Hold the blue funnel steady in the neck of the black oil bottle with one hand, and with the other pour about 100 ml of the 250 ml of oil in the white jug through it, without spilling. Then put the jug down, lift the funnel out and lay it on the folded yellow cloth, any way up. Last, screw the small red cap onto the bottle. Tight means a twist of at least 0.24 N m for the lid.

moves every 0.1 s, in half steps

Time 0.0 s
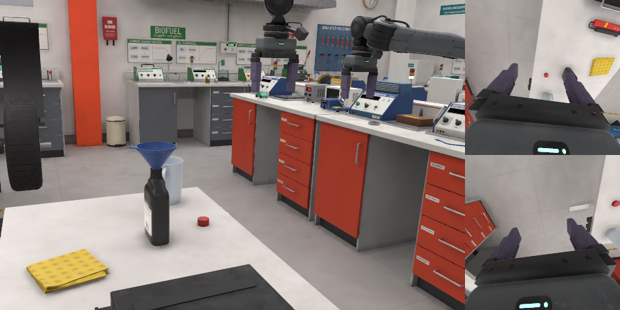C514 R605532603500600500410500456094e683490569 L530522530500600500410500457094e527424463

hold
B501500502
B504501509
B509502518
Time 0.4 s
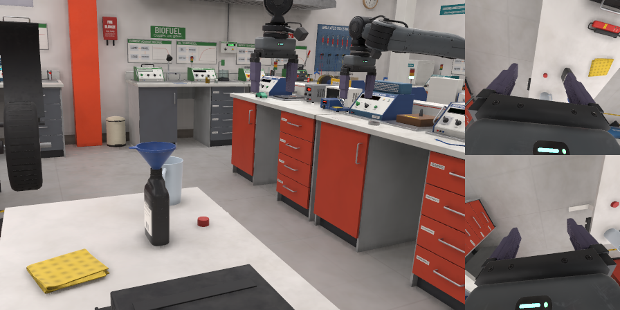C514 R603532602500600500411500455094e682490569 L529522528500600500411500455094e527424462

B513503527
B517503535
B521504543
B524505551
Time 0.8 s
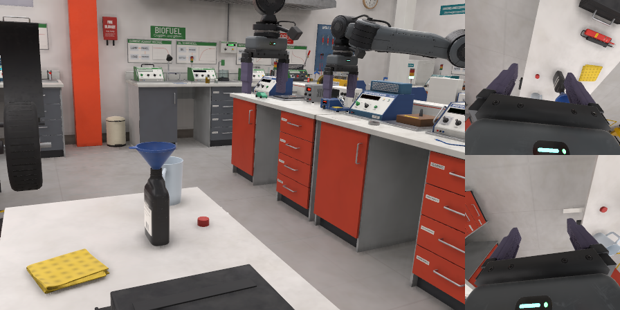C514 R587532601500600500417500445094e670490576 L522522519500600500416500445094e528424453

B527506558
B530507563
B533508568
B535508573
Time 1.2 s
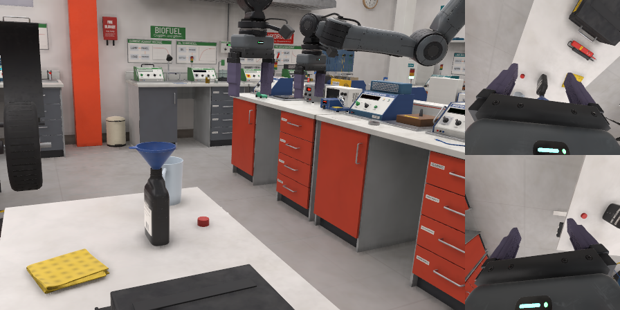C514 R560532593500600500429500429094e648490585 L513522500500600500429500429094e532424438

B536509577
B537509578
B538509579
B538509580
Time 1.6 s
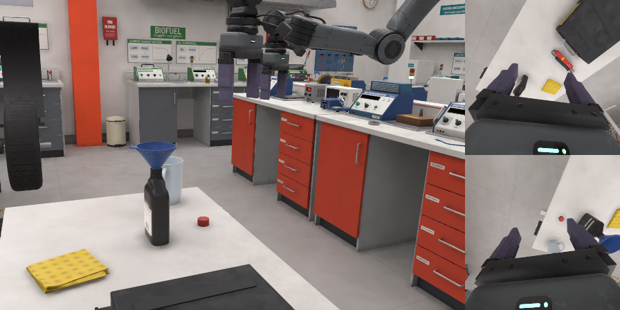C514 R531532577500600500448500414094e618490591 L508522475500600500448500414094e541424420

B538510581
B538509579
B536509576
B534508572
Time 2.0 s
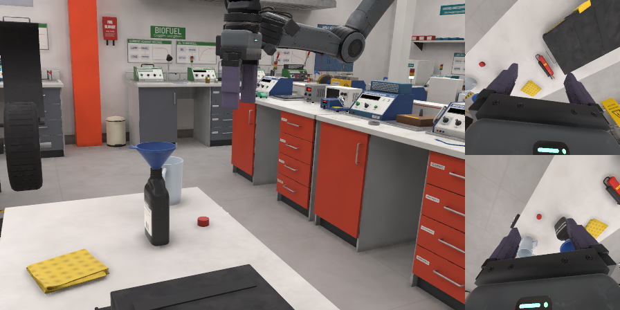C514 R506532555500600500470500404094e588490589 L508522450500600500470500405094e554424404

B532508568
B530507563
B527506556
B523505549
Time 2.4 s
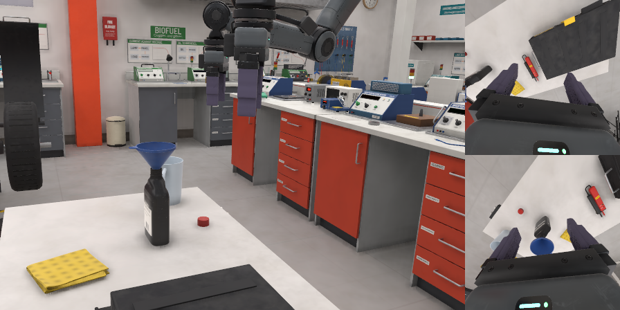C514 R491532534500600500489500401094e564490582 L512522431500600500488500401094e566424394

B520504542
B516503534
B512502526
B508501517
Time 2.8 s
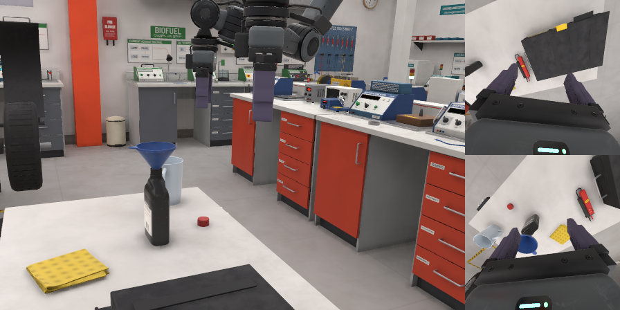C514 R486532522500600500498500400094e552490576 L516522422500600500498500400094e575424390

B504501508
hold
hold
hold
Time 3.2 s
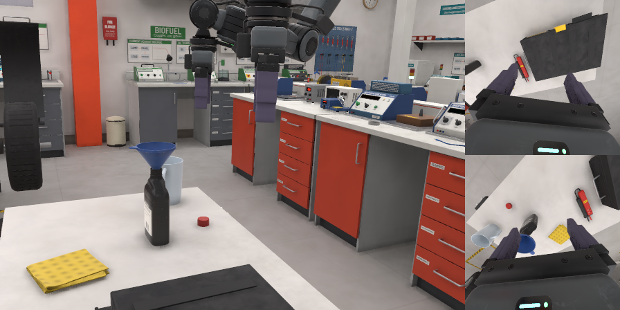C514 R485532521500600500499500400094e550490575 L517522421500600500499500400094e576424389

hold
hold
hold
R496502505502496504500
R486504516505490509500
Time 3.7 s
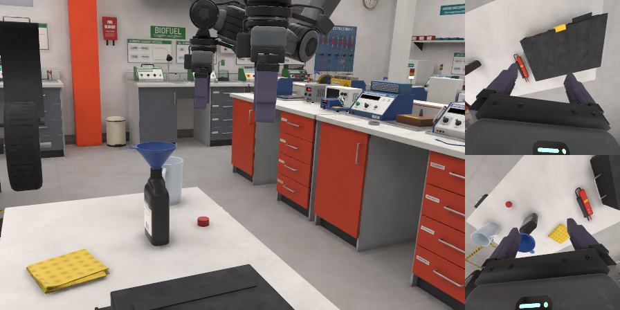C514 R484532522498600501501501400094e550490576 L517522421500600500499500400094e576424389

R474508532509482513500
R461510546515472519500
R451508556518462525500e486502546
R442506570524454528500e485500556
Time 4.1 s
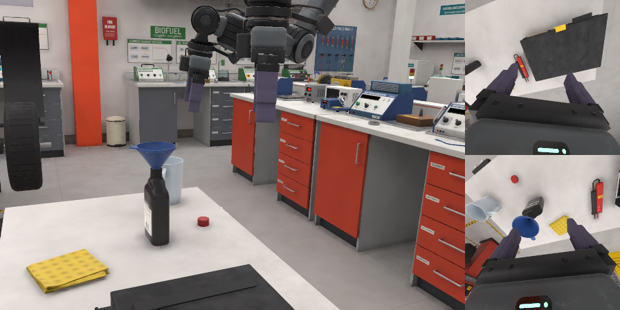C514 R475534532481598510524515404094e548491583 L517522421500600500499500400094e576424389

R436504580532446530500e487498568
R434502588540438533500e488496579
R432496593548432531500e489492585
R437490598556430529500e491486593
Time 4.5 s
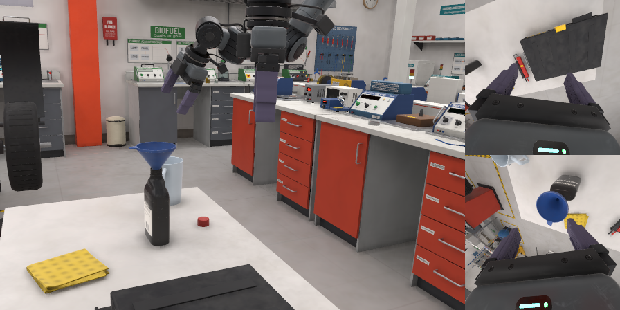C514 R460534552450583523557552436094e546490600 L517522421500600500499500400094e576424389

R441484597562428526500e494482599
R450482597569426522500e499476600
R460478594576426518500e502470601
R471478590579430517500e506464599
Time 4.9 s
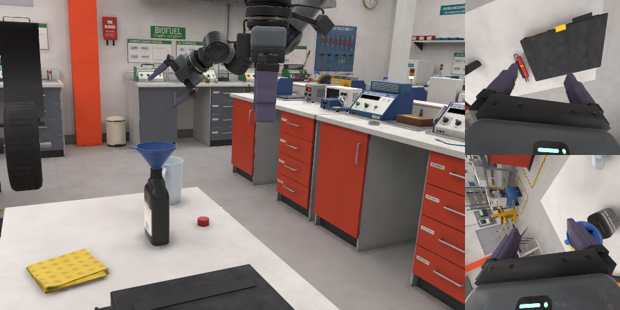C514 R450529573423559526562578508094e545485622 L517522421500600500499500400094e576424389

R483482586580434514500e513460595
R494484582580438509500e517456591
R504486575576444507500e520454584
R513490570574450506500e524454578
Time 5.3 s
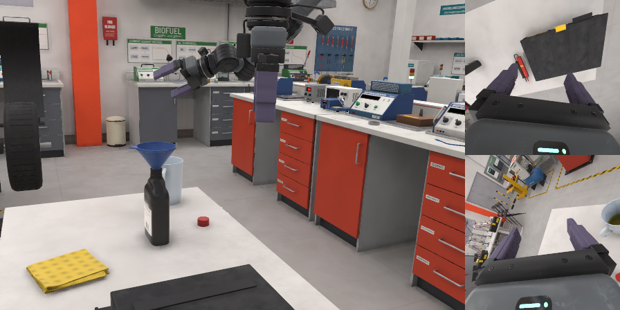C514 R449526590409539517538555574094e548475642 L517522421500600500499500400094e576424389

R519492565566454505500e525456568
R522494558561460504500
R523496551554468503500
R523498542543474504500
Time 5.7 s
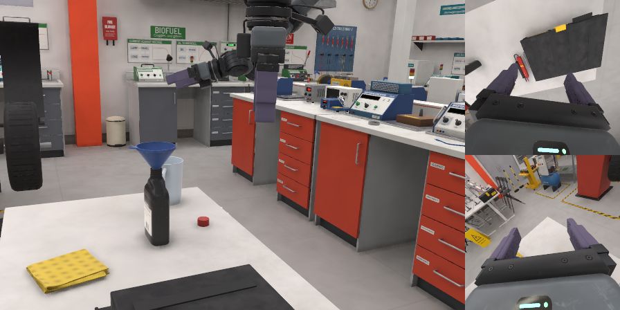C514 R454525603405531506511517598094e553466655 L517522421500600500499500400094e576424389

R521498534533478503500
R518500525526484502500
R510500515516490500500
R506500506507496501500
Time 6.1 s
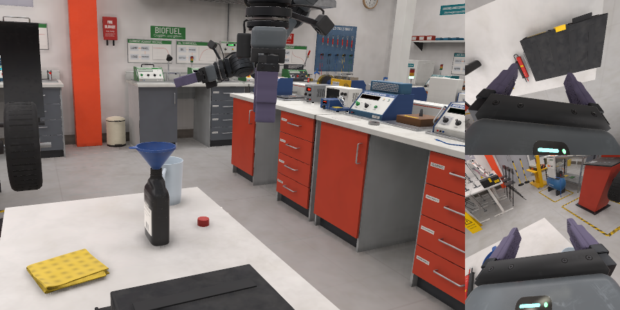C514 R457525608404529500500500600094e556461661 L517522421500600500499500400094e575424389

hold
hold
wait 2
L498500501
L495502507502504499500
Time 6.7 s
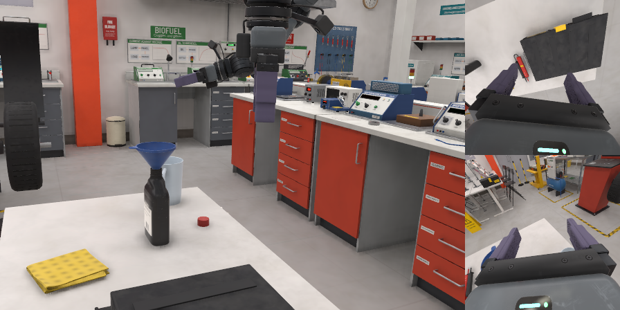C514 R457525608404529501501500600094e557461661 L516522421500600500498500400094e575424389

L489506517506510499500
L483510527510516497500
L475512538514524497500
L467512549517530498500
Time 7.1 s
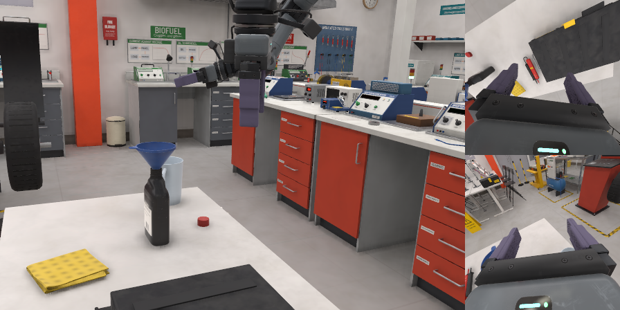C514 R457525608404529501501500600094e557461661 L512525428503600509483509402094e571427390

L461514559519536497500e448518517
L455512569523542497500e437516522
L449506578527548499500e431512528
L443502585529552503500e423508534
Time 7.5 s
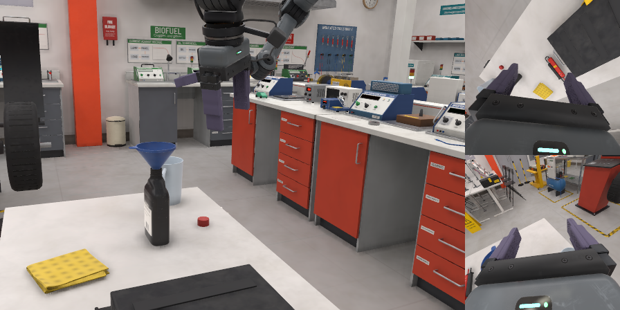C514 R457525608404529501501500600094e557461661 L502527444510596525452526416094e557431395

L439498589529556507500e418508542
L437490595530562509500e418506551
L435482598532564513500e418498558
L432474598532566517500e412490565
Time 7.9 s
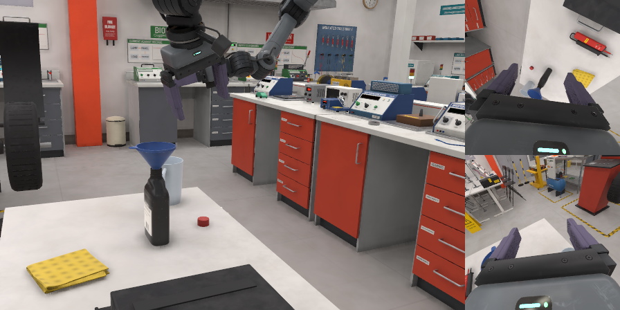C514 R457524608404529501501500600094e557461661 L487524465518590540418536455094e538431406

L432466598531566520500e418482571
L430458599531566524500e421476577
L431450596530568527500e425468585
L432442593529566530500e436462589
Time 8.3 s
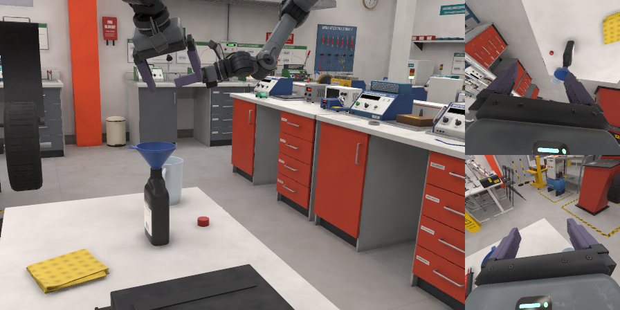C514 R457524608404529501501500600094e557461661 L472514487525583550403523510094e521426423

L435434590528564531500
L440430587527562533500
L445426584525560534500
L451424578522558533500
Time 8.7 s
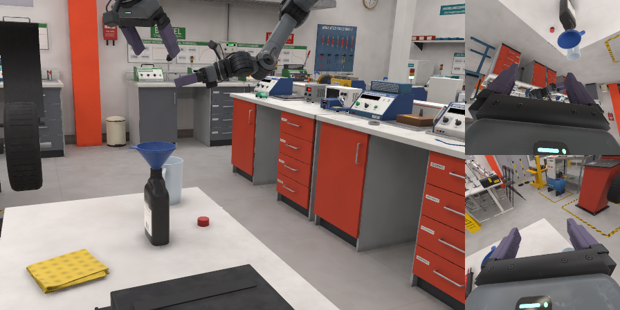C514 R457525608404529501501500600094e557461661 L459498505529580553417494556094e510417443

L457422576522554533500
L463422570520550533500
L470426562518546529500e490464574
L474432557517540527500e496472564
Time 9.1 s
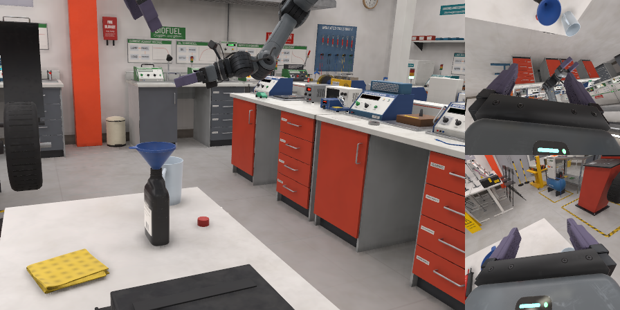C514 R457525608404529501501500600094e557461661 L451481520530579553448467579094e506407461

L482442551513534525500e501474552
L488450541509530520500e502474546
L491458534509524516500e502482538
L494470523506516511500
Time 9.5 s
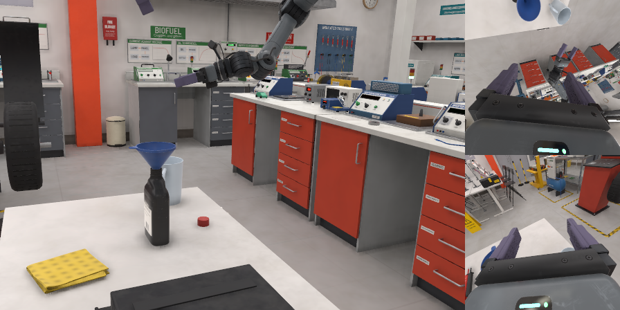C514 R457525608404529501501500600094e557461661 L448471529530580553471455585094e506402471

L496482514504508507500
L499494507502504504500
L500500500
L500500500
hold
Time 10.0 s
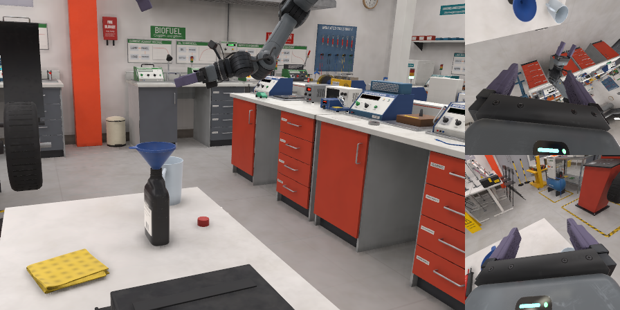C514 R457525608404529501501500600094e557461661 L448469530530580552474454585094e506401473

hold
R500502500 L500504500
R500508500e500510500 L500510500e499512503
R500518500e500518500 L500516500e500520504
R500524500e500524500 L502524499e501524502
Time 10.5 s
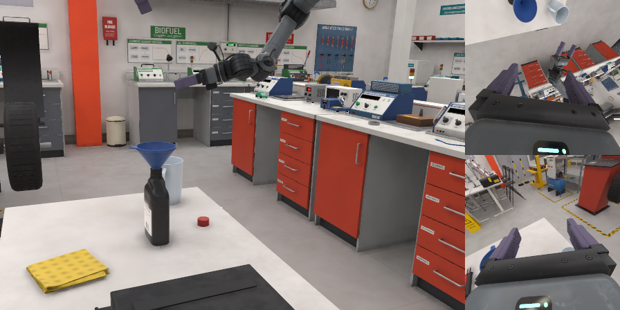C514 R457527608404529501501500600094e557463661 L448471530530580552474454585094e506403473

R500528500e500530500 L500530500e500530500
R500538500e500538500 L500538500e500536500
R500544500e499542498 L500544500e500542500
R500548500e498544496 L500548500e499544498
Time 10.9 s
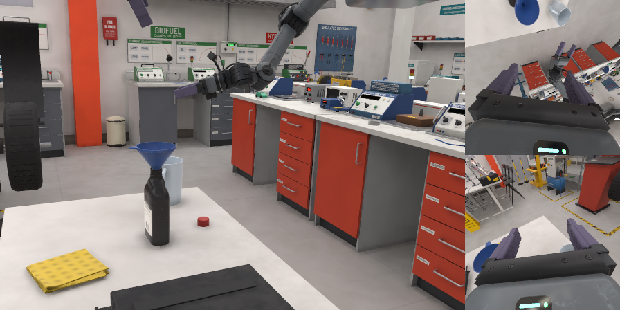C514 R457535608404529501501500600094e557471660 L448480530530580552474454585094e506411473

R500546500e499544498 L500546500e500544500
R502544499e500544500 L500542500e500542500
R500542500e500544500 L500542500e500542500
R500542500e500542500 L500542500e500542500
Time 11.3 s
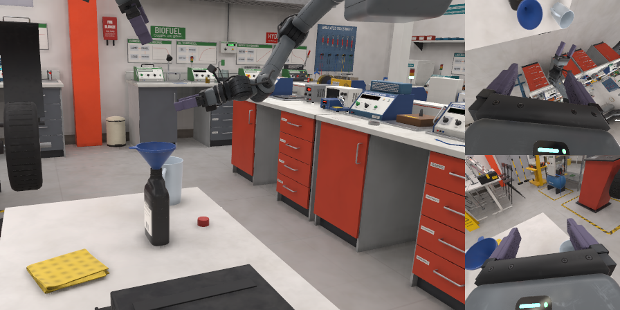C514 R457545608404529501501500600094e556481660 L448490530530580552474454585094e506421473

R500542500e500542500 L500542500e500540500
R500542500e500542500 L500540500e500540500
R500542500e500542500 L500542500e500542500
R500540500e500540500 L500540500e500540500
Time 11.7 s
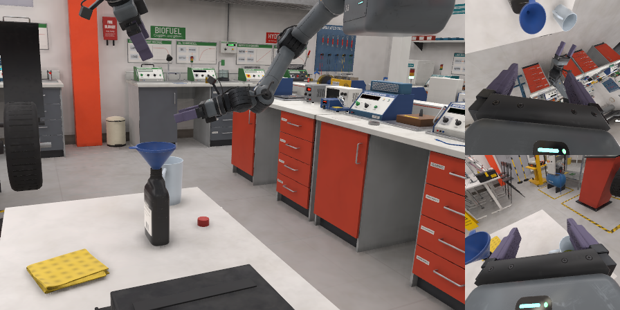C514 R457554608404529501501500600094e556490660 L448499530530580552474454585094e506430473

R500538500e500538500 L500538500e500538500
R500538500e500538500 L499536498e500538500
R499538498e500538500 L499538498e500538500
R499538498e500538500 L500538500e500538500
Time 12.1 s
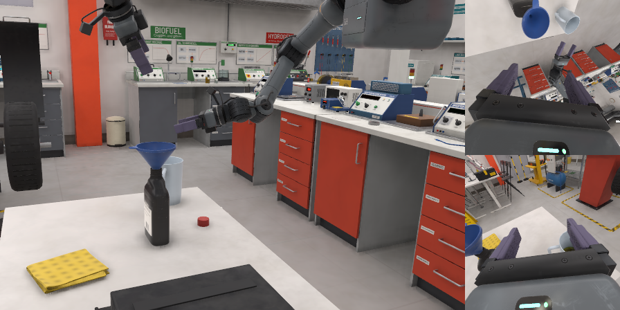C514 R457563608404529501501500600094e556499660 L448507530530580552474454585094e506438473

R500538500e500538500 L501538502e500538500
R501538502e501538502 L501538502e500538500
R500538500e501538502 L500538500e500538500
R500538500e500538500 L499538498e500538500
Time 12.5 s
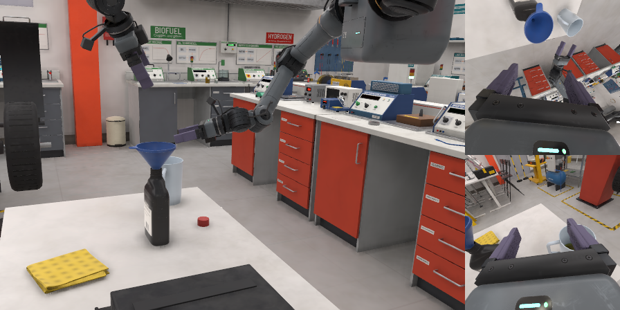C514 R457571608404529501501500600094e556507660 L448516530530580552474454585094e506447473

R500538500e500538500 L500538500e500538500
R500538500e500538500 L500538500e500538500
R500536500e500538500 L500538500e500538500
R500538500e500538500 L500540500e500538500
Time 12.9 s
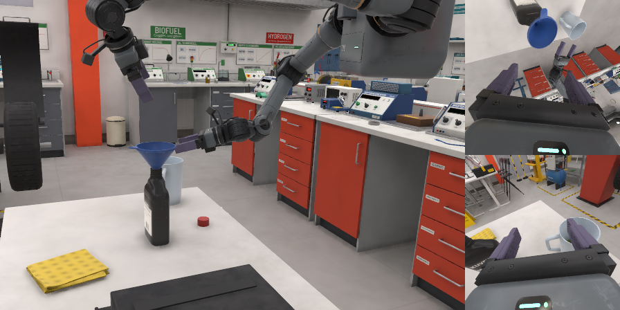C514 R457580608404529501501500600094e556516660 L448524530530580552474454585094e506455473

R500540500e500538500 L500538500e500538500
R502538499e500538500 L500536500e500538500
R500536500e500538500 L500536500e500538500
R500538500e500538500 L500538500e500538500
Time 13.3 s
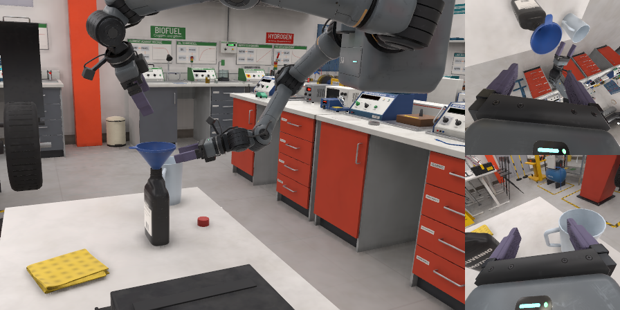C514 R457588608404529501501500600094e556524660 L448533530530580552474454585094e506464473

R500540500e500538500 L500540500e500538500
R500538500e500538500 L500538500e500538500
R500538500e500538500 L500538500e500538500
R500538500e500538500 L500538500e500538500
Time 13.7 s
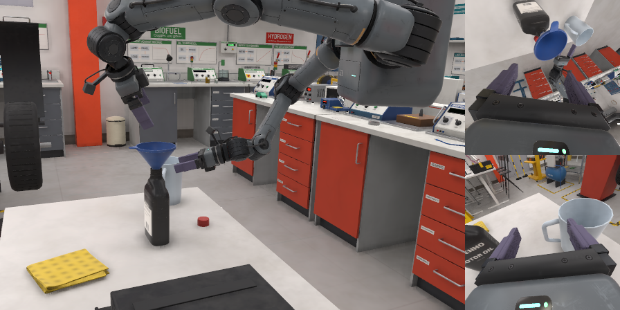C514 R457597608404529501501500600094e556533660 L448541530530580552474454585094e506472473

R500536500e501536502 L500536500e500536500
R500536500e501538502 L500538500e500538500
R500538500e500538500 L500538500e500538500
R500536500e500536500 L500536500e500536500
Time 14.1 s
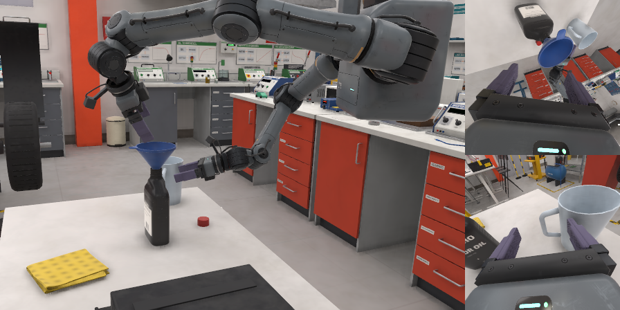C514 R457605608404529501501500600094e557541660 L448550530530580552474454585094e506481473

R500528500e499532503 L500528500e501532502
R500522500e501526506 L500520500e503526501
R500514500e500518504 L500514500e502516499
R500506500
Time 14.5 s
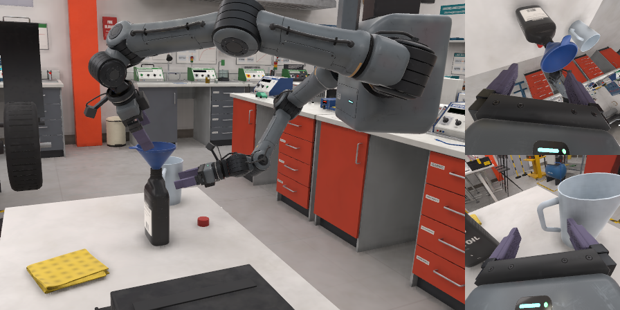C514 R457610608404529501501500600094e557547661 L448555530530580552474454585094e506486473

hold
hold
hold
hold
R498502501500500500460 L501502502500500500460
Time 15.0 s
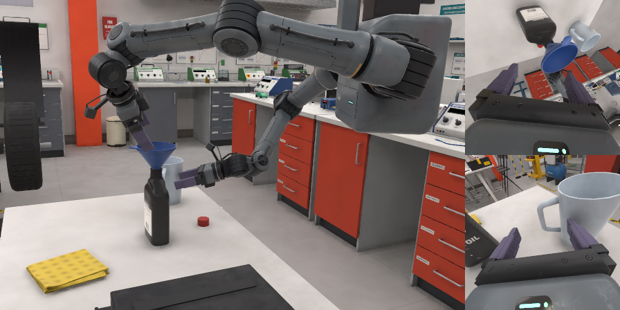C514 R457610608404529501501500600094e557547661 L448555530530580552474454585094e506486473

R496502500500500500460 L502504504500500500460
R493502499500500500460 L505508504500500500460
R490502498 L505510504
R487504498500500500460 L506512506500500500460
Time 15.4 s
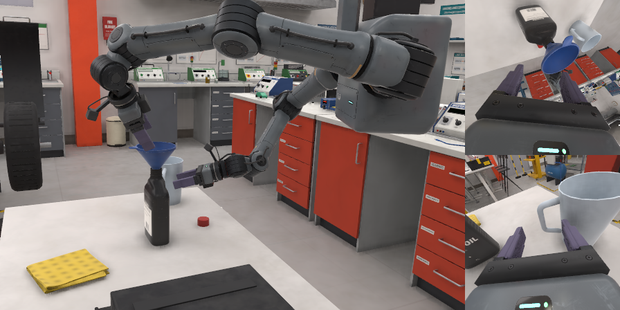C514 R456611607404529501501500600067e556547660 L449556531529580552474454585067e506487472

R486504499500498500464 L509514509500500500466
R486504499 L510514510
R484506500 L510514510
R478508501 L509520513
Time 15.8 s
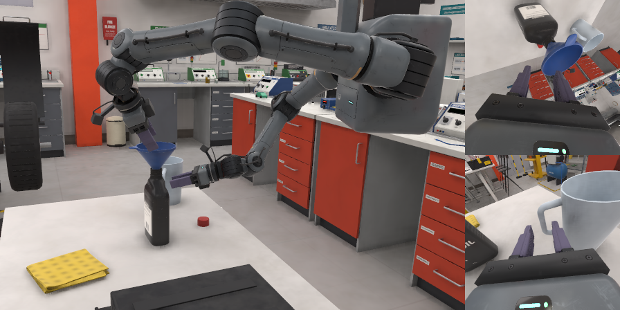C514 R452612607404529500500500600038e554548659 L451560533529580552474454585040e506489471

R470510500 L510528515
R463512499 L513532520
R459514499 L514536522
R457512500 L513536525
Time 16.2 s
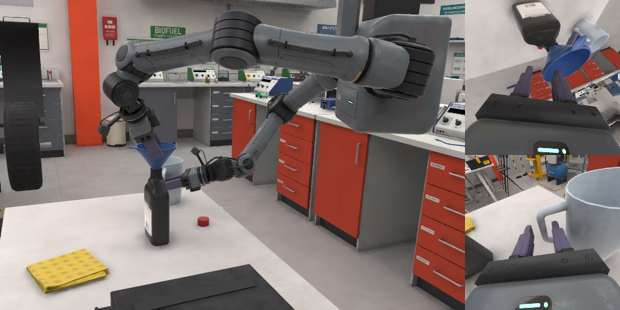C514 R444615607404529500500500600038e551550655 L454567538530580552474454585040e505493470

R462510500499500498462 L511532521499500498460
R473508501 L509522516
R485506501 L505514509
R493504499
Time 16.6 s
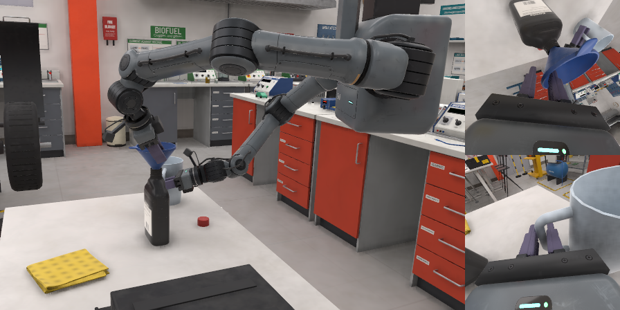C514 R438616607405530500500500600018e548551652 L455571541530580552474454585020e505496472

L501504502
L500500500
hold
hold
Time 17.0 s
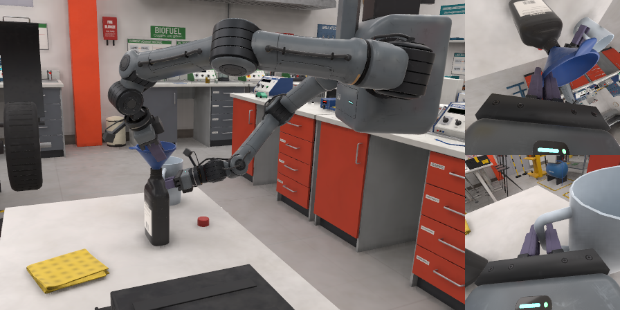C514 R438616607405530500500500600017e548551652 L455571541530580552474454585009e505496472

hold
L500502500
R500500500
R500494500
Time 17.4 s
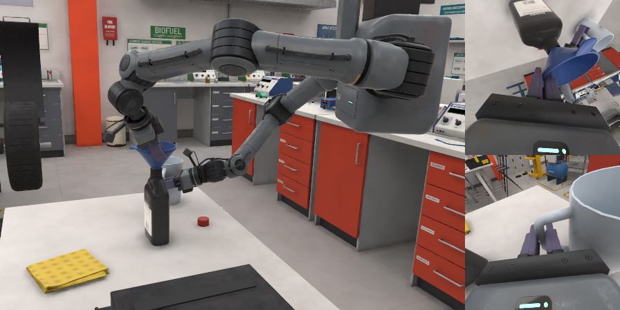C514 R438616607405530500500500600017e548551652 L455571541530580552474454585009e505496472

R499486498 L500502500500500500500
R500470500
R498456501 L500502500500500500500
R497448504
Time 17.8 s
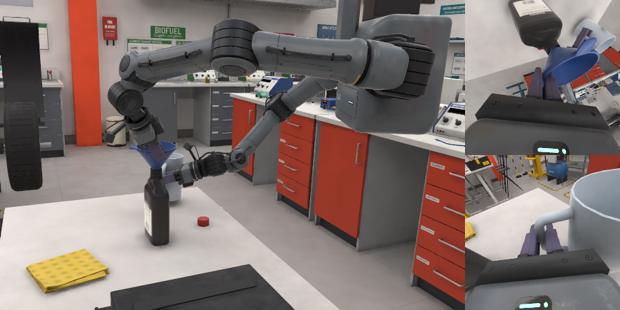C514 R438609607405530500500501600017e549548655 L455571541530579553474453585009e505496471

R498450501
R500464500
R500476500
R498488501
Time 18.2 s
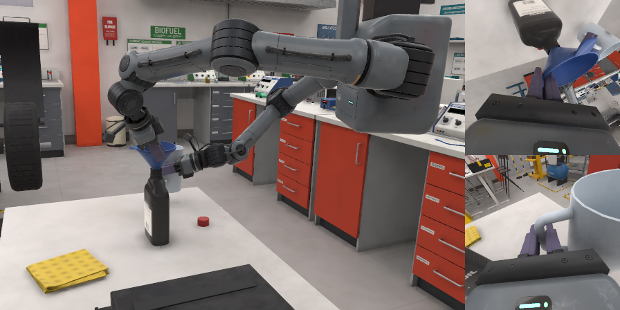C514 R438602607405530499500501600017e550544658 L455571541530579553474453585009e505496471

R498496501503500501500
hold
hold
R501500502504500500500
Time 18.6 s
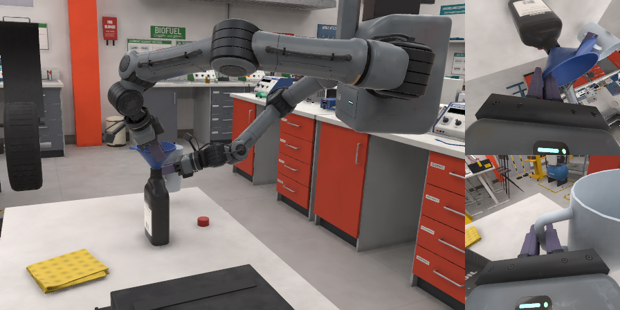C514 R438602607404530499500501600017e550544658 L455571541530579553474453585009e505496471

hold
R502498499
R505496493502496499500
R513492486501492497500
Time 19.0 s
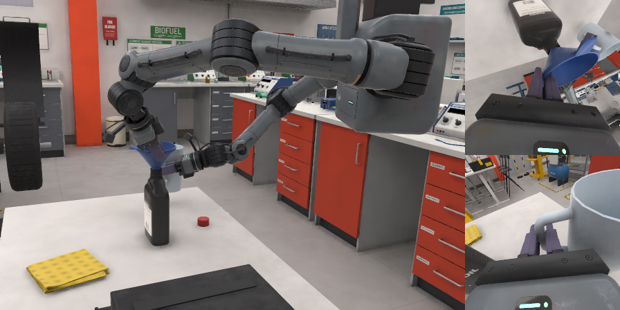C514 R439602606405530498498501600017e550544658 L455571541530579553474453585009e505496471

R521488480498490496500
R532484471497484495500e511476521
R541482462498480492500e517468527
R548476458497476490500e522466529
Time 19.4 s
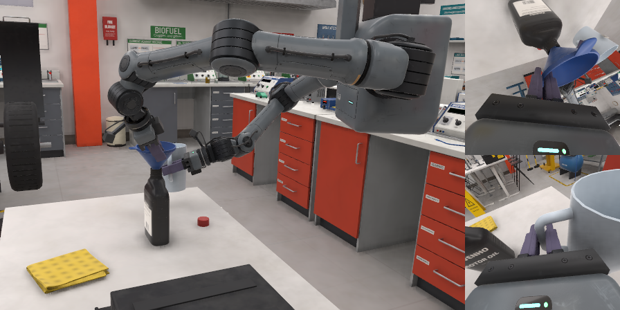C514 R447599599408535485485504599017e553539663 L455571541530579553474453585009e505496471

R554474453494472489500e526464531
R559472453494470489500e528462531
R560470454494470489500e526462527
R557466458494470489500
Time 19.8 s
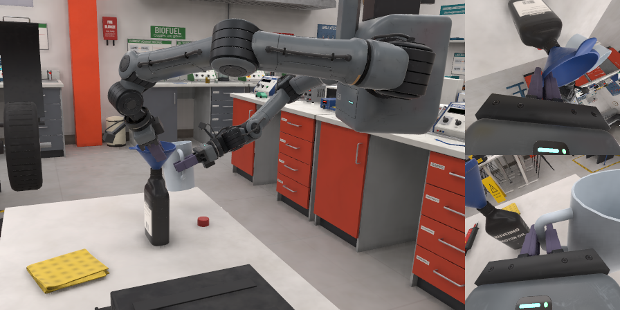C514 R460593589417541463465513593017e558531669 L455571541530579553474453585009e505496471

R556468461494470489500
R555466464494470489500
R556466465494472489500
R554466469495472491500
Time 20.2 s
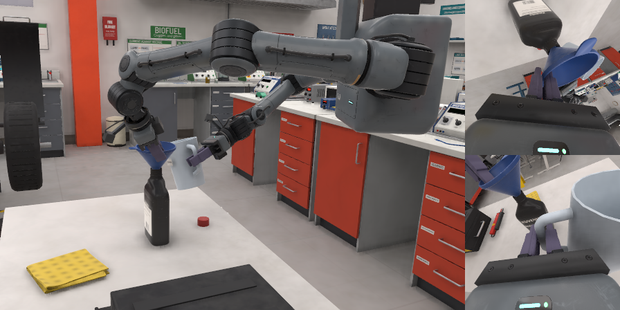C514 R473586581430545444448522582017e564524674 L455571541530579553474453585009e505496471

R553466472495470491500
R549464474493470490500
R549462476493470490500
R548464479494470489500
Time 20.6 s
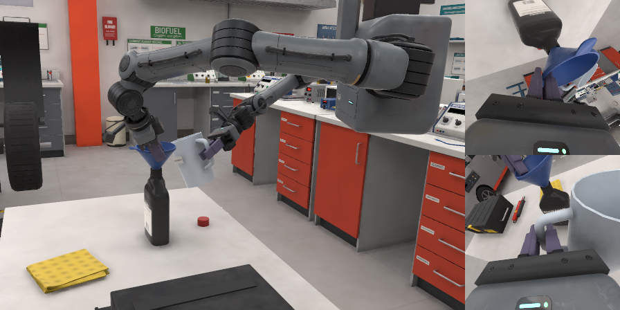C514 R484578575449546427433531567017e568518676 L455571541530579553474453585009e505496471

R545462478495470491500
R542464482494470492500
R541464483493470490500
R538464486494472489500
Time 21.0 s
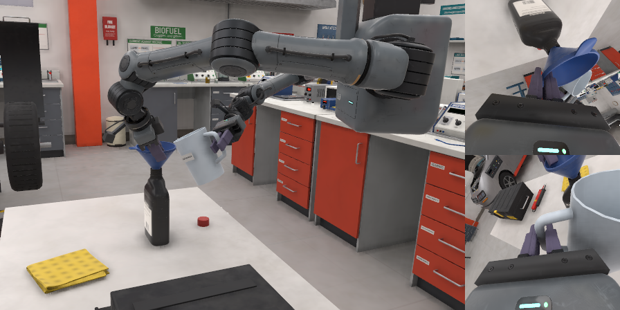C514 R494570571470545416423541549017e570515677 L455571541530579553474453585009e505496471

R536462490494472489500
R534464491493470490500
R529464491494470492500
R527464490494472492500
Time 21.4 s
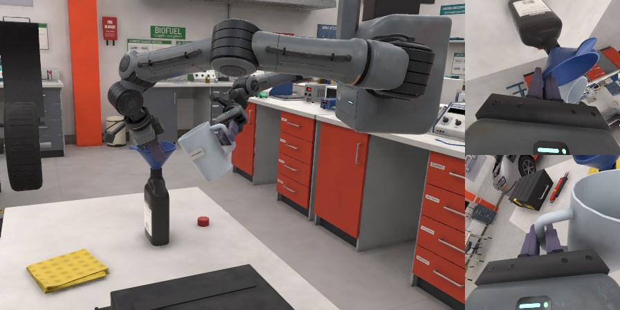C514 R501563569493542409418550529017e568514677 L455571541530579553474453585009e505496471

R525464491493472490500
R524466494493470490500e470494491
R521466493491470491500e465494489
R518466495491472491500
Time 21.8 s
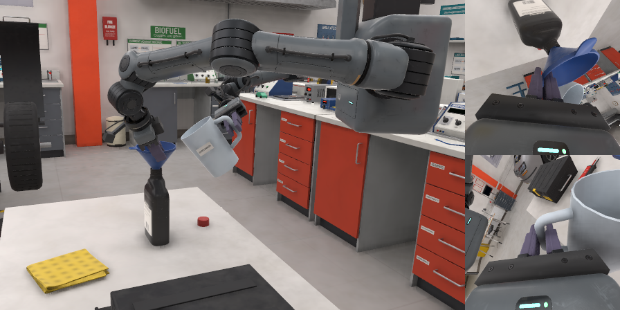C514 R507555568517535408419558508017e562513675 L455571541530579553474453585009e505496471

R516468496493472490500
R512468496493472490500
R508470494493472490500
R502470495495474491500
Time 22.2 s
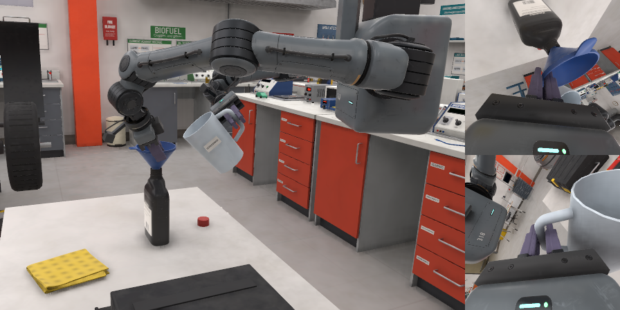C514 R509549567539528412425565488017e552513671 L455571541530579553474453585009e505496471

R497470495497478490500
R489472492496482488500
R482474492498488488500
R474474489501492486500
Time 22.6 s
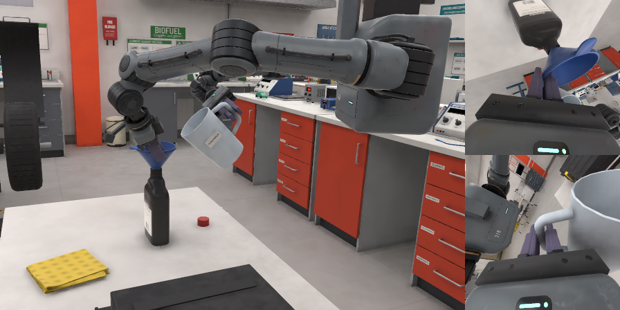C514 R506543565551522417434572478017e542511665 L455571541530579553474453585009e505496471

R469474489503496485500
R465472485503498485500
R460472485505500484500
R457472484507500483500
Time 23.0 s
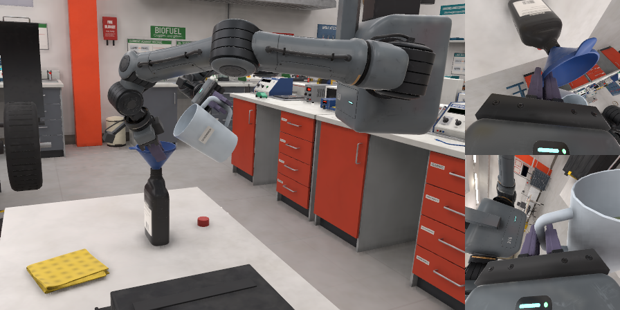C514 R498537562555518419445581480017e533509658 L455571541530579553474453585009e505496471

R457474484507502483500
R460476485506502486500
R464478488504500486500
R469480489503500489500
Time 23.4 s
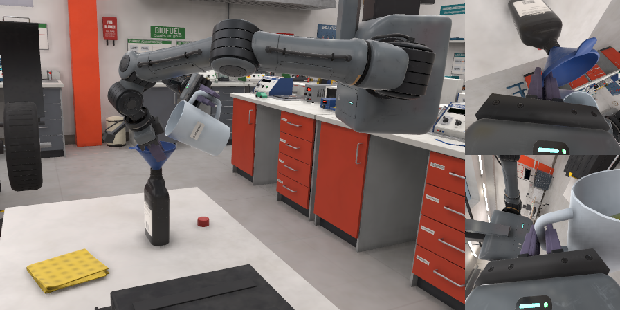C514 R490532559557515419455588484017e526505650 L455571541530579553474453585009e505496471

R476486493504500491500
R484490495502500492500
R489494497
R494496497
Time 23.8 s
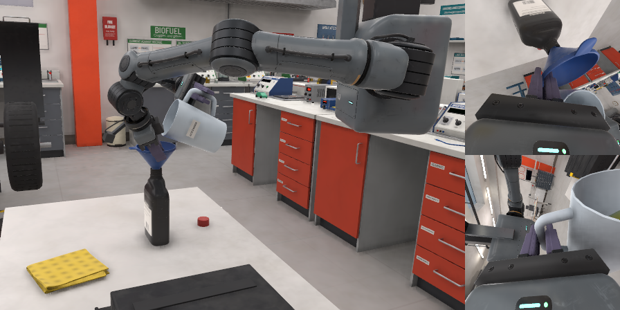C514 R486530558558514419459590486017e522503646 L455571541530579553474453585009e505496471

hold
hold
hold
R501500502499500498500
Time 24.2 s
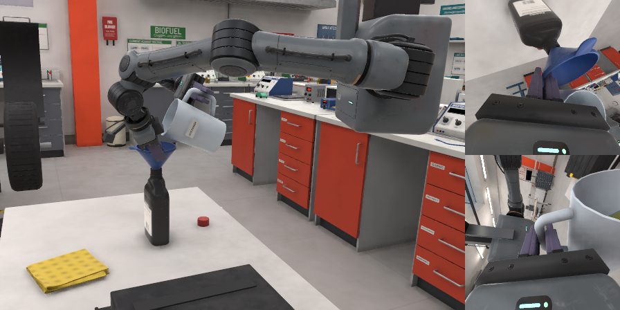C514 R486530557558514419459590486017e522503646 L455571541530579553474453585009e505496471

hold
hold
hold
hold
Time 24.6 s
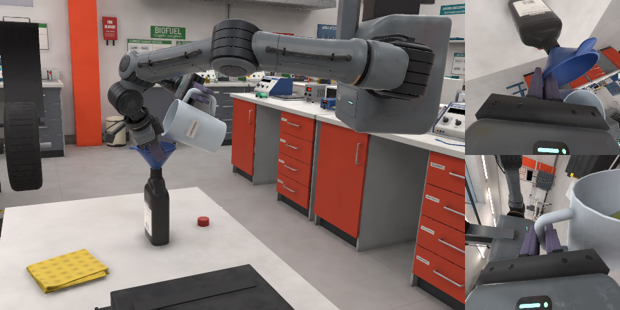C514 R486530558558513419459590485017e522503646 L455571541530579553474453585009e505496471

hold
R497498499
R497498499499500498500
R495496498500498496500
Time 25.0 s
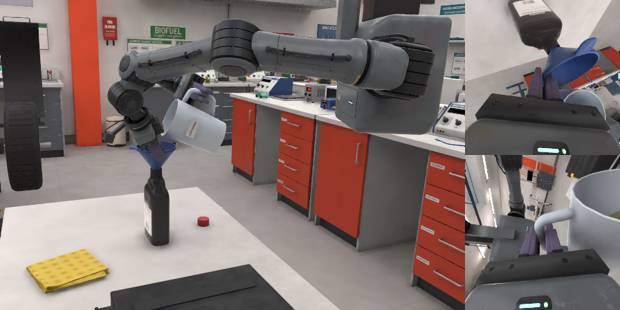C514 R486530557558512419460591485017e522503645 L455571541530579553474453585009e505496471

R494494497501498493500
R491492496501498493500
R492494498500498491500
R492494498500498491500
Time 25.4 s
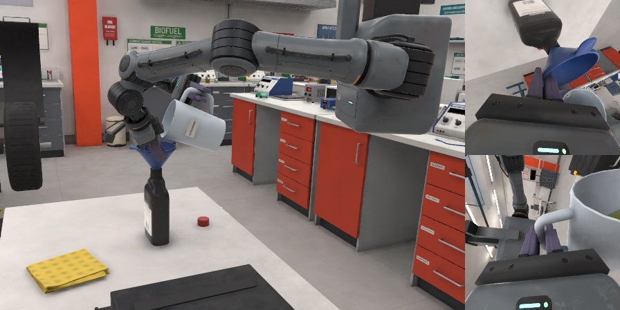C514 R484529557560509420466593485017e520501642 L455571541530579553474453585009e505496471

R492494498501498493500
R492494498502500495500
R495494498500500496500
R496496497500500496500
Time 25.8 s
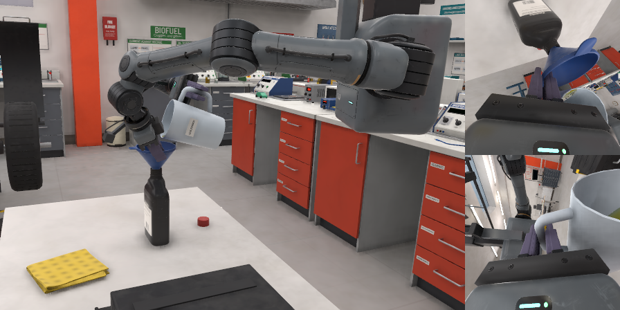C514 R482528556561507421470594485017e518501640 L455571541530579553474453585009e505496471

R495496498502500495500
R495496498
R496496500501500497500
R496496500502500495500
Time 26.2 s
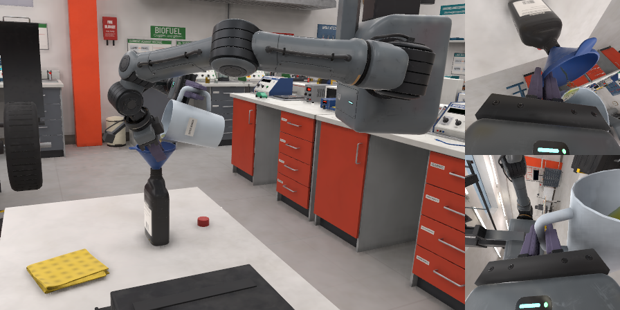C514 R481527556561506421473595486017e518500638 L455571541530579553474453585009e505496471

R495496498
R496496497501500497500
R496494497503500496500
R495494498502500495500
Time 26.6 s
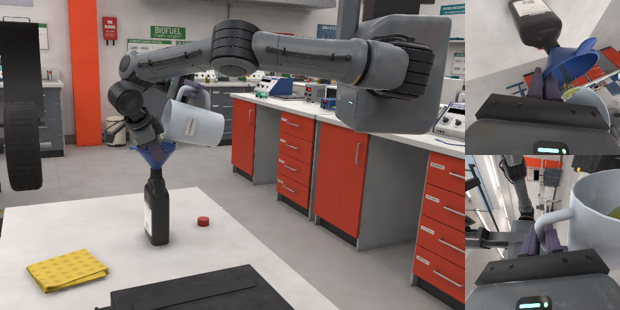C514 R480526555561505421476596488017e517500637 L455571541530579553474453585009e505496471

R495496498
R495498498501500497500
R497498499501500497500
hold
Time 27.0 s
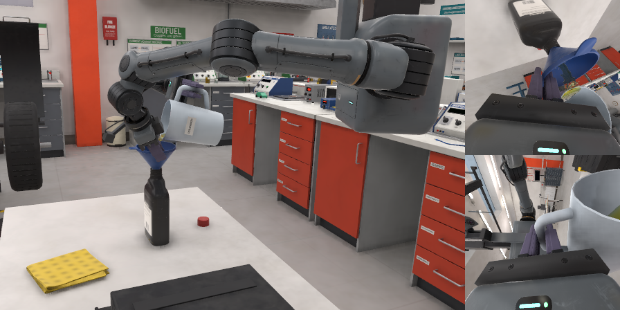C514 R480526555561504421479597488017e516499636 L455571541530579553474453585009e505496471

R500498500
hold
hold
hold
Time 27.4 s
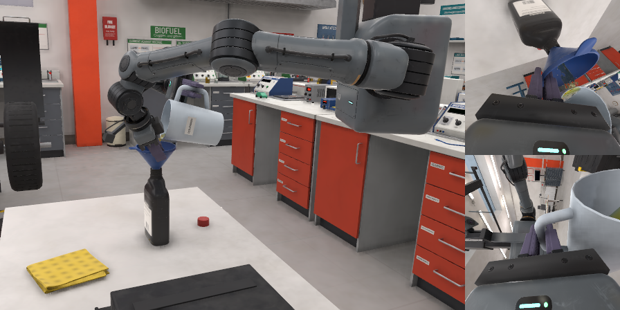C514 R480526555561504421479597488017e516499636 L455571541530579553474453585009e505496471

hold
hold
hold
hold
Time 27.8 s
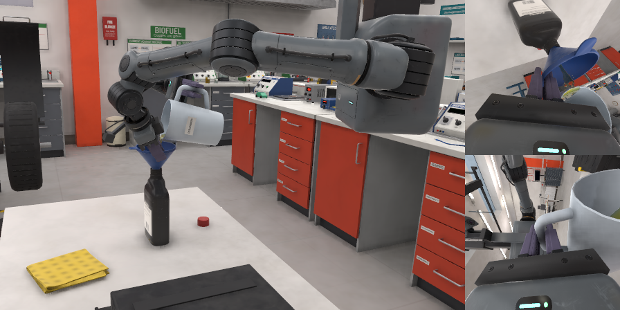C514 R480526555561504421478597488017e516499636 L455571541530579553474453585009e505496471

hold
hold
hold
hold
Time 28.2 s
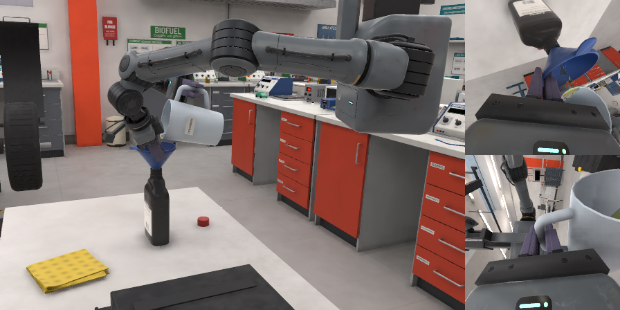C514 R480526555561504421478597488017e516499636 L455571541530579553474453585009e505496471

hold
hold
hold
hold
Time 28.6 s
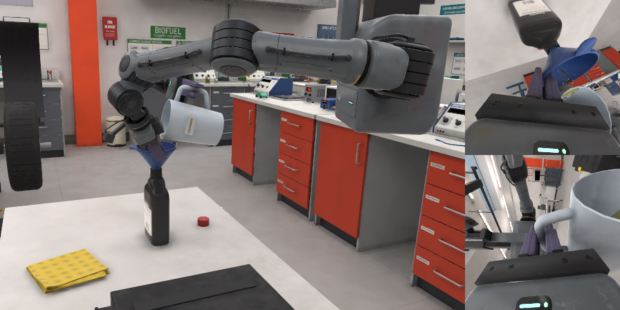C514 R480526555561504421478597488017e516499636 L455571541530579553474453585009e505496471

hold
hold
hold
hold
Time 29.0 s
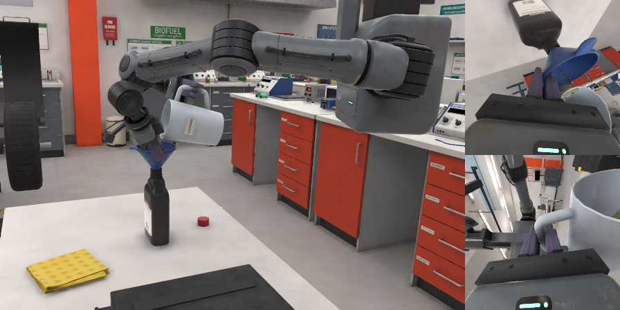C514 R480526555561504421478597488017e516499636 L455571541530579553474453585009e505496471

hold
hold
hold
hold
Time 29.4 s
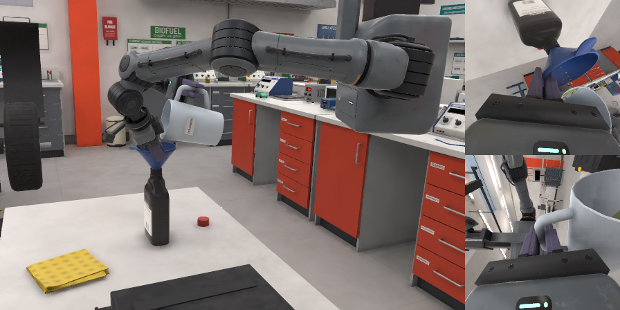C514 R480526555561504421478597488017e516499636 L455571541530579553474453585009e505496471

hold
R503500501
R505502502499500503500
R511506503498500508500
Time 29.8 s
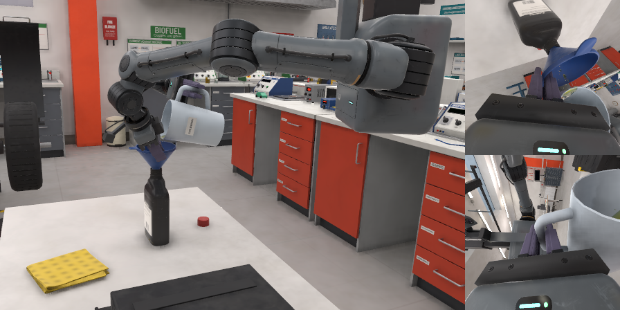C514 R481526555561505421477596487017e517500637 L455571541530579553474453585009e505496471

R514508506496500514500
R518510508495500516500
R520512507493500517500
R517512507494500514500
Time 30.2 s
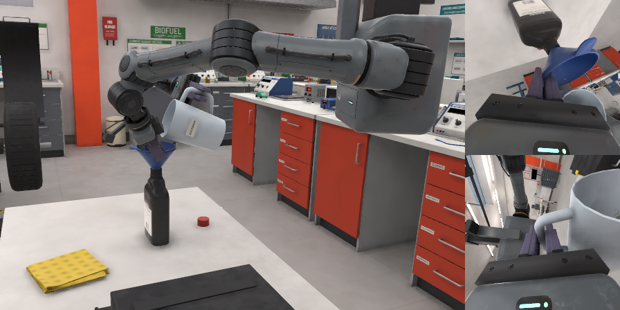C514 R485529557560508421465592483017e520501642 L455571541530579553474453585009e505496471

R514510506495500512500
R511506503496500509500
R506504503498500505500
hold
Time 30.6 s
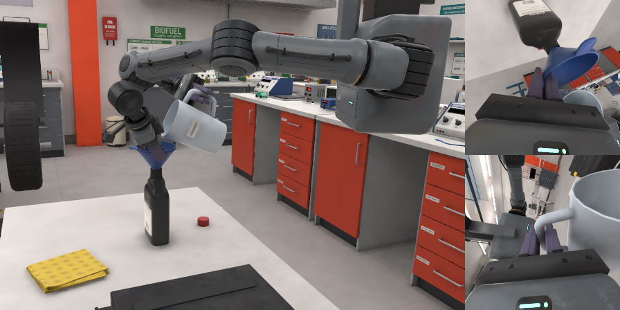C514 R486530558560510420460590481017e522503645 L455571541530579553474453585009e505496471

hold
hold
hold
hold
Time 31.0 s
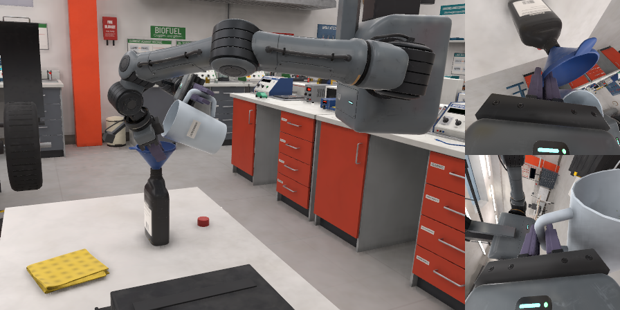C514 R486530558560510420460590481017e522502645 L455571541530579553474453585009e505496471

hold
hold
R505502502499500503500
R512506505498500505500
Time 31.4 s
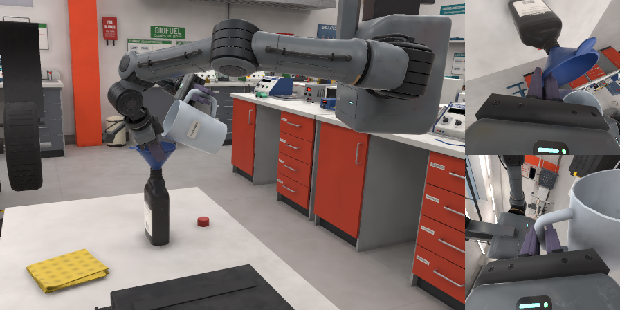C514 R487531558560511420459589481017e522503645 L455571541530579553474453585009e505496471

R523512508497500511500
R532518513496500514500
R544524515493500517500
R551530518492500523500
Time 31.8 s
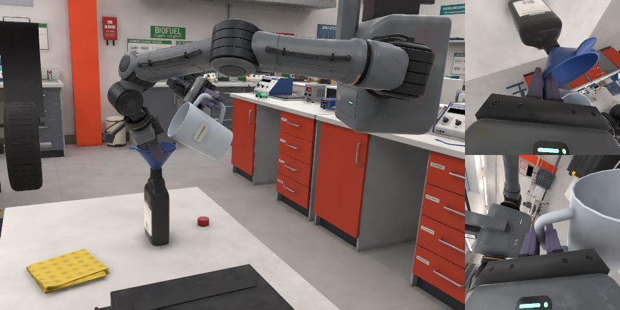C514 R495536561558514420448582477017e528506652 L455571541530579553474453585009e505496471

R553534519492500523500
R552536520492500523500
R548536517493502524500
R541536517496506522500
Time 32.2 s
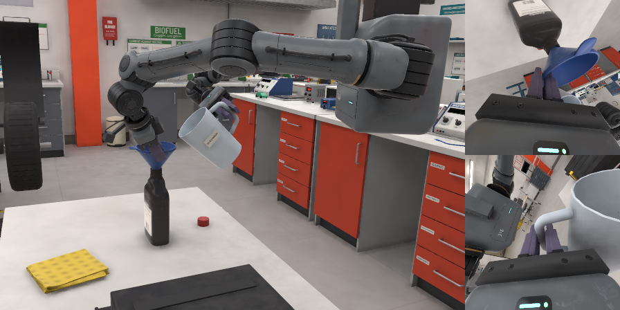C514 R506544565554520418434570473017e538509662 L455571541530579553474453585009e505496471

R528536514499512519500
R517534511502518517500
R505534509506524515500
R495532507508528514500
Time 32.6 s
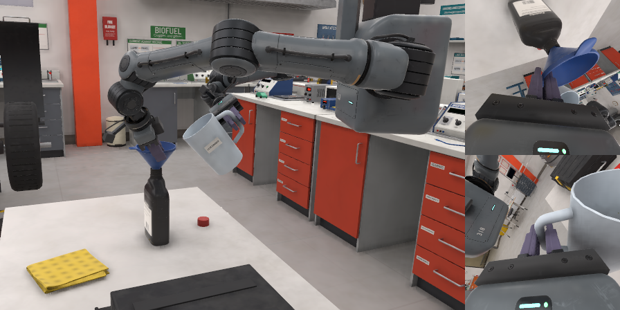C514 R509552567538528412423562486017e550512670 L455571541530579553474453585009e505496471

R487532505508532514500
R482534505509532513500
R480536506508532511500
R476534506508532511500
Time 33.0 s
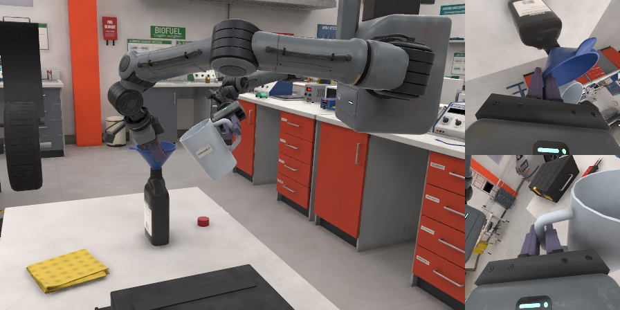C514 R505559568512536408416554510017e560513675 L455571541530579553474453585009e505496471

R472534508509532513500
R469536510509532513500
R465538512509534513500
R464538513509534513500
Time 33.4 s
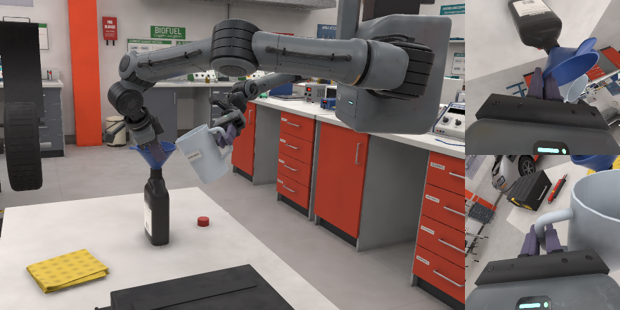C514 R498568570485542411417544534017e567514677 L455571541530579553474453585009e505496471

R460538515509532513500
R457538516508532511500
R451538519509532513500
R451538522509532513500
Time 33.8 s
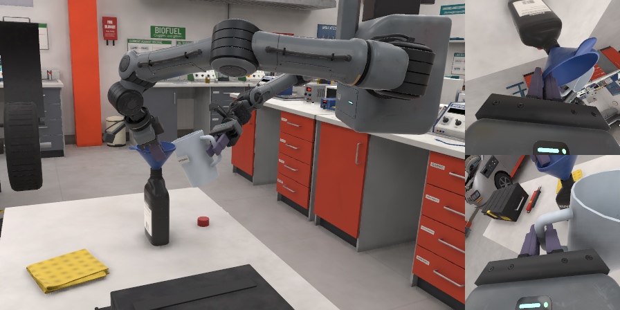C514 R488576574460545420425534556017e568516677 L455571541530579553474453585009e505496471

R449540523509534513500
R446542527509534513500
R444542528509532513500
R442540531509532513500
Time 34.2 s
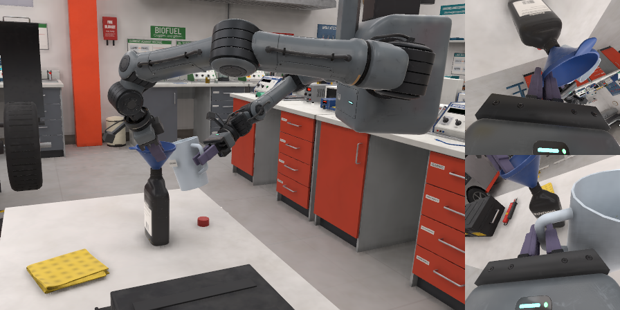C514 R476585579438545436439523575017e566521675 L455571541530579553474453585009e505496471

R439540535509532513500
R437540538509532513500
R436538541509532513500
R435536544511534512500
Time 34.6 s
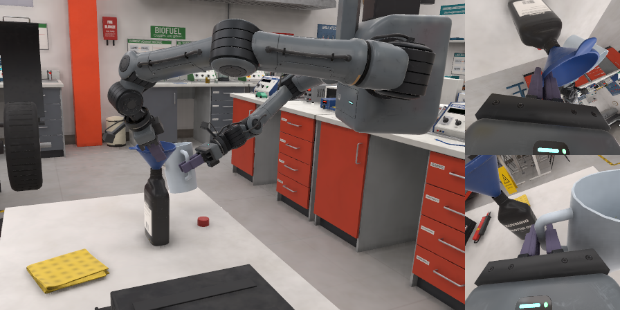C514 R462594588420542456457513590017e561529672 L455571541530579553474453585009e505496471

R434536547511534512500e466540471
R433534549509532513500e465538469
R433534552509532513500e466540466
R435532553511532512500
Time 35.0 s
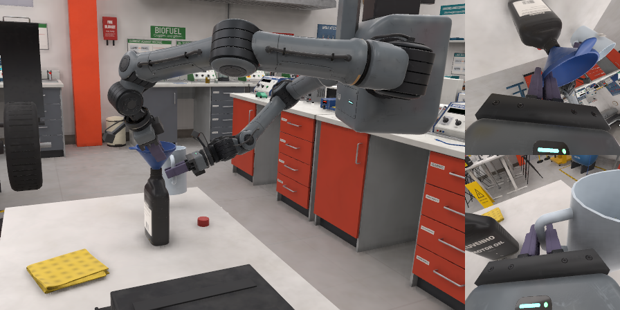C514 R447602599409536480480504598017e555537665 L455571541530579553474453585009e505496471

R444530548510526510500
R455528542507522510500
R469530530506516506500
R482534517505510504500
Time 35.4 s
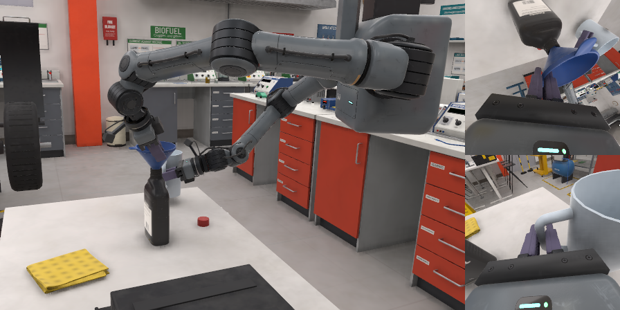C514 R439609607405531495494499600017e550545658 L455571541530579553474453585009e505496471

R490536507
R496534502
R500526500
R499518498
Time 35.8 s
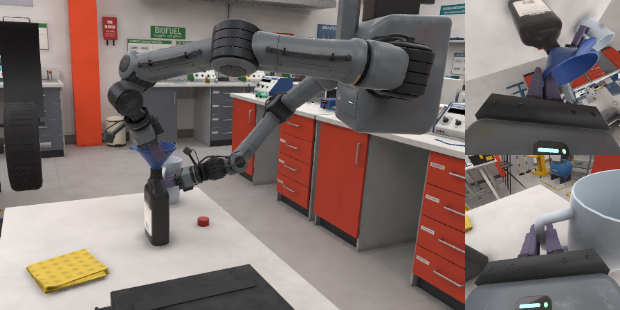C514 R438615608405530496495498600017e549549654 L455571541530579553474453585009e505496471

R498512501
R501510502
R503510501
R503512501499500498521
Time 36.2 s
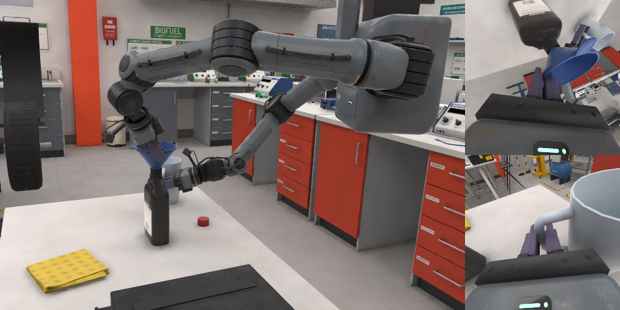C514 R438616608405530497496497600017e548550653 L455571541530579553474453585009e505496471

R503512501
hold
hold
hold
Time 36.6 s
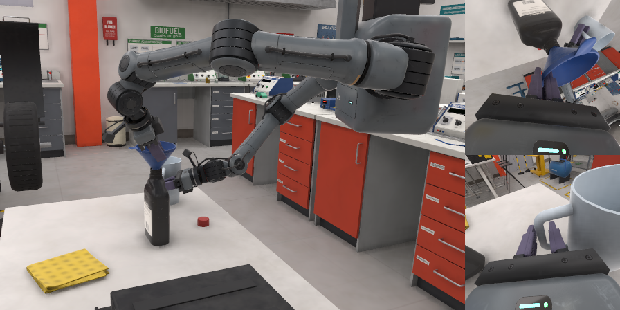C514 R438617608405531497496497600034e548550653 L455571541530579553474453585009e505496471

hold
hold
hold
hold
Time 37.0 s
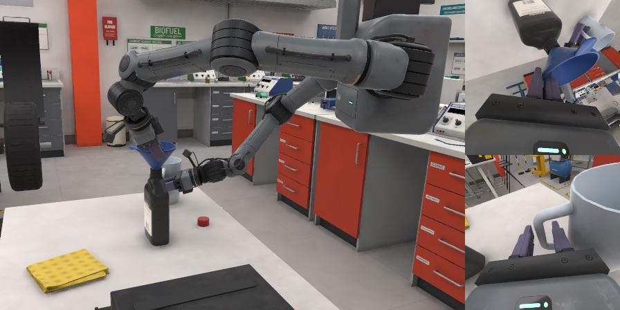C514 R438617608405531497496498600038e548550653 L455571541530579553474453585009e505496471

hold
hold
hold
hold
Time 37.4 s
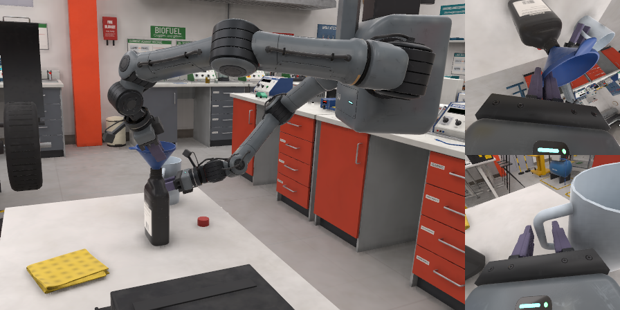C514 R438617608405531496496498600038e548550653 L455571541530579553474453585009e505496471

hold
hold
hold
hold
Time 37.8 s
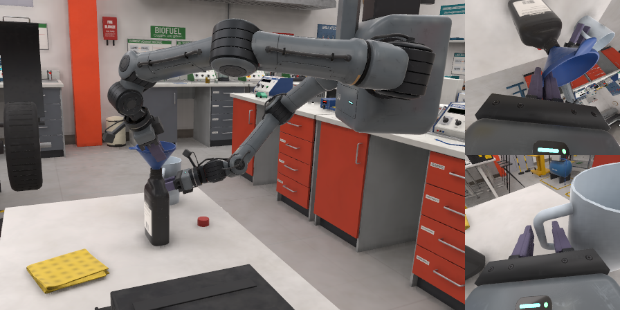C514 R438617608405531496496498600038e548550653 L455571541530579553474453585009e505496471

R502500499
R506498499 L500500500
R519494501 L500494500
R533490503 L500482500
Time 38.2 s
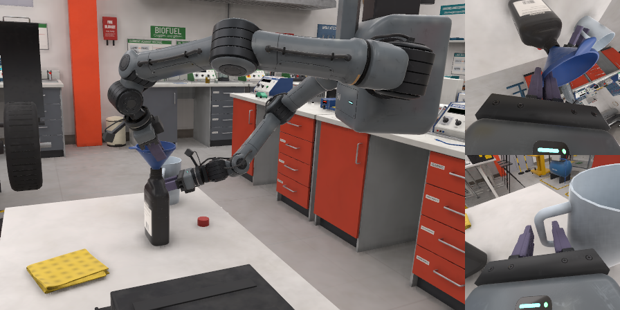C514 R441616608405531497496498600038e549550654 L455570541530580553474454585009e505496471

R548484501 L500464500
R557482501 L500448500
R553482501 L500434500
R541486501 L499428498
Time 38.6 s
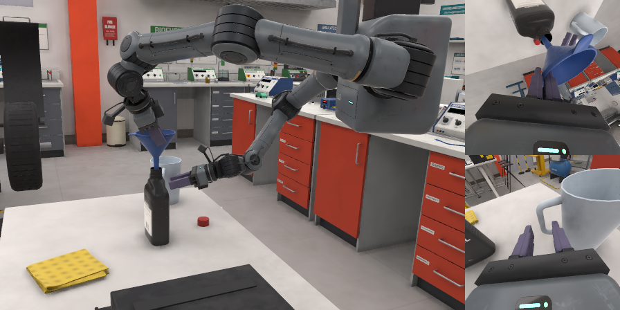C514 R452613608405531496496498600038e555547660 L455558541530580553474454585009e506490471

R524492498 L496434493499502503500
R511496499 L490448485498504508500
L480472475494508514500
L469494462491510521500
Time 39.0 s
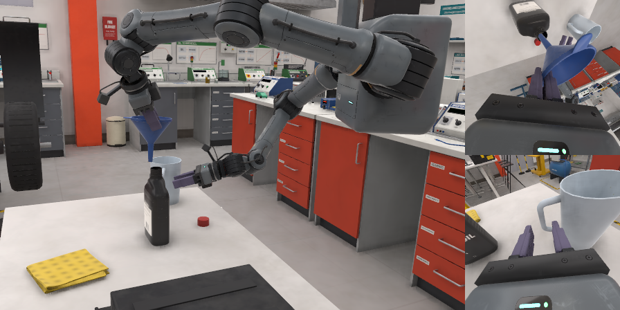C514 R455612608405531497496498600038e557546661 L452549536525584549482455587008e507482471

L460510455490512528500
L456522448487514532500
L455536445487514532500
L455546445488514533500
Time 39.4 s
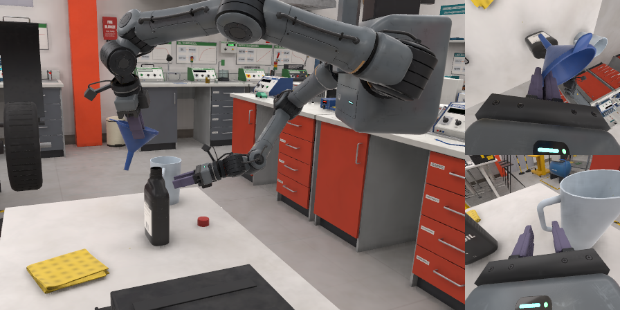C514 R455612608405531496496498600038e557546661 L443555525510592539501461592008e508479468

L455560445488514533500
L453570446488514533500
L453578446487512532500
L454580448487512532500
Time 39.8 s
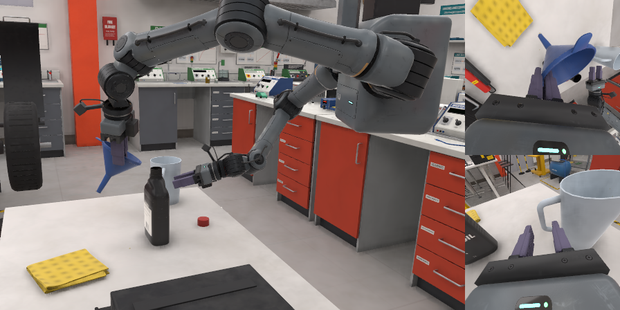C514 R455612608405531496496498600038e557546661 L432571513491595530519472594008e508484461

L454580448487514534500
L454580448488514533500e497548465
L453580446488514533500e498560462
L453580446488514533500e499564469
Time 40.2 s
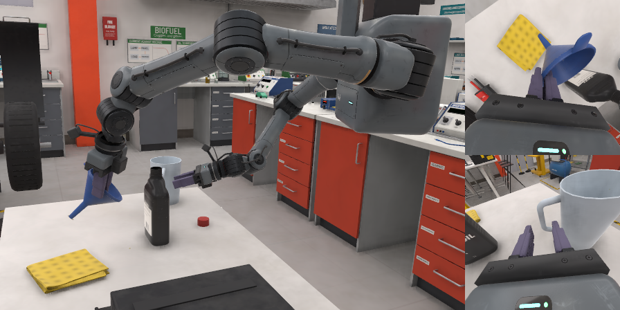C514 R455612608405531496496498600038e557546661 L422589501470593523535488593008e507494455

Re496494500 L454578448488514533500e502566470
L454578448488514533500e500566475
L459574454489512531500
L466570462491510525500
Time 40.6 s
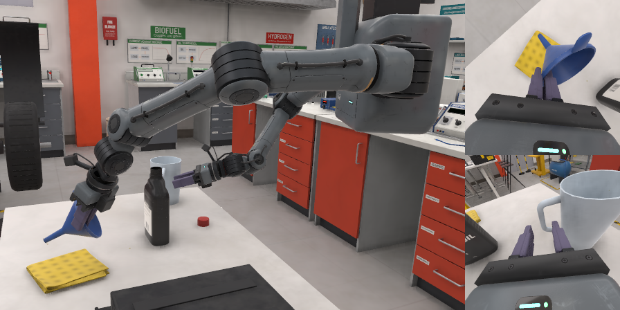C514 R455612608405531496496498600038e556546661 L413605490452585519545505589008e507508451

L477562474493508517500e506558499
L485552485497504511500e507556501
L492542493e505540509
L497536499e505526513
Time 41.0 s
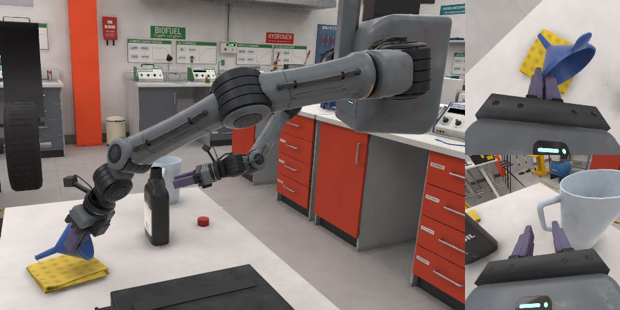C514 R455612608405531496496498600038e556546661 L410616487447583518547511588008e508519452

L500526500501500502500e502518508
L500520500
L500512500
L500508500
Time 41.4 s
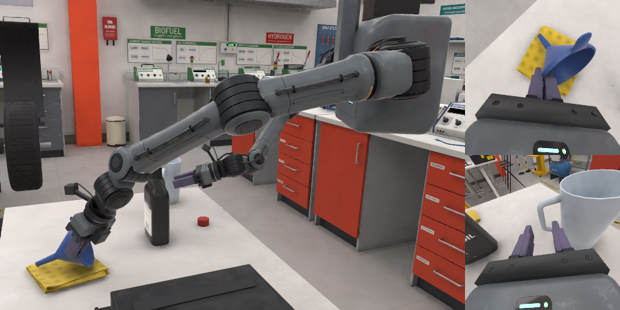C514 R455612608405531496496498600038e556546661 L410620487446582518546511588008e508522454

L500504500
hold
hold
hold
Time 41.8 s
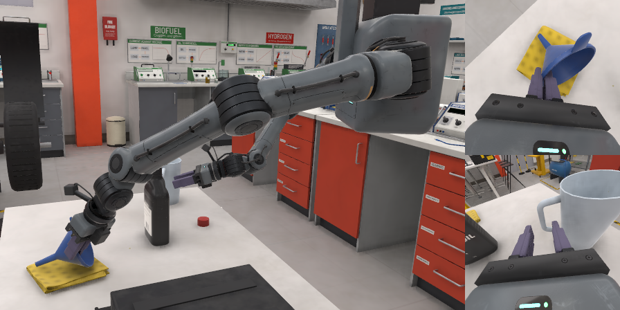C514 R455612608405531496496498600038e556546661 L410620487446582519546510588008e509522454

hold
hold
R502500499502496499528 L501504502499500498520
R504500495505492497500
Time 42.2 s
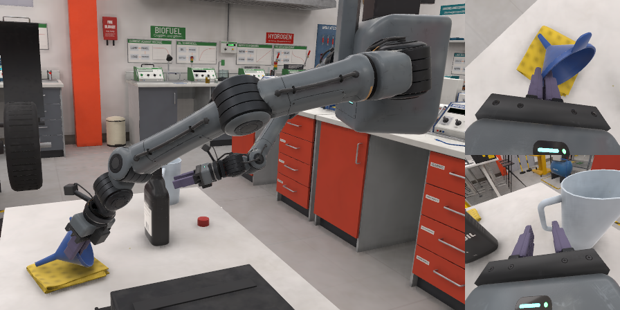C514 R455612608405531495494497600038e556545662 L410620487446582519546510588008e509522454

R507502492511486494500
R508502485514480492500
R511502483518476491500
R515502481521472489500 L502498499
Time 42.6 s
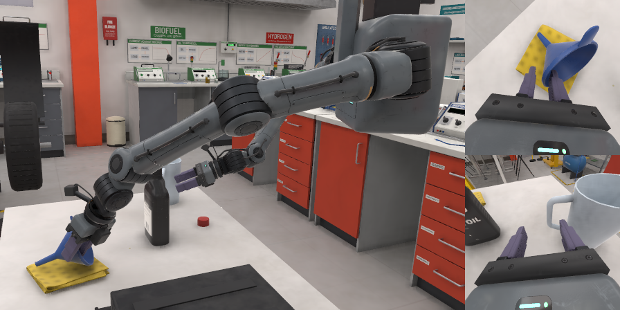C514 R457612605409538484478486596066e557541664 L410621487447582519547510588028e508523454

R514502479521470489500 L504490495
R514504479521470489500 L511480494
R514504479521470489500 L520468494
R515504481521470489500 L528460494501502502500
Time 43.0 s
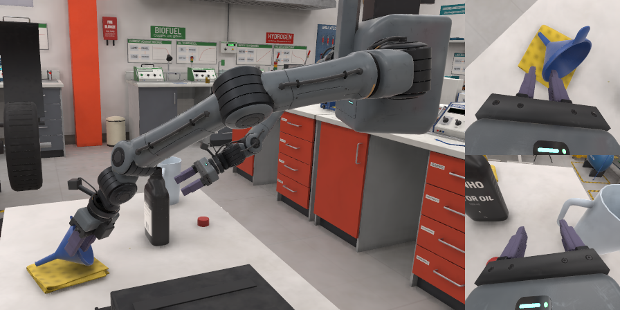C514 R460613600418549472455473585066e557535667 L414615486446582519547511588028e509518449

R515504481520472487500 L539460504504506503500
R515504481520472487500 L547464520506512503540
R516502480521470489500 L555472543509520504540
R517504482521470489500 L563480562514526506540
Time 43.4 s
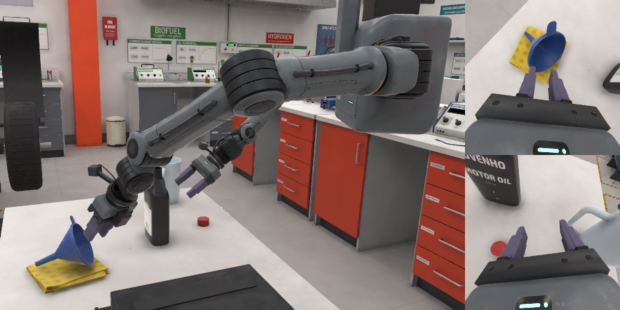C514 R464614596429561464435465568066e556530669 L425608493446579529556508582030e512511437

R517504484523472488500 L567484573517530507540
R517504484523472488500 L570486576517534507540
R516502483521470489500 L571488578518534508540e515514474
R514502484520470487500 L571488578518534508528e516522475
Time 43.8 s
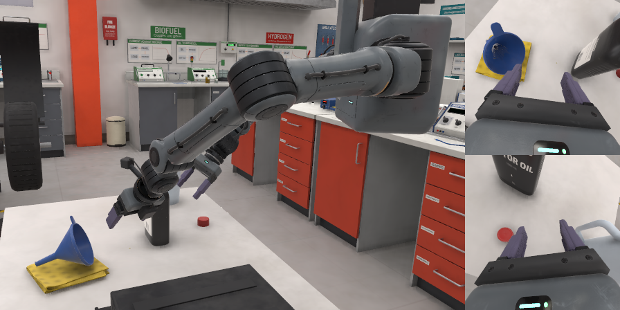C514 R467615592444573461419462545066e552526668 L440605510452571552574502567087e516511430

R517504484520472487500 L572486579518534508500
R517504484521472489500e465480485 L570484576516532509500
R517502484521470489500e463482481 L564486568515530508500
R515502485523470488500e462482480 L555490557514526504500
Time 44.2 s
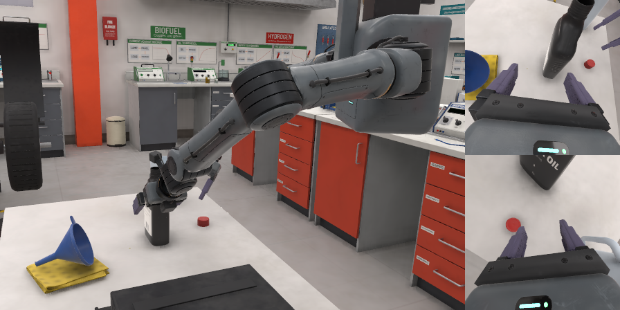C514 R471615589459583463409464520066e545522665 L454602526462561570588500548094e518515428

R515504485523472488500e460486476 L540492540509518504500
R515502485521472489500 L524496523506510503500
R518502486521470489500 L510498510
R518502486521470489500
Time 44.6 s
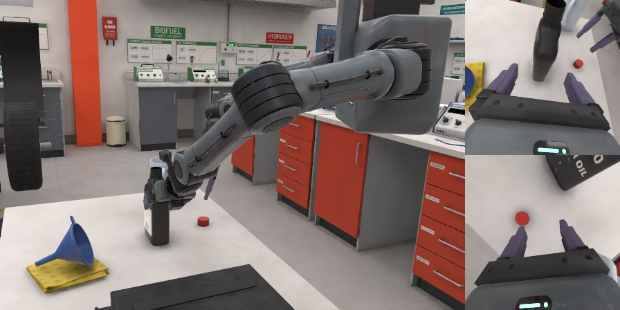C514 R475616586474592470405471493066e537519660 L459601530466557574591500542094e518516428

R516502487523472488500
R516502487523472488500
R516502487520472487500
R516502487520472487500
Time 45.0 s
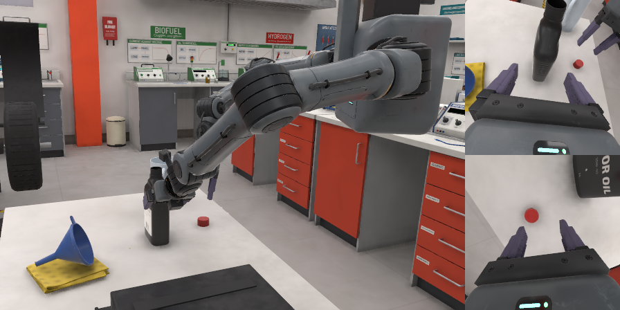C514 R478616584488597481407482469066e528517651 L459601530466557574591500542094e518516428

R514500488521470489500
R514500488521470489500
R515500490519474490500
R511500492518478491500
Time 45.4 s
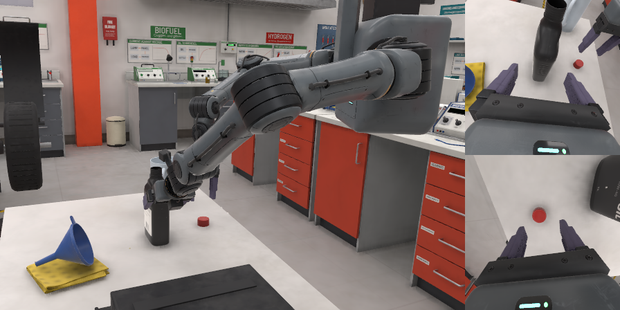C514 R482616581498600495415496448066e520514641 L459601530466558574591500542094e518516428

R509500495512486493500
R505500497507492496500
R503500501504496498500
hold
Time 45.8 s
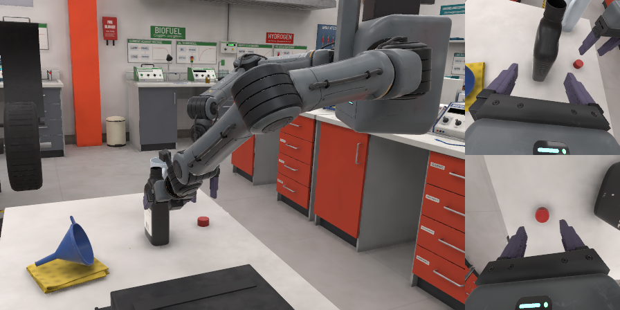C514 R483616581501600500418501443066e517513636 L459601530466558574591500542094e518516428

hold
R499506498 L499502503
R501514497 L499506507503502501500
R502526499501498502500 L496512514506502503500
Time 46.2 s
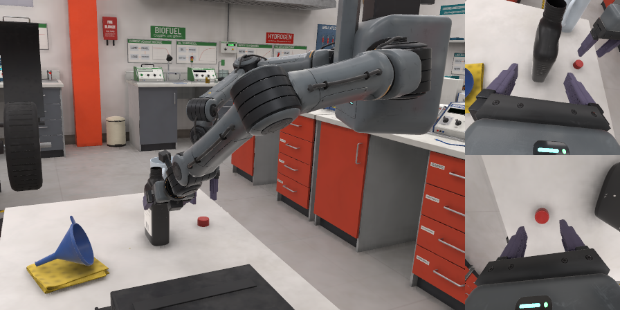C514 R482618580501600500418500443066e517514636 L458602531466556575591500541094e518517428

R500538500 L494516519509500504500
R501546502 L493520524512500505500
R501548502 L490522528512500505500
R501546502 L487522532509500504500
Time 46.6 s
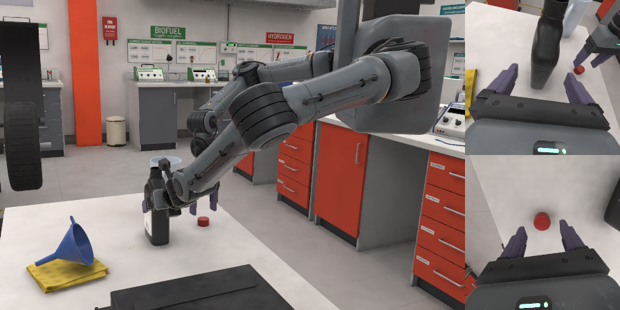C514 R483628581500600500418500442066e516519633 L456606537464549580591500541094e517524432

R502544499 L485522535
R500538500501500502500 L483522536503500501500
R498532501501500502460 L483522536503498501460
R500522500500500500460 L487518530500498500460
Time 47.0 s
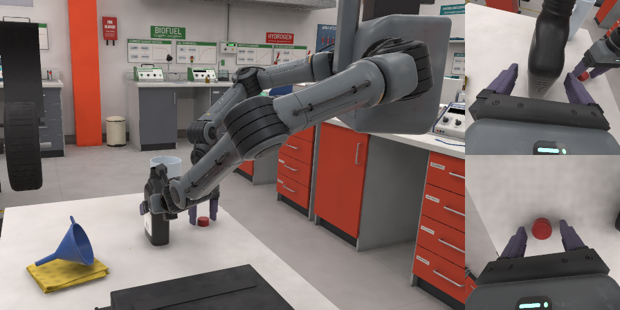C514 R483636581500600501418500442066e516524631 L453611545464547580591500541094e515531440

R502514499500500500460 L490514524498500501460
R499506498 L494508514
R498502501500500500460 L497504506
R500500500500500500460 L498502501500500500460
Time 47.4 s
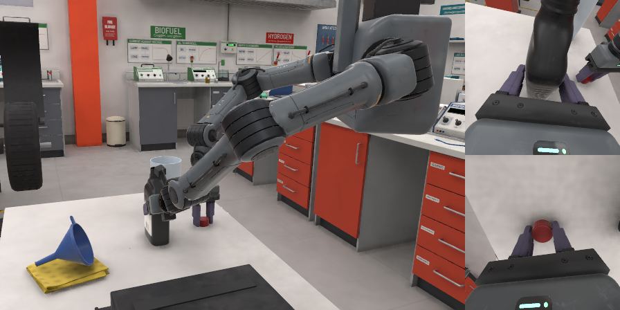C514 R483638580500600501418500442039e516525630 L452613547464547580591500541061e514532445

R500500500500500500490 L500500500500500500460
R500500500500500500490 L500500500500500500460
R500500500500500500490 L500500500500500500490
L500500500500500500490
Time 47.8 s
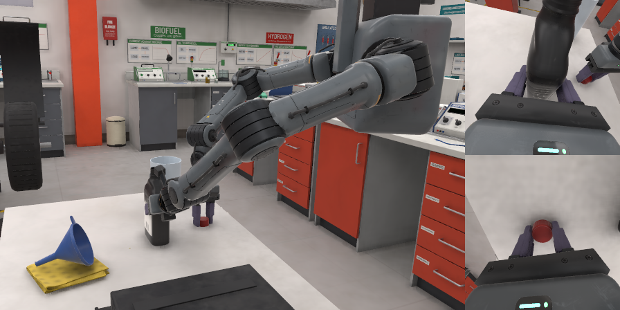C514 R483638580500600501418500442038e516525630 L451613547464547580591500541057e514533445

L500500500500500500490
R500494500
R500486500
R500474500
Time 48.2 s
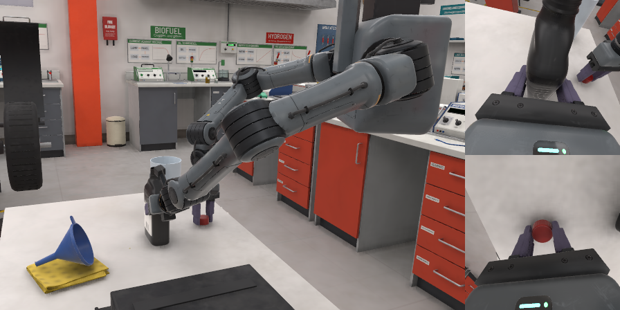C514 R483636581500600501418500442038e516525631 L451613547464547580591500541057e514533445

R500464500
R499452498
R494440494
R487428489
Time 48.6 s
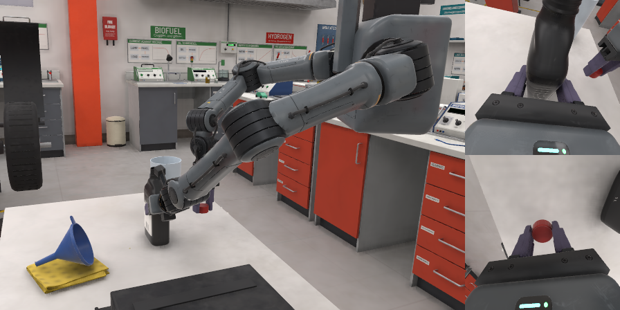C514 R482624580499600500418500442038e516519633 L451613547464547580591500541057e514533445

R479418482
R473410476500502500500
R471406472e489442483
R470404473e485420472
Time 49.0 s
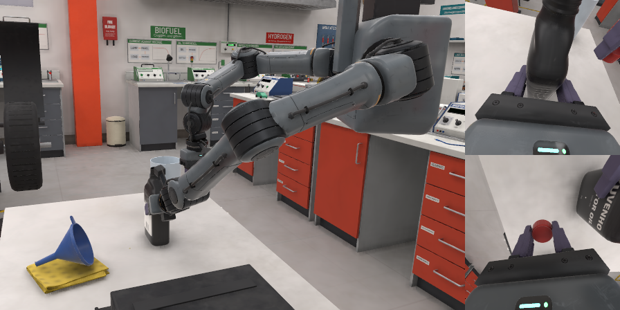C514 R476604574499600500418500443038e514508631 L451613547464547580591500541057e514533445

R469402471e486406462
R469402471499502498500e492408459
R469406471e496420459
R465416469e498432454
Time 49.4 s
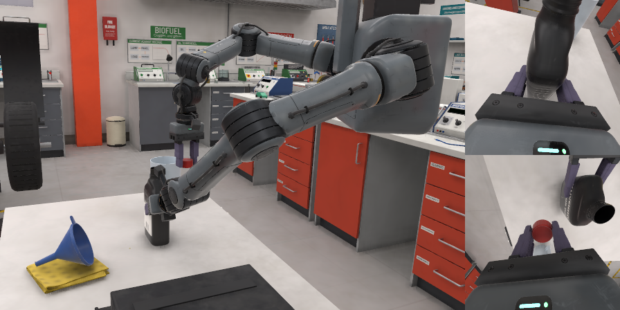C514 R469583568500600500417500444038e512488623 L451613547464547580591500541057e514532445

R457428462e496444441
R448446453500502500500
R440466448
R440482448501502502500
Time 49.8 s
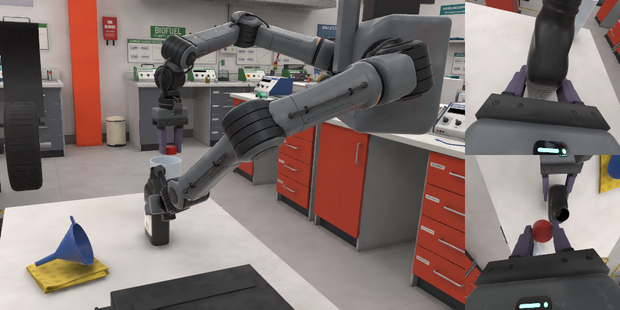C514 R457572557500600500417500445038e510481608 L451613547464547580591500541057e514533445

R447490451501502502500
R463496465
R478498480e499500460
R489500492
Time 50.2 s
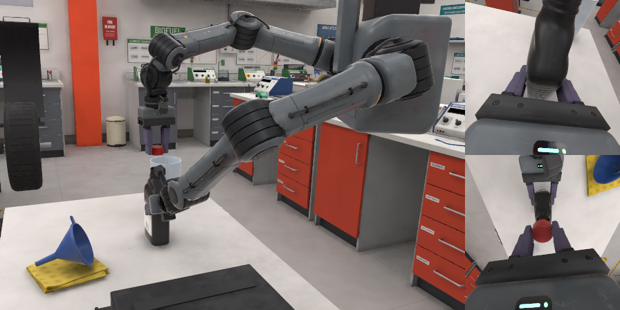C514 R450571551500600500416500445038e509482593 L451613547464547580591500541057e514533445

R495500498
hold
hold
R500504500
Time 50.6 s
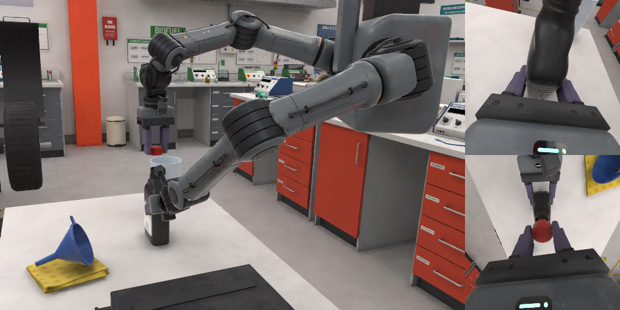C514 R450571551500600500416500445038e509482593 L451613547464547580591500541057e514532445

R500508500
R501518502
R501524502
R501530502
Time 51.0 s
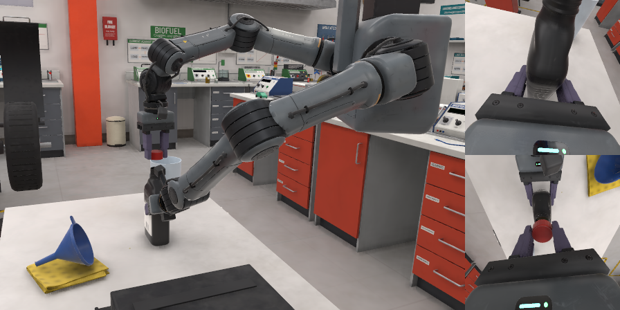C514 R450575551500600500416500445038e508484593 L451613547464547580591500541057e514532445

R499532503
R498528501499500498500
R500524500
R500520500
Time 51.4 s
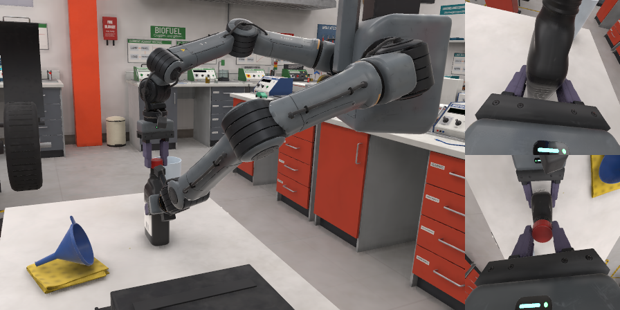C514 R450582551501600500416501445038e508488592 L451613547464547580591500541057e514532445

R500516500
R500514500
R500514500
R500514500
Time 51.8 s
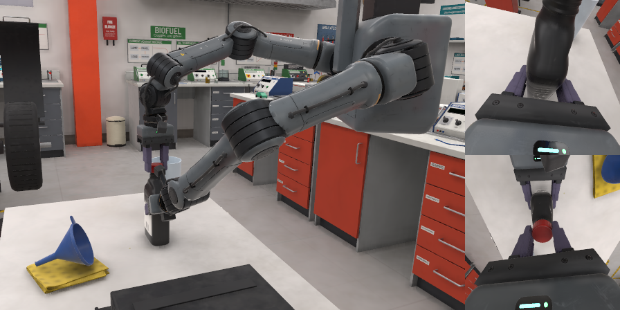C514 R450585551501600500416500445038e507490592 L451613547464547580591500541057e514532445

R500512500
R500508500
hold
R500504500
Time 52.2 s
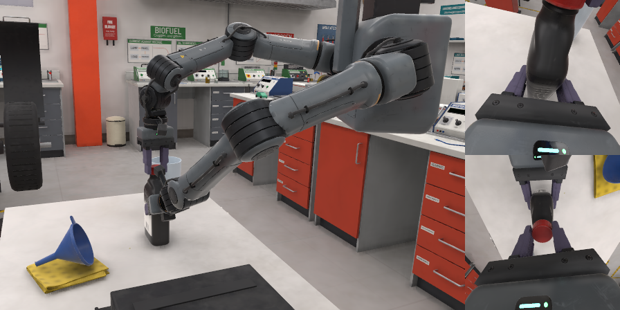C514 R450586551500600500416500445038e507491592 L451613547464547580591500541057e514532445

hold
hold
R502504499498522501500
R502504499498546501500
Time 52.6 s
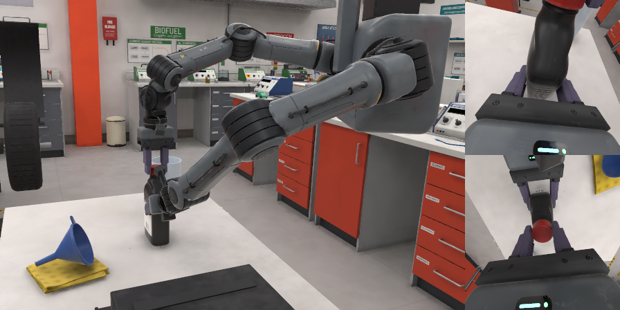C514 R450586551500600500410500455038e507491592 L451613547463547580591500541057e514532445

R500504500498572501500
R500504500497592499500
R500504500497600499500
R499504498498600501500e499512503
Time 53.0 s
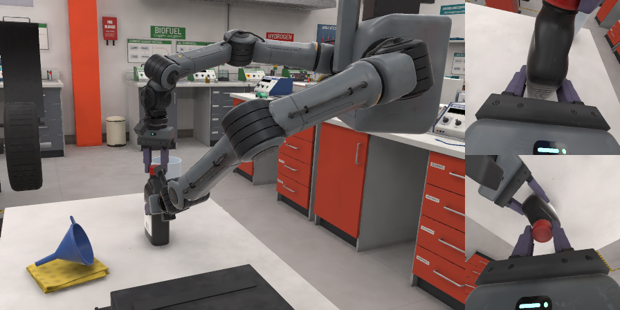C514 R450586551500600500402500521038e506496594 L451613547463547580591500541057e514532445

R499504498498602501500e500504500
R499502498498602501500e500502500
R500502500498602501500e500498504
R500502500498600501500
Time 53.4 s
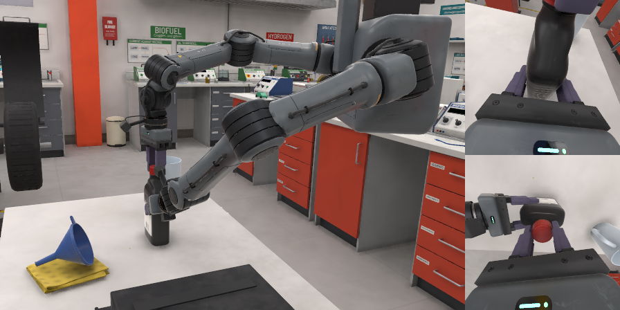C514 R450586551500600500444500583038e506496593 L451613547463547580591500541057e514533445

R497502499498600501500e499502507
R497502499498602501500e500496504
R499502498499602503500e500498504
R499502498499600503500e500500504
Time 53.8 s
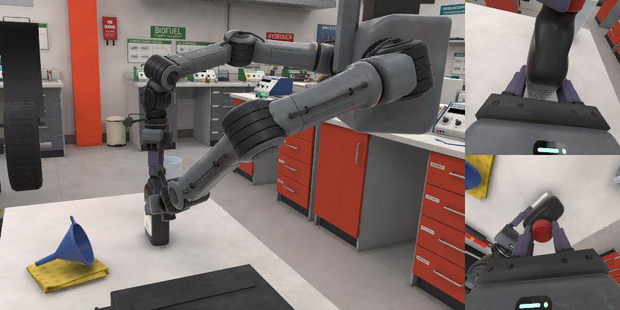C514 R450586551500600500518500598038e506496593 L451613547463547580591500541057e514533445

R498502501499600503500e500500504
R498500501501600502500e500498504
R498500501501600502500e500500500
R498500501501600502500e500500500
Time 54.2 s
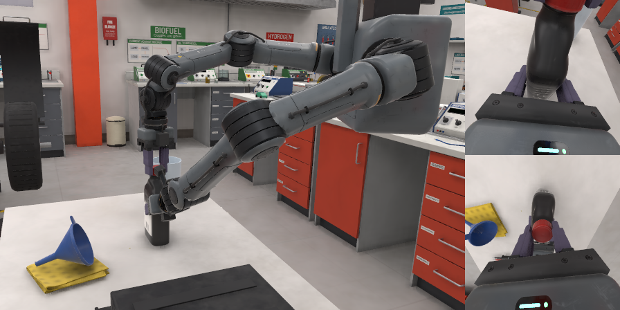C514 R450586551500600500581500559038e506496593 L451613547463547580591500541057e514533445

R498500501501602502500e500500500
R498500501501602502500e500500500
R498500501501600502500e500500500
R498500501501600502500e500500500
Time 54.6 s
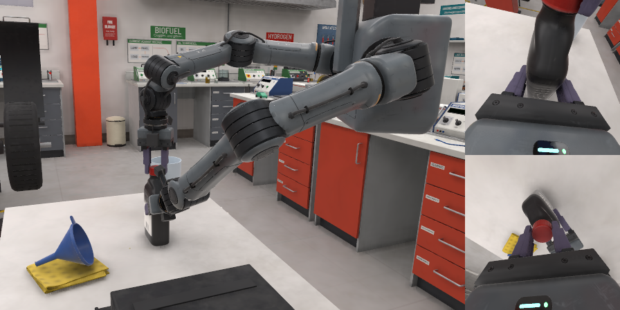C514 R450586551500600500599500486038e506496594 L451613547463547580591500541057e514533445

R498500501501600502500e500500500
R498500501500600500500e500498500
R500498500500600500500e501496497
R500498500502598499500e500502496
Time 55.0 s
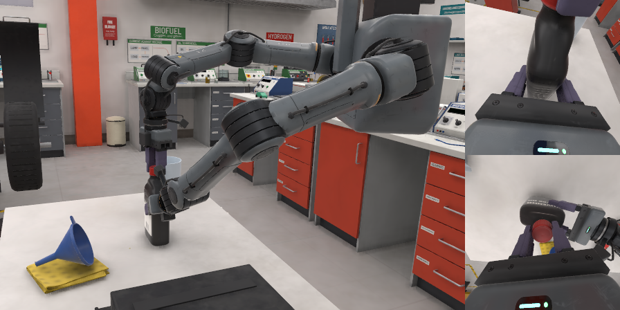C514 R450587551500600500563500422038e506496594 L451613547464547581591500541057e514533445

R500498500500582500500e501496497
R498498501500560500500
R498498501500536500500
hold
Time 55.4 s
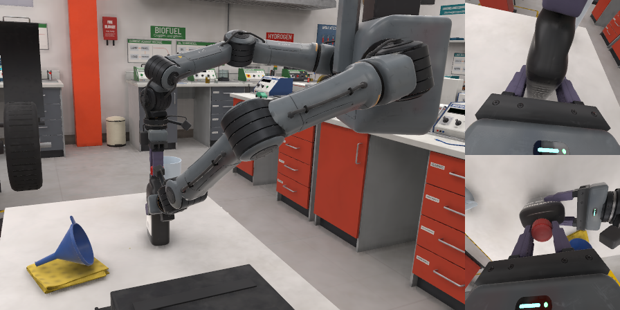C514 R450587551500600500535500406038e506496594 L452613547467547582593500538056e514532445

hold
hold
R497498499500510500532
hold
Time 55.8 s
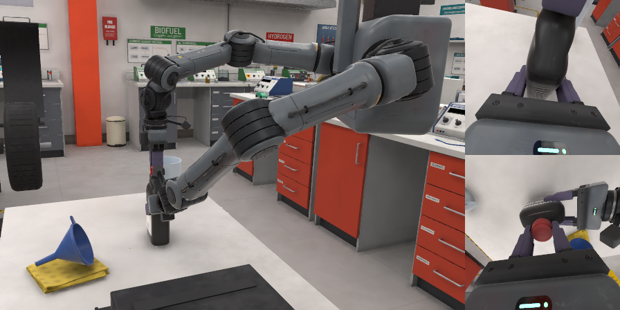C514 R450587551500600500534500406038e506496593 L452613547467547582593499538056e514532445

hold
hold
hold
L500500500
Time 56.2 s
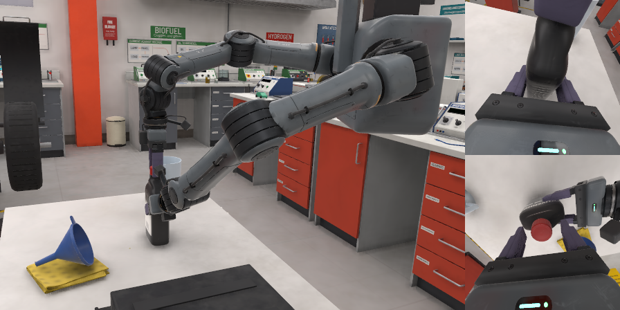C514 R450586551500600500531500405070e506496593 L452613547464547580591500541056e514533445

R502500499500500500500 L500500500500500500538
hold
hold
hold
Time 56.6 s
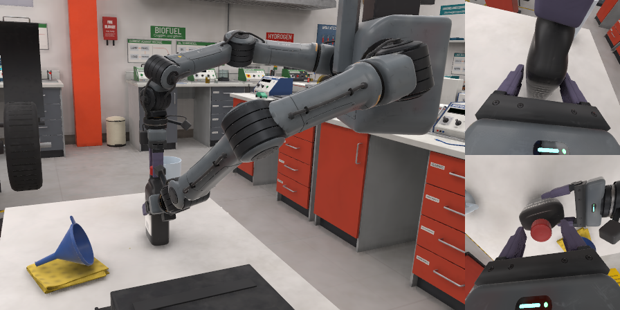C514 R450586551500600500531500405070e506496593 L452613547463547580591500541079e514533445

hold
hold
hold
hold
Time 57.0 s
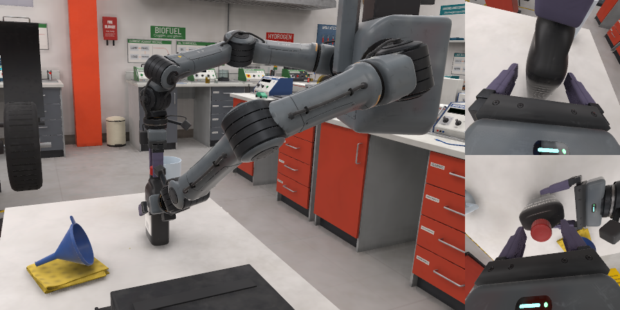C514 R450586551500600500531500405070e506496593 L452613547464547580591500541094e514533445

hold
hold
hold
R500498500
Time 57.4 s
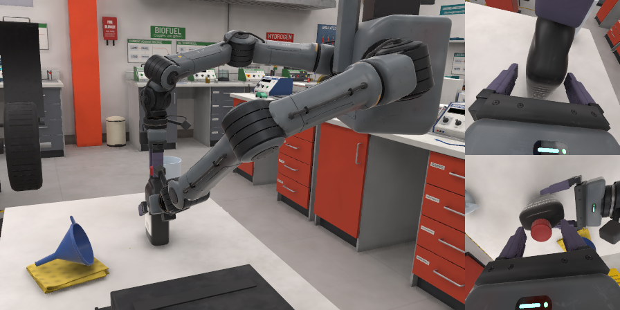C514 R450586551500600500531500405070e506496593 L452613547464547580591500541094e514533445

R500490500
R500476500e502480499
R498458501e505460502 L501498497
R500440500e507452501 L502496492
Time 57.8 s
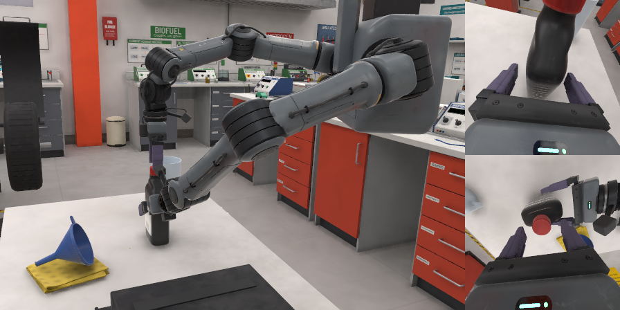C514 R450579551500600500531500405070e507491594 L452612547464547580591500541094e514532444

R500434500e509454500 L507490480
R499438498e511454494 L516480466
R501454497e510462493 L523474454
R502472499 L526468443
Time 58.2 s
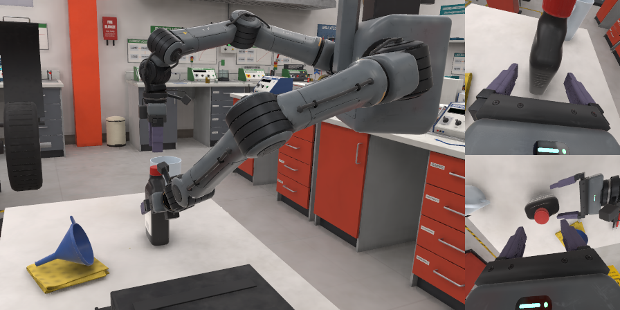C514 R450567551500600500531500405070e509482593 L456608539463547580591500542094e516528437

R500486500 L526466443
L524468448
L519476460e515474465
L511486474
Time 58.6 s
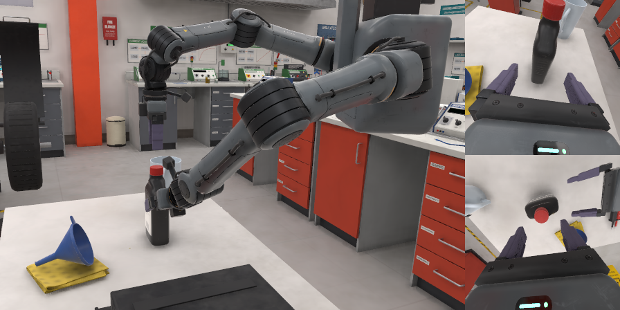C514 R450566551500600500531500405070e509481593 L460602528463547580591500542094e521522425

L505492488
L503498496
hold
hold
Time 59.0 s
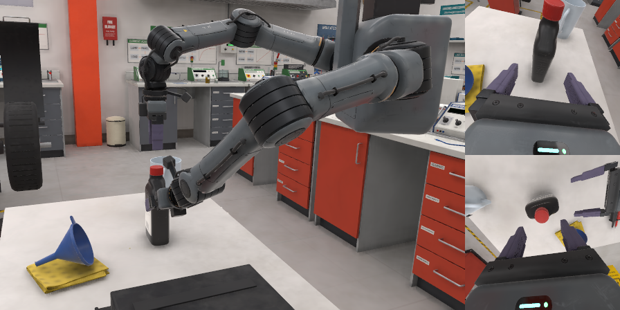C514 R450566551500600500531500405070e509481593 L461601527463547580591500541094e522521424

L500500500
hold
hold
hold
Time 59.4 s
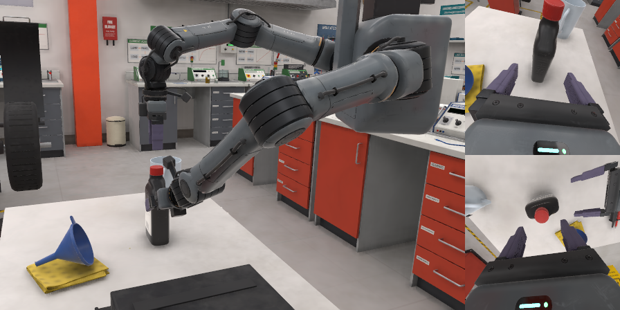C514 R450566551500600500531500405070e509481593 L461601527464547580591500541094e522521424

hold
hold
hold
hold
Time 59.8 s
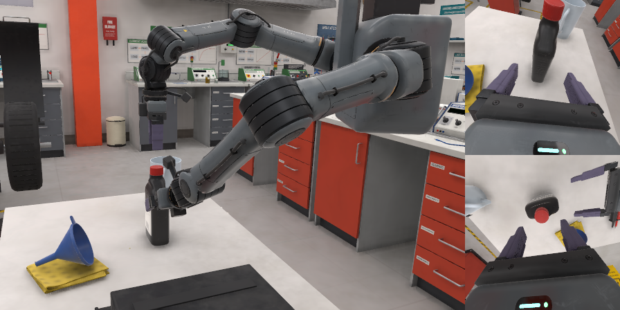C514 R450566551500600500531500405070e509481593 L461601527464547580591500541094e522521424

hold
hold
hold
hold
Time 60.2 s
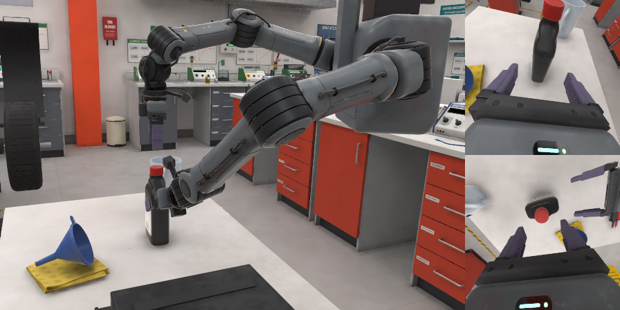C514 R450566551500600500531500405070e509481593 L461601527464547580591500541094e522521424

done
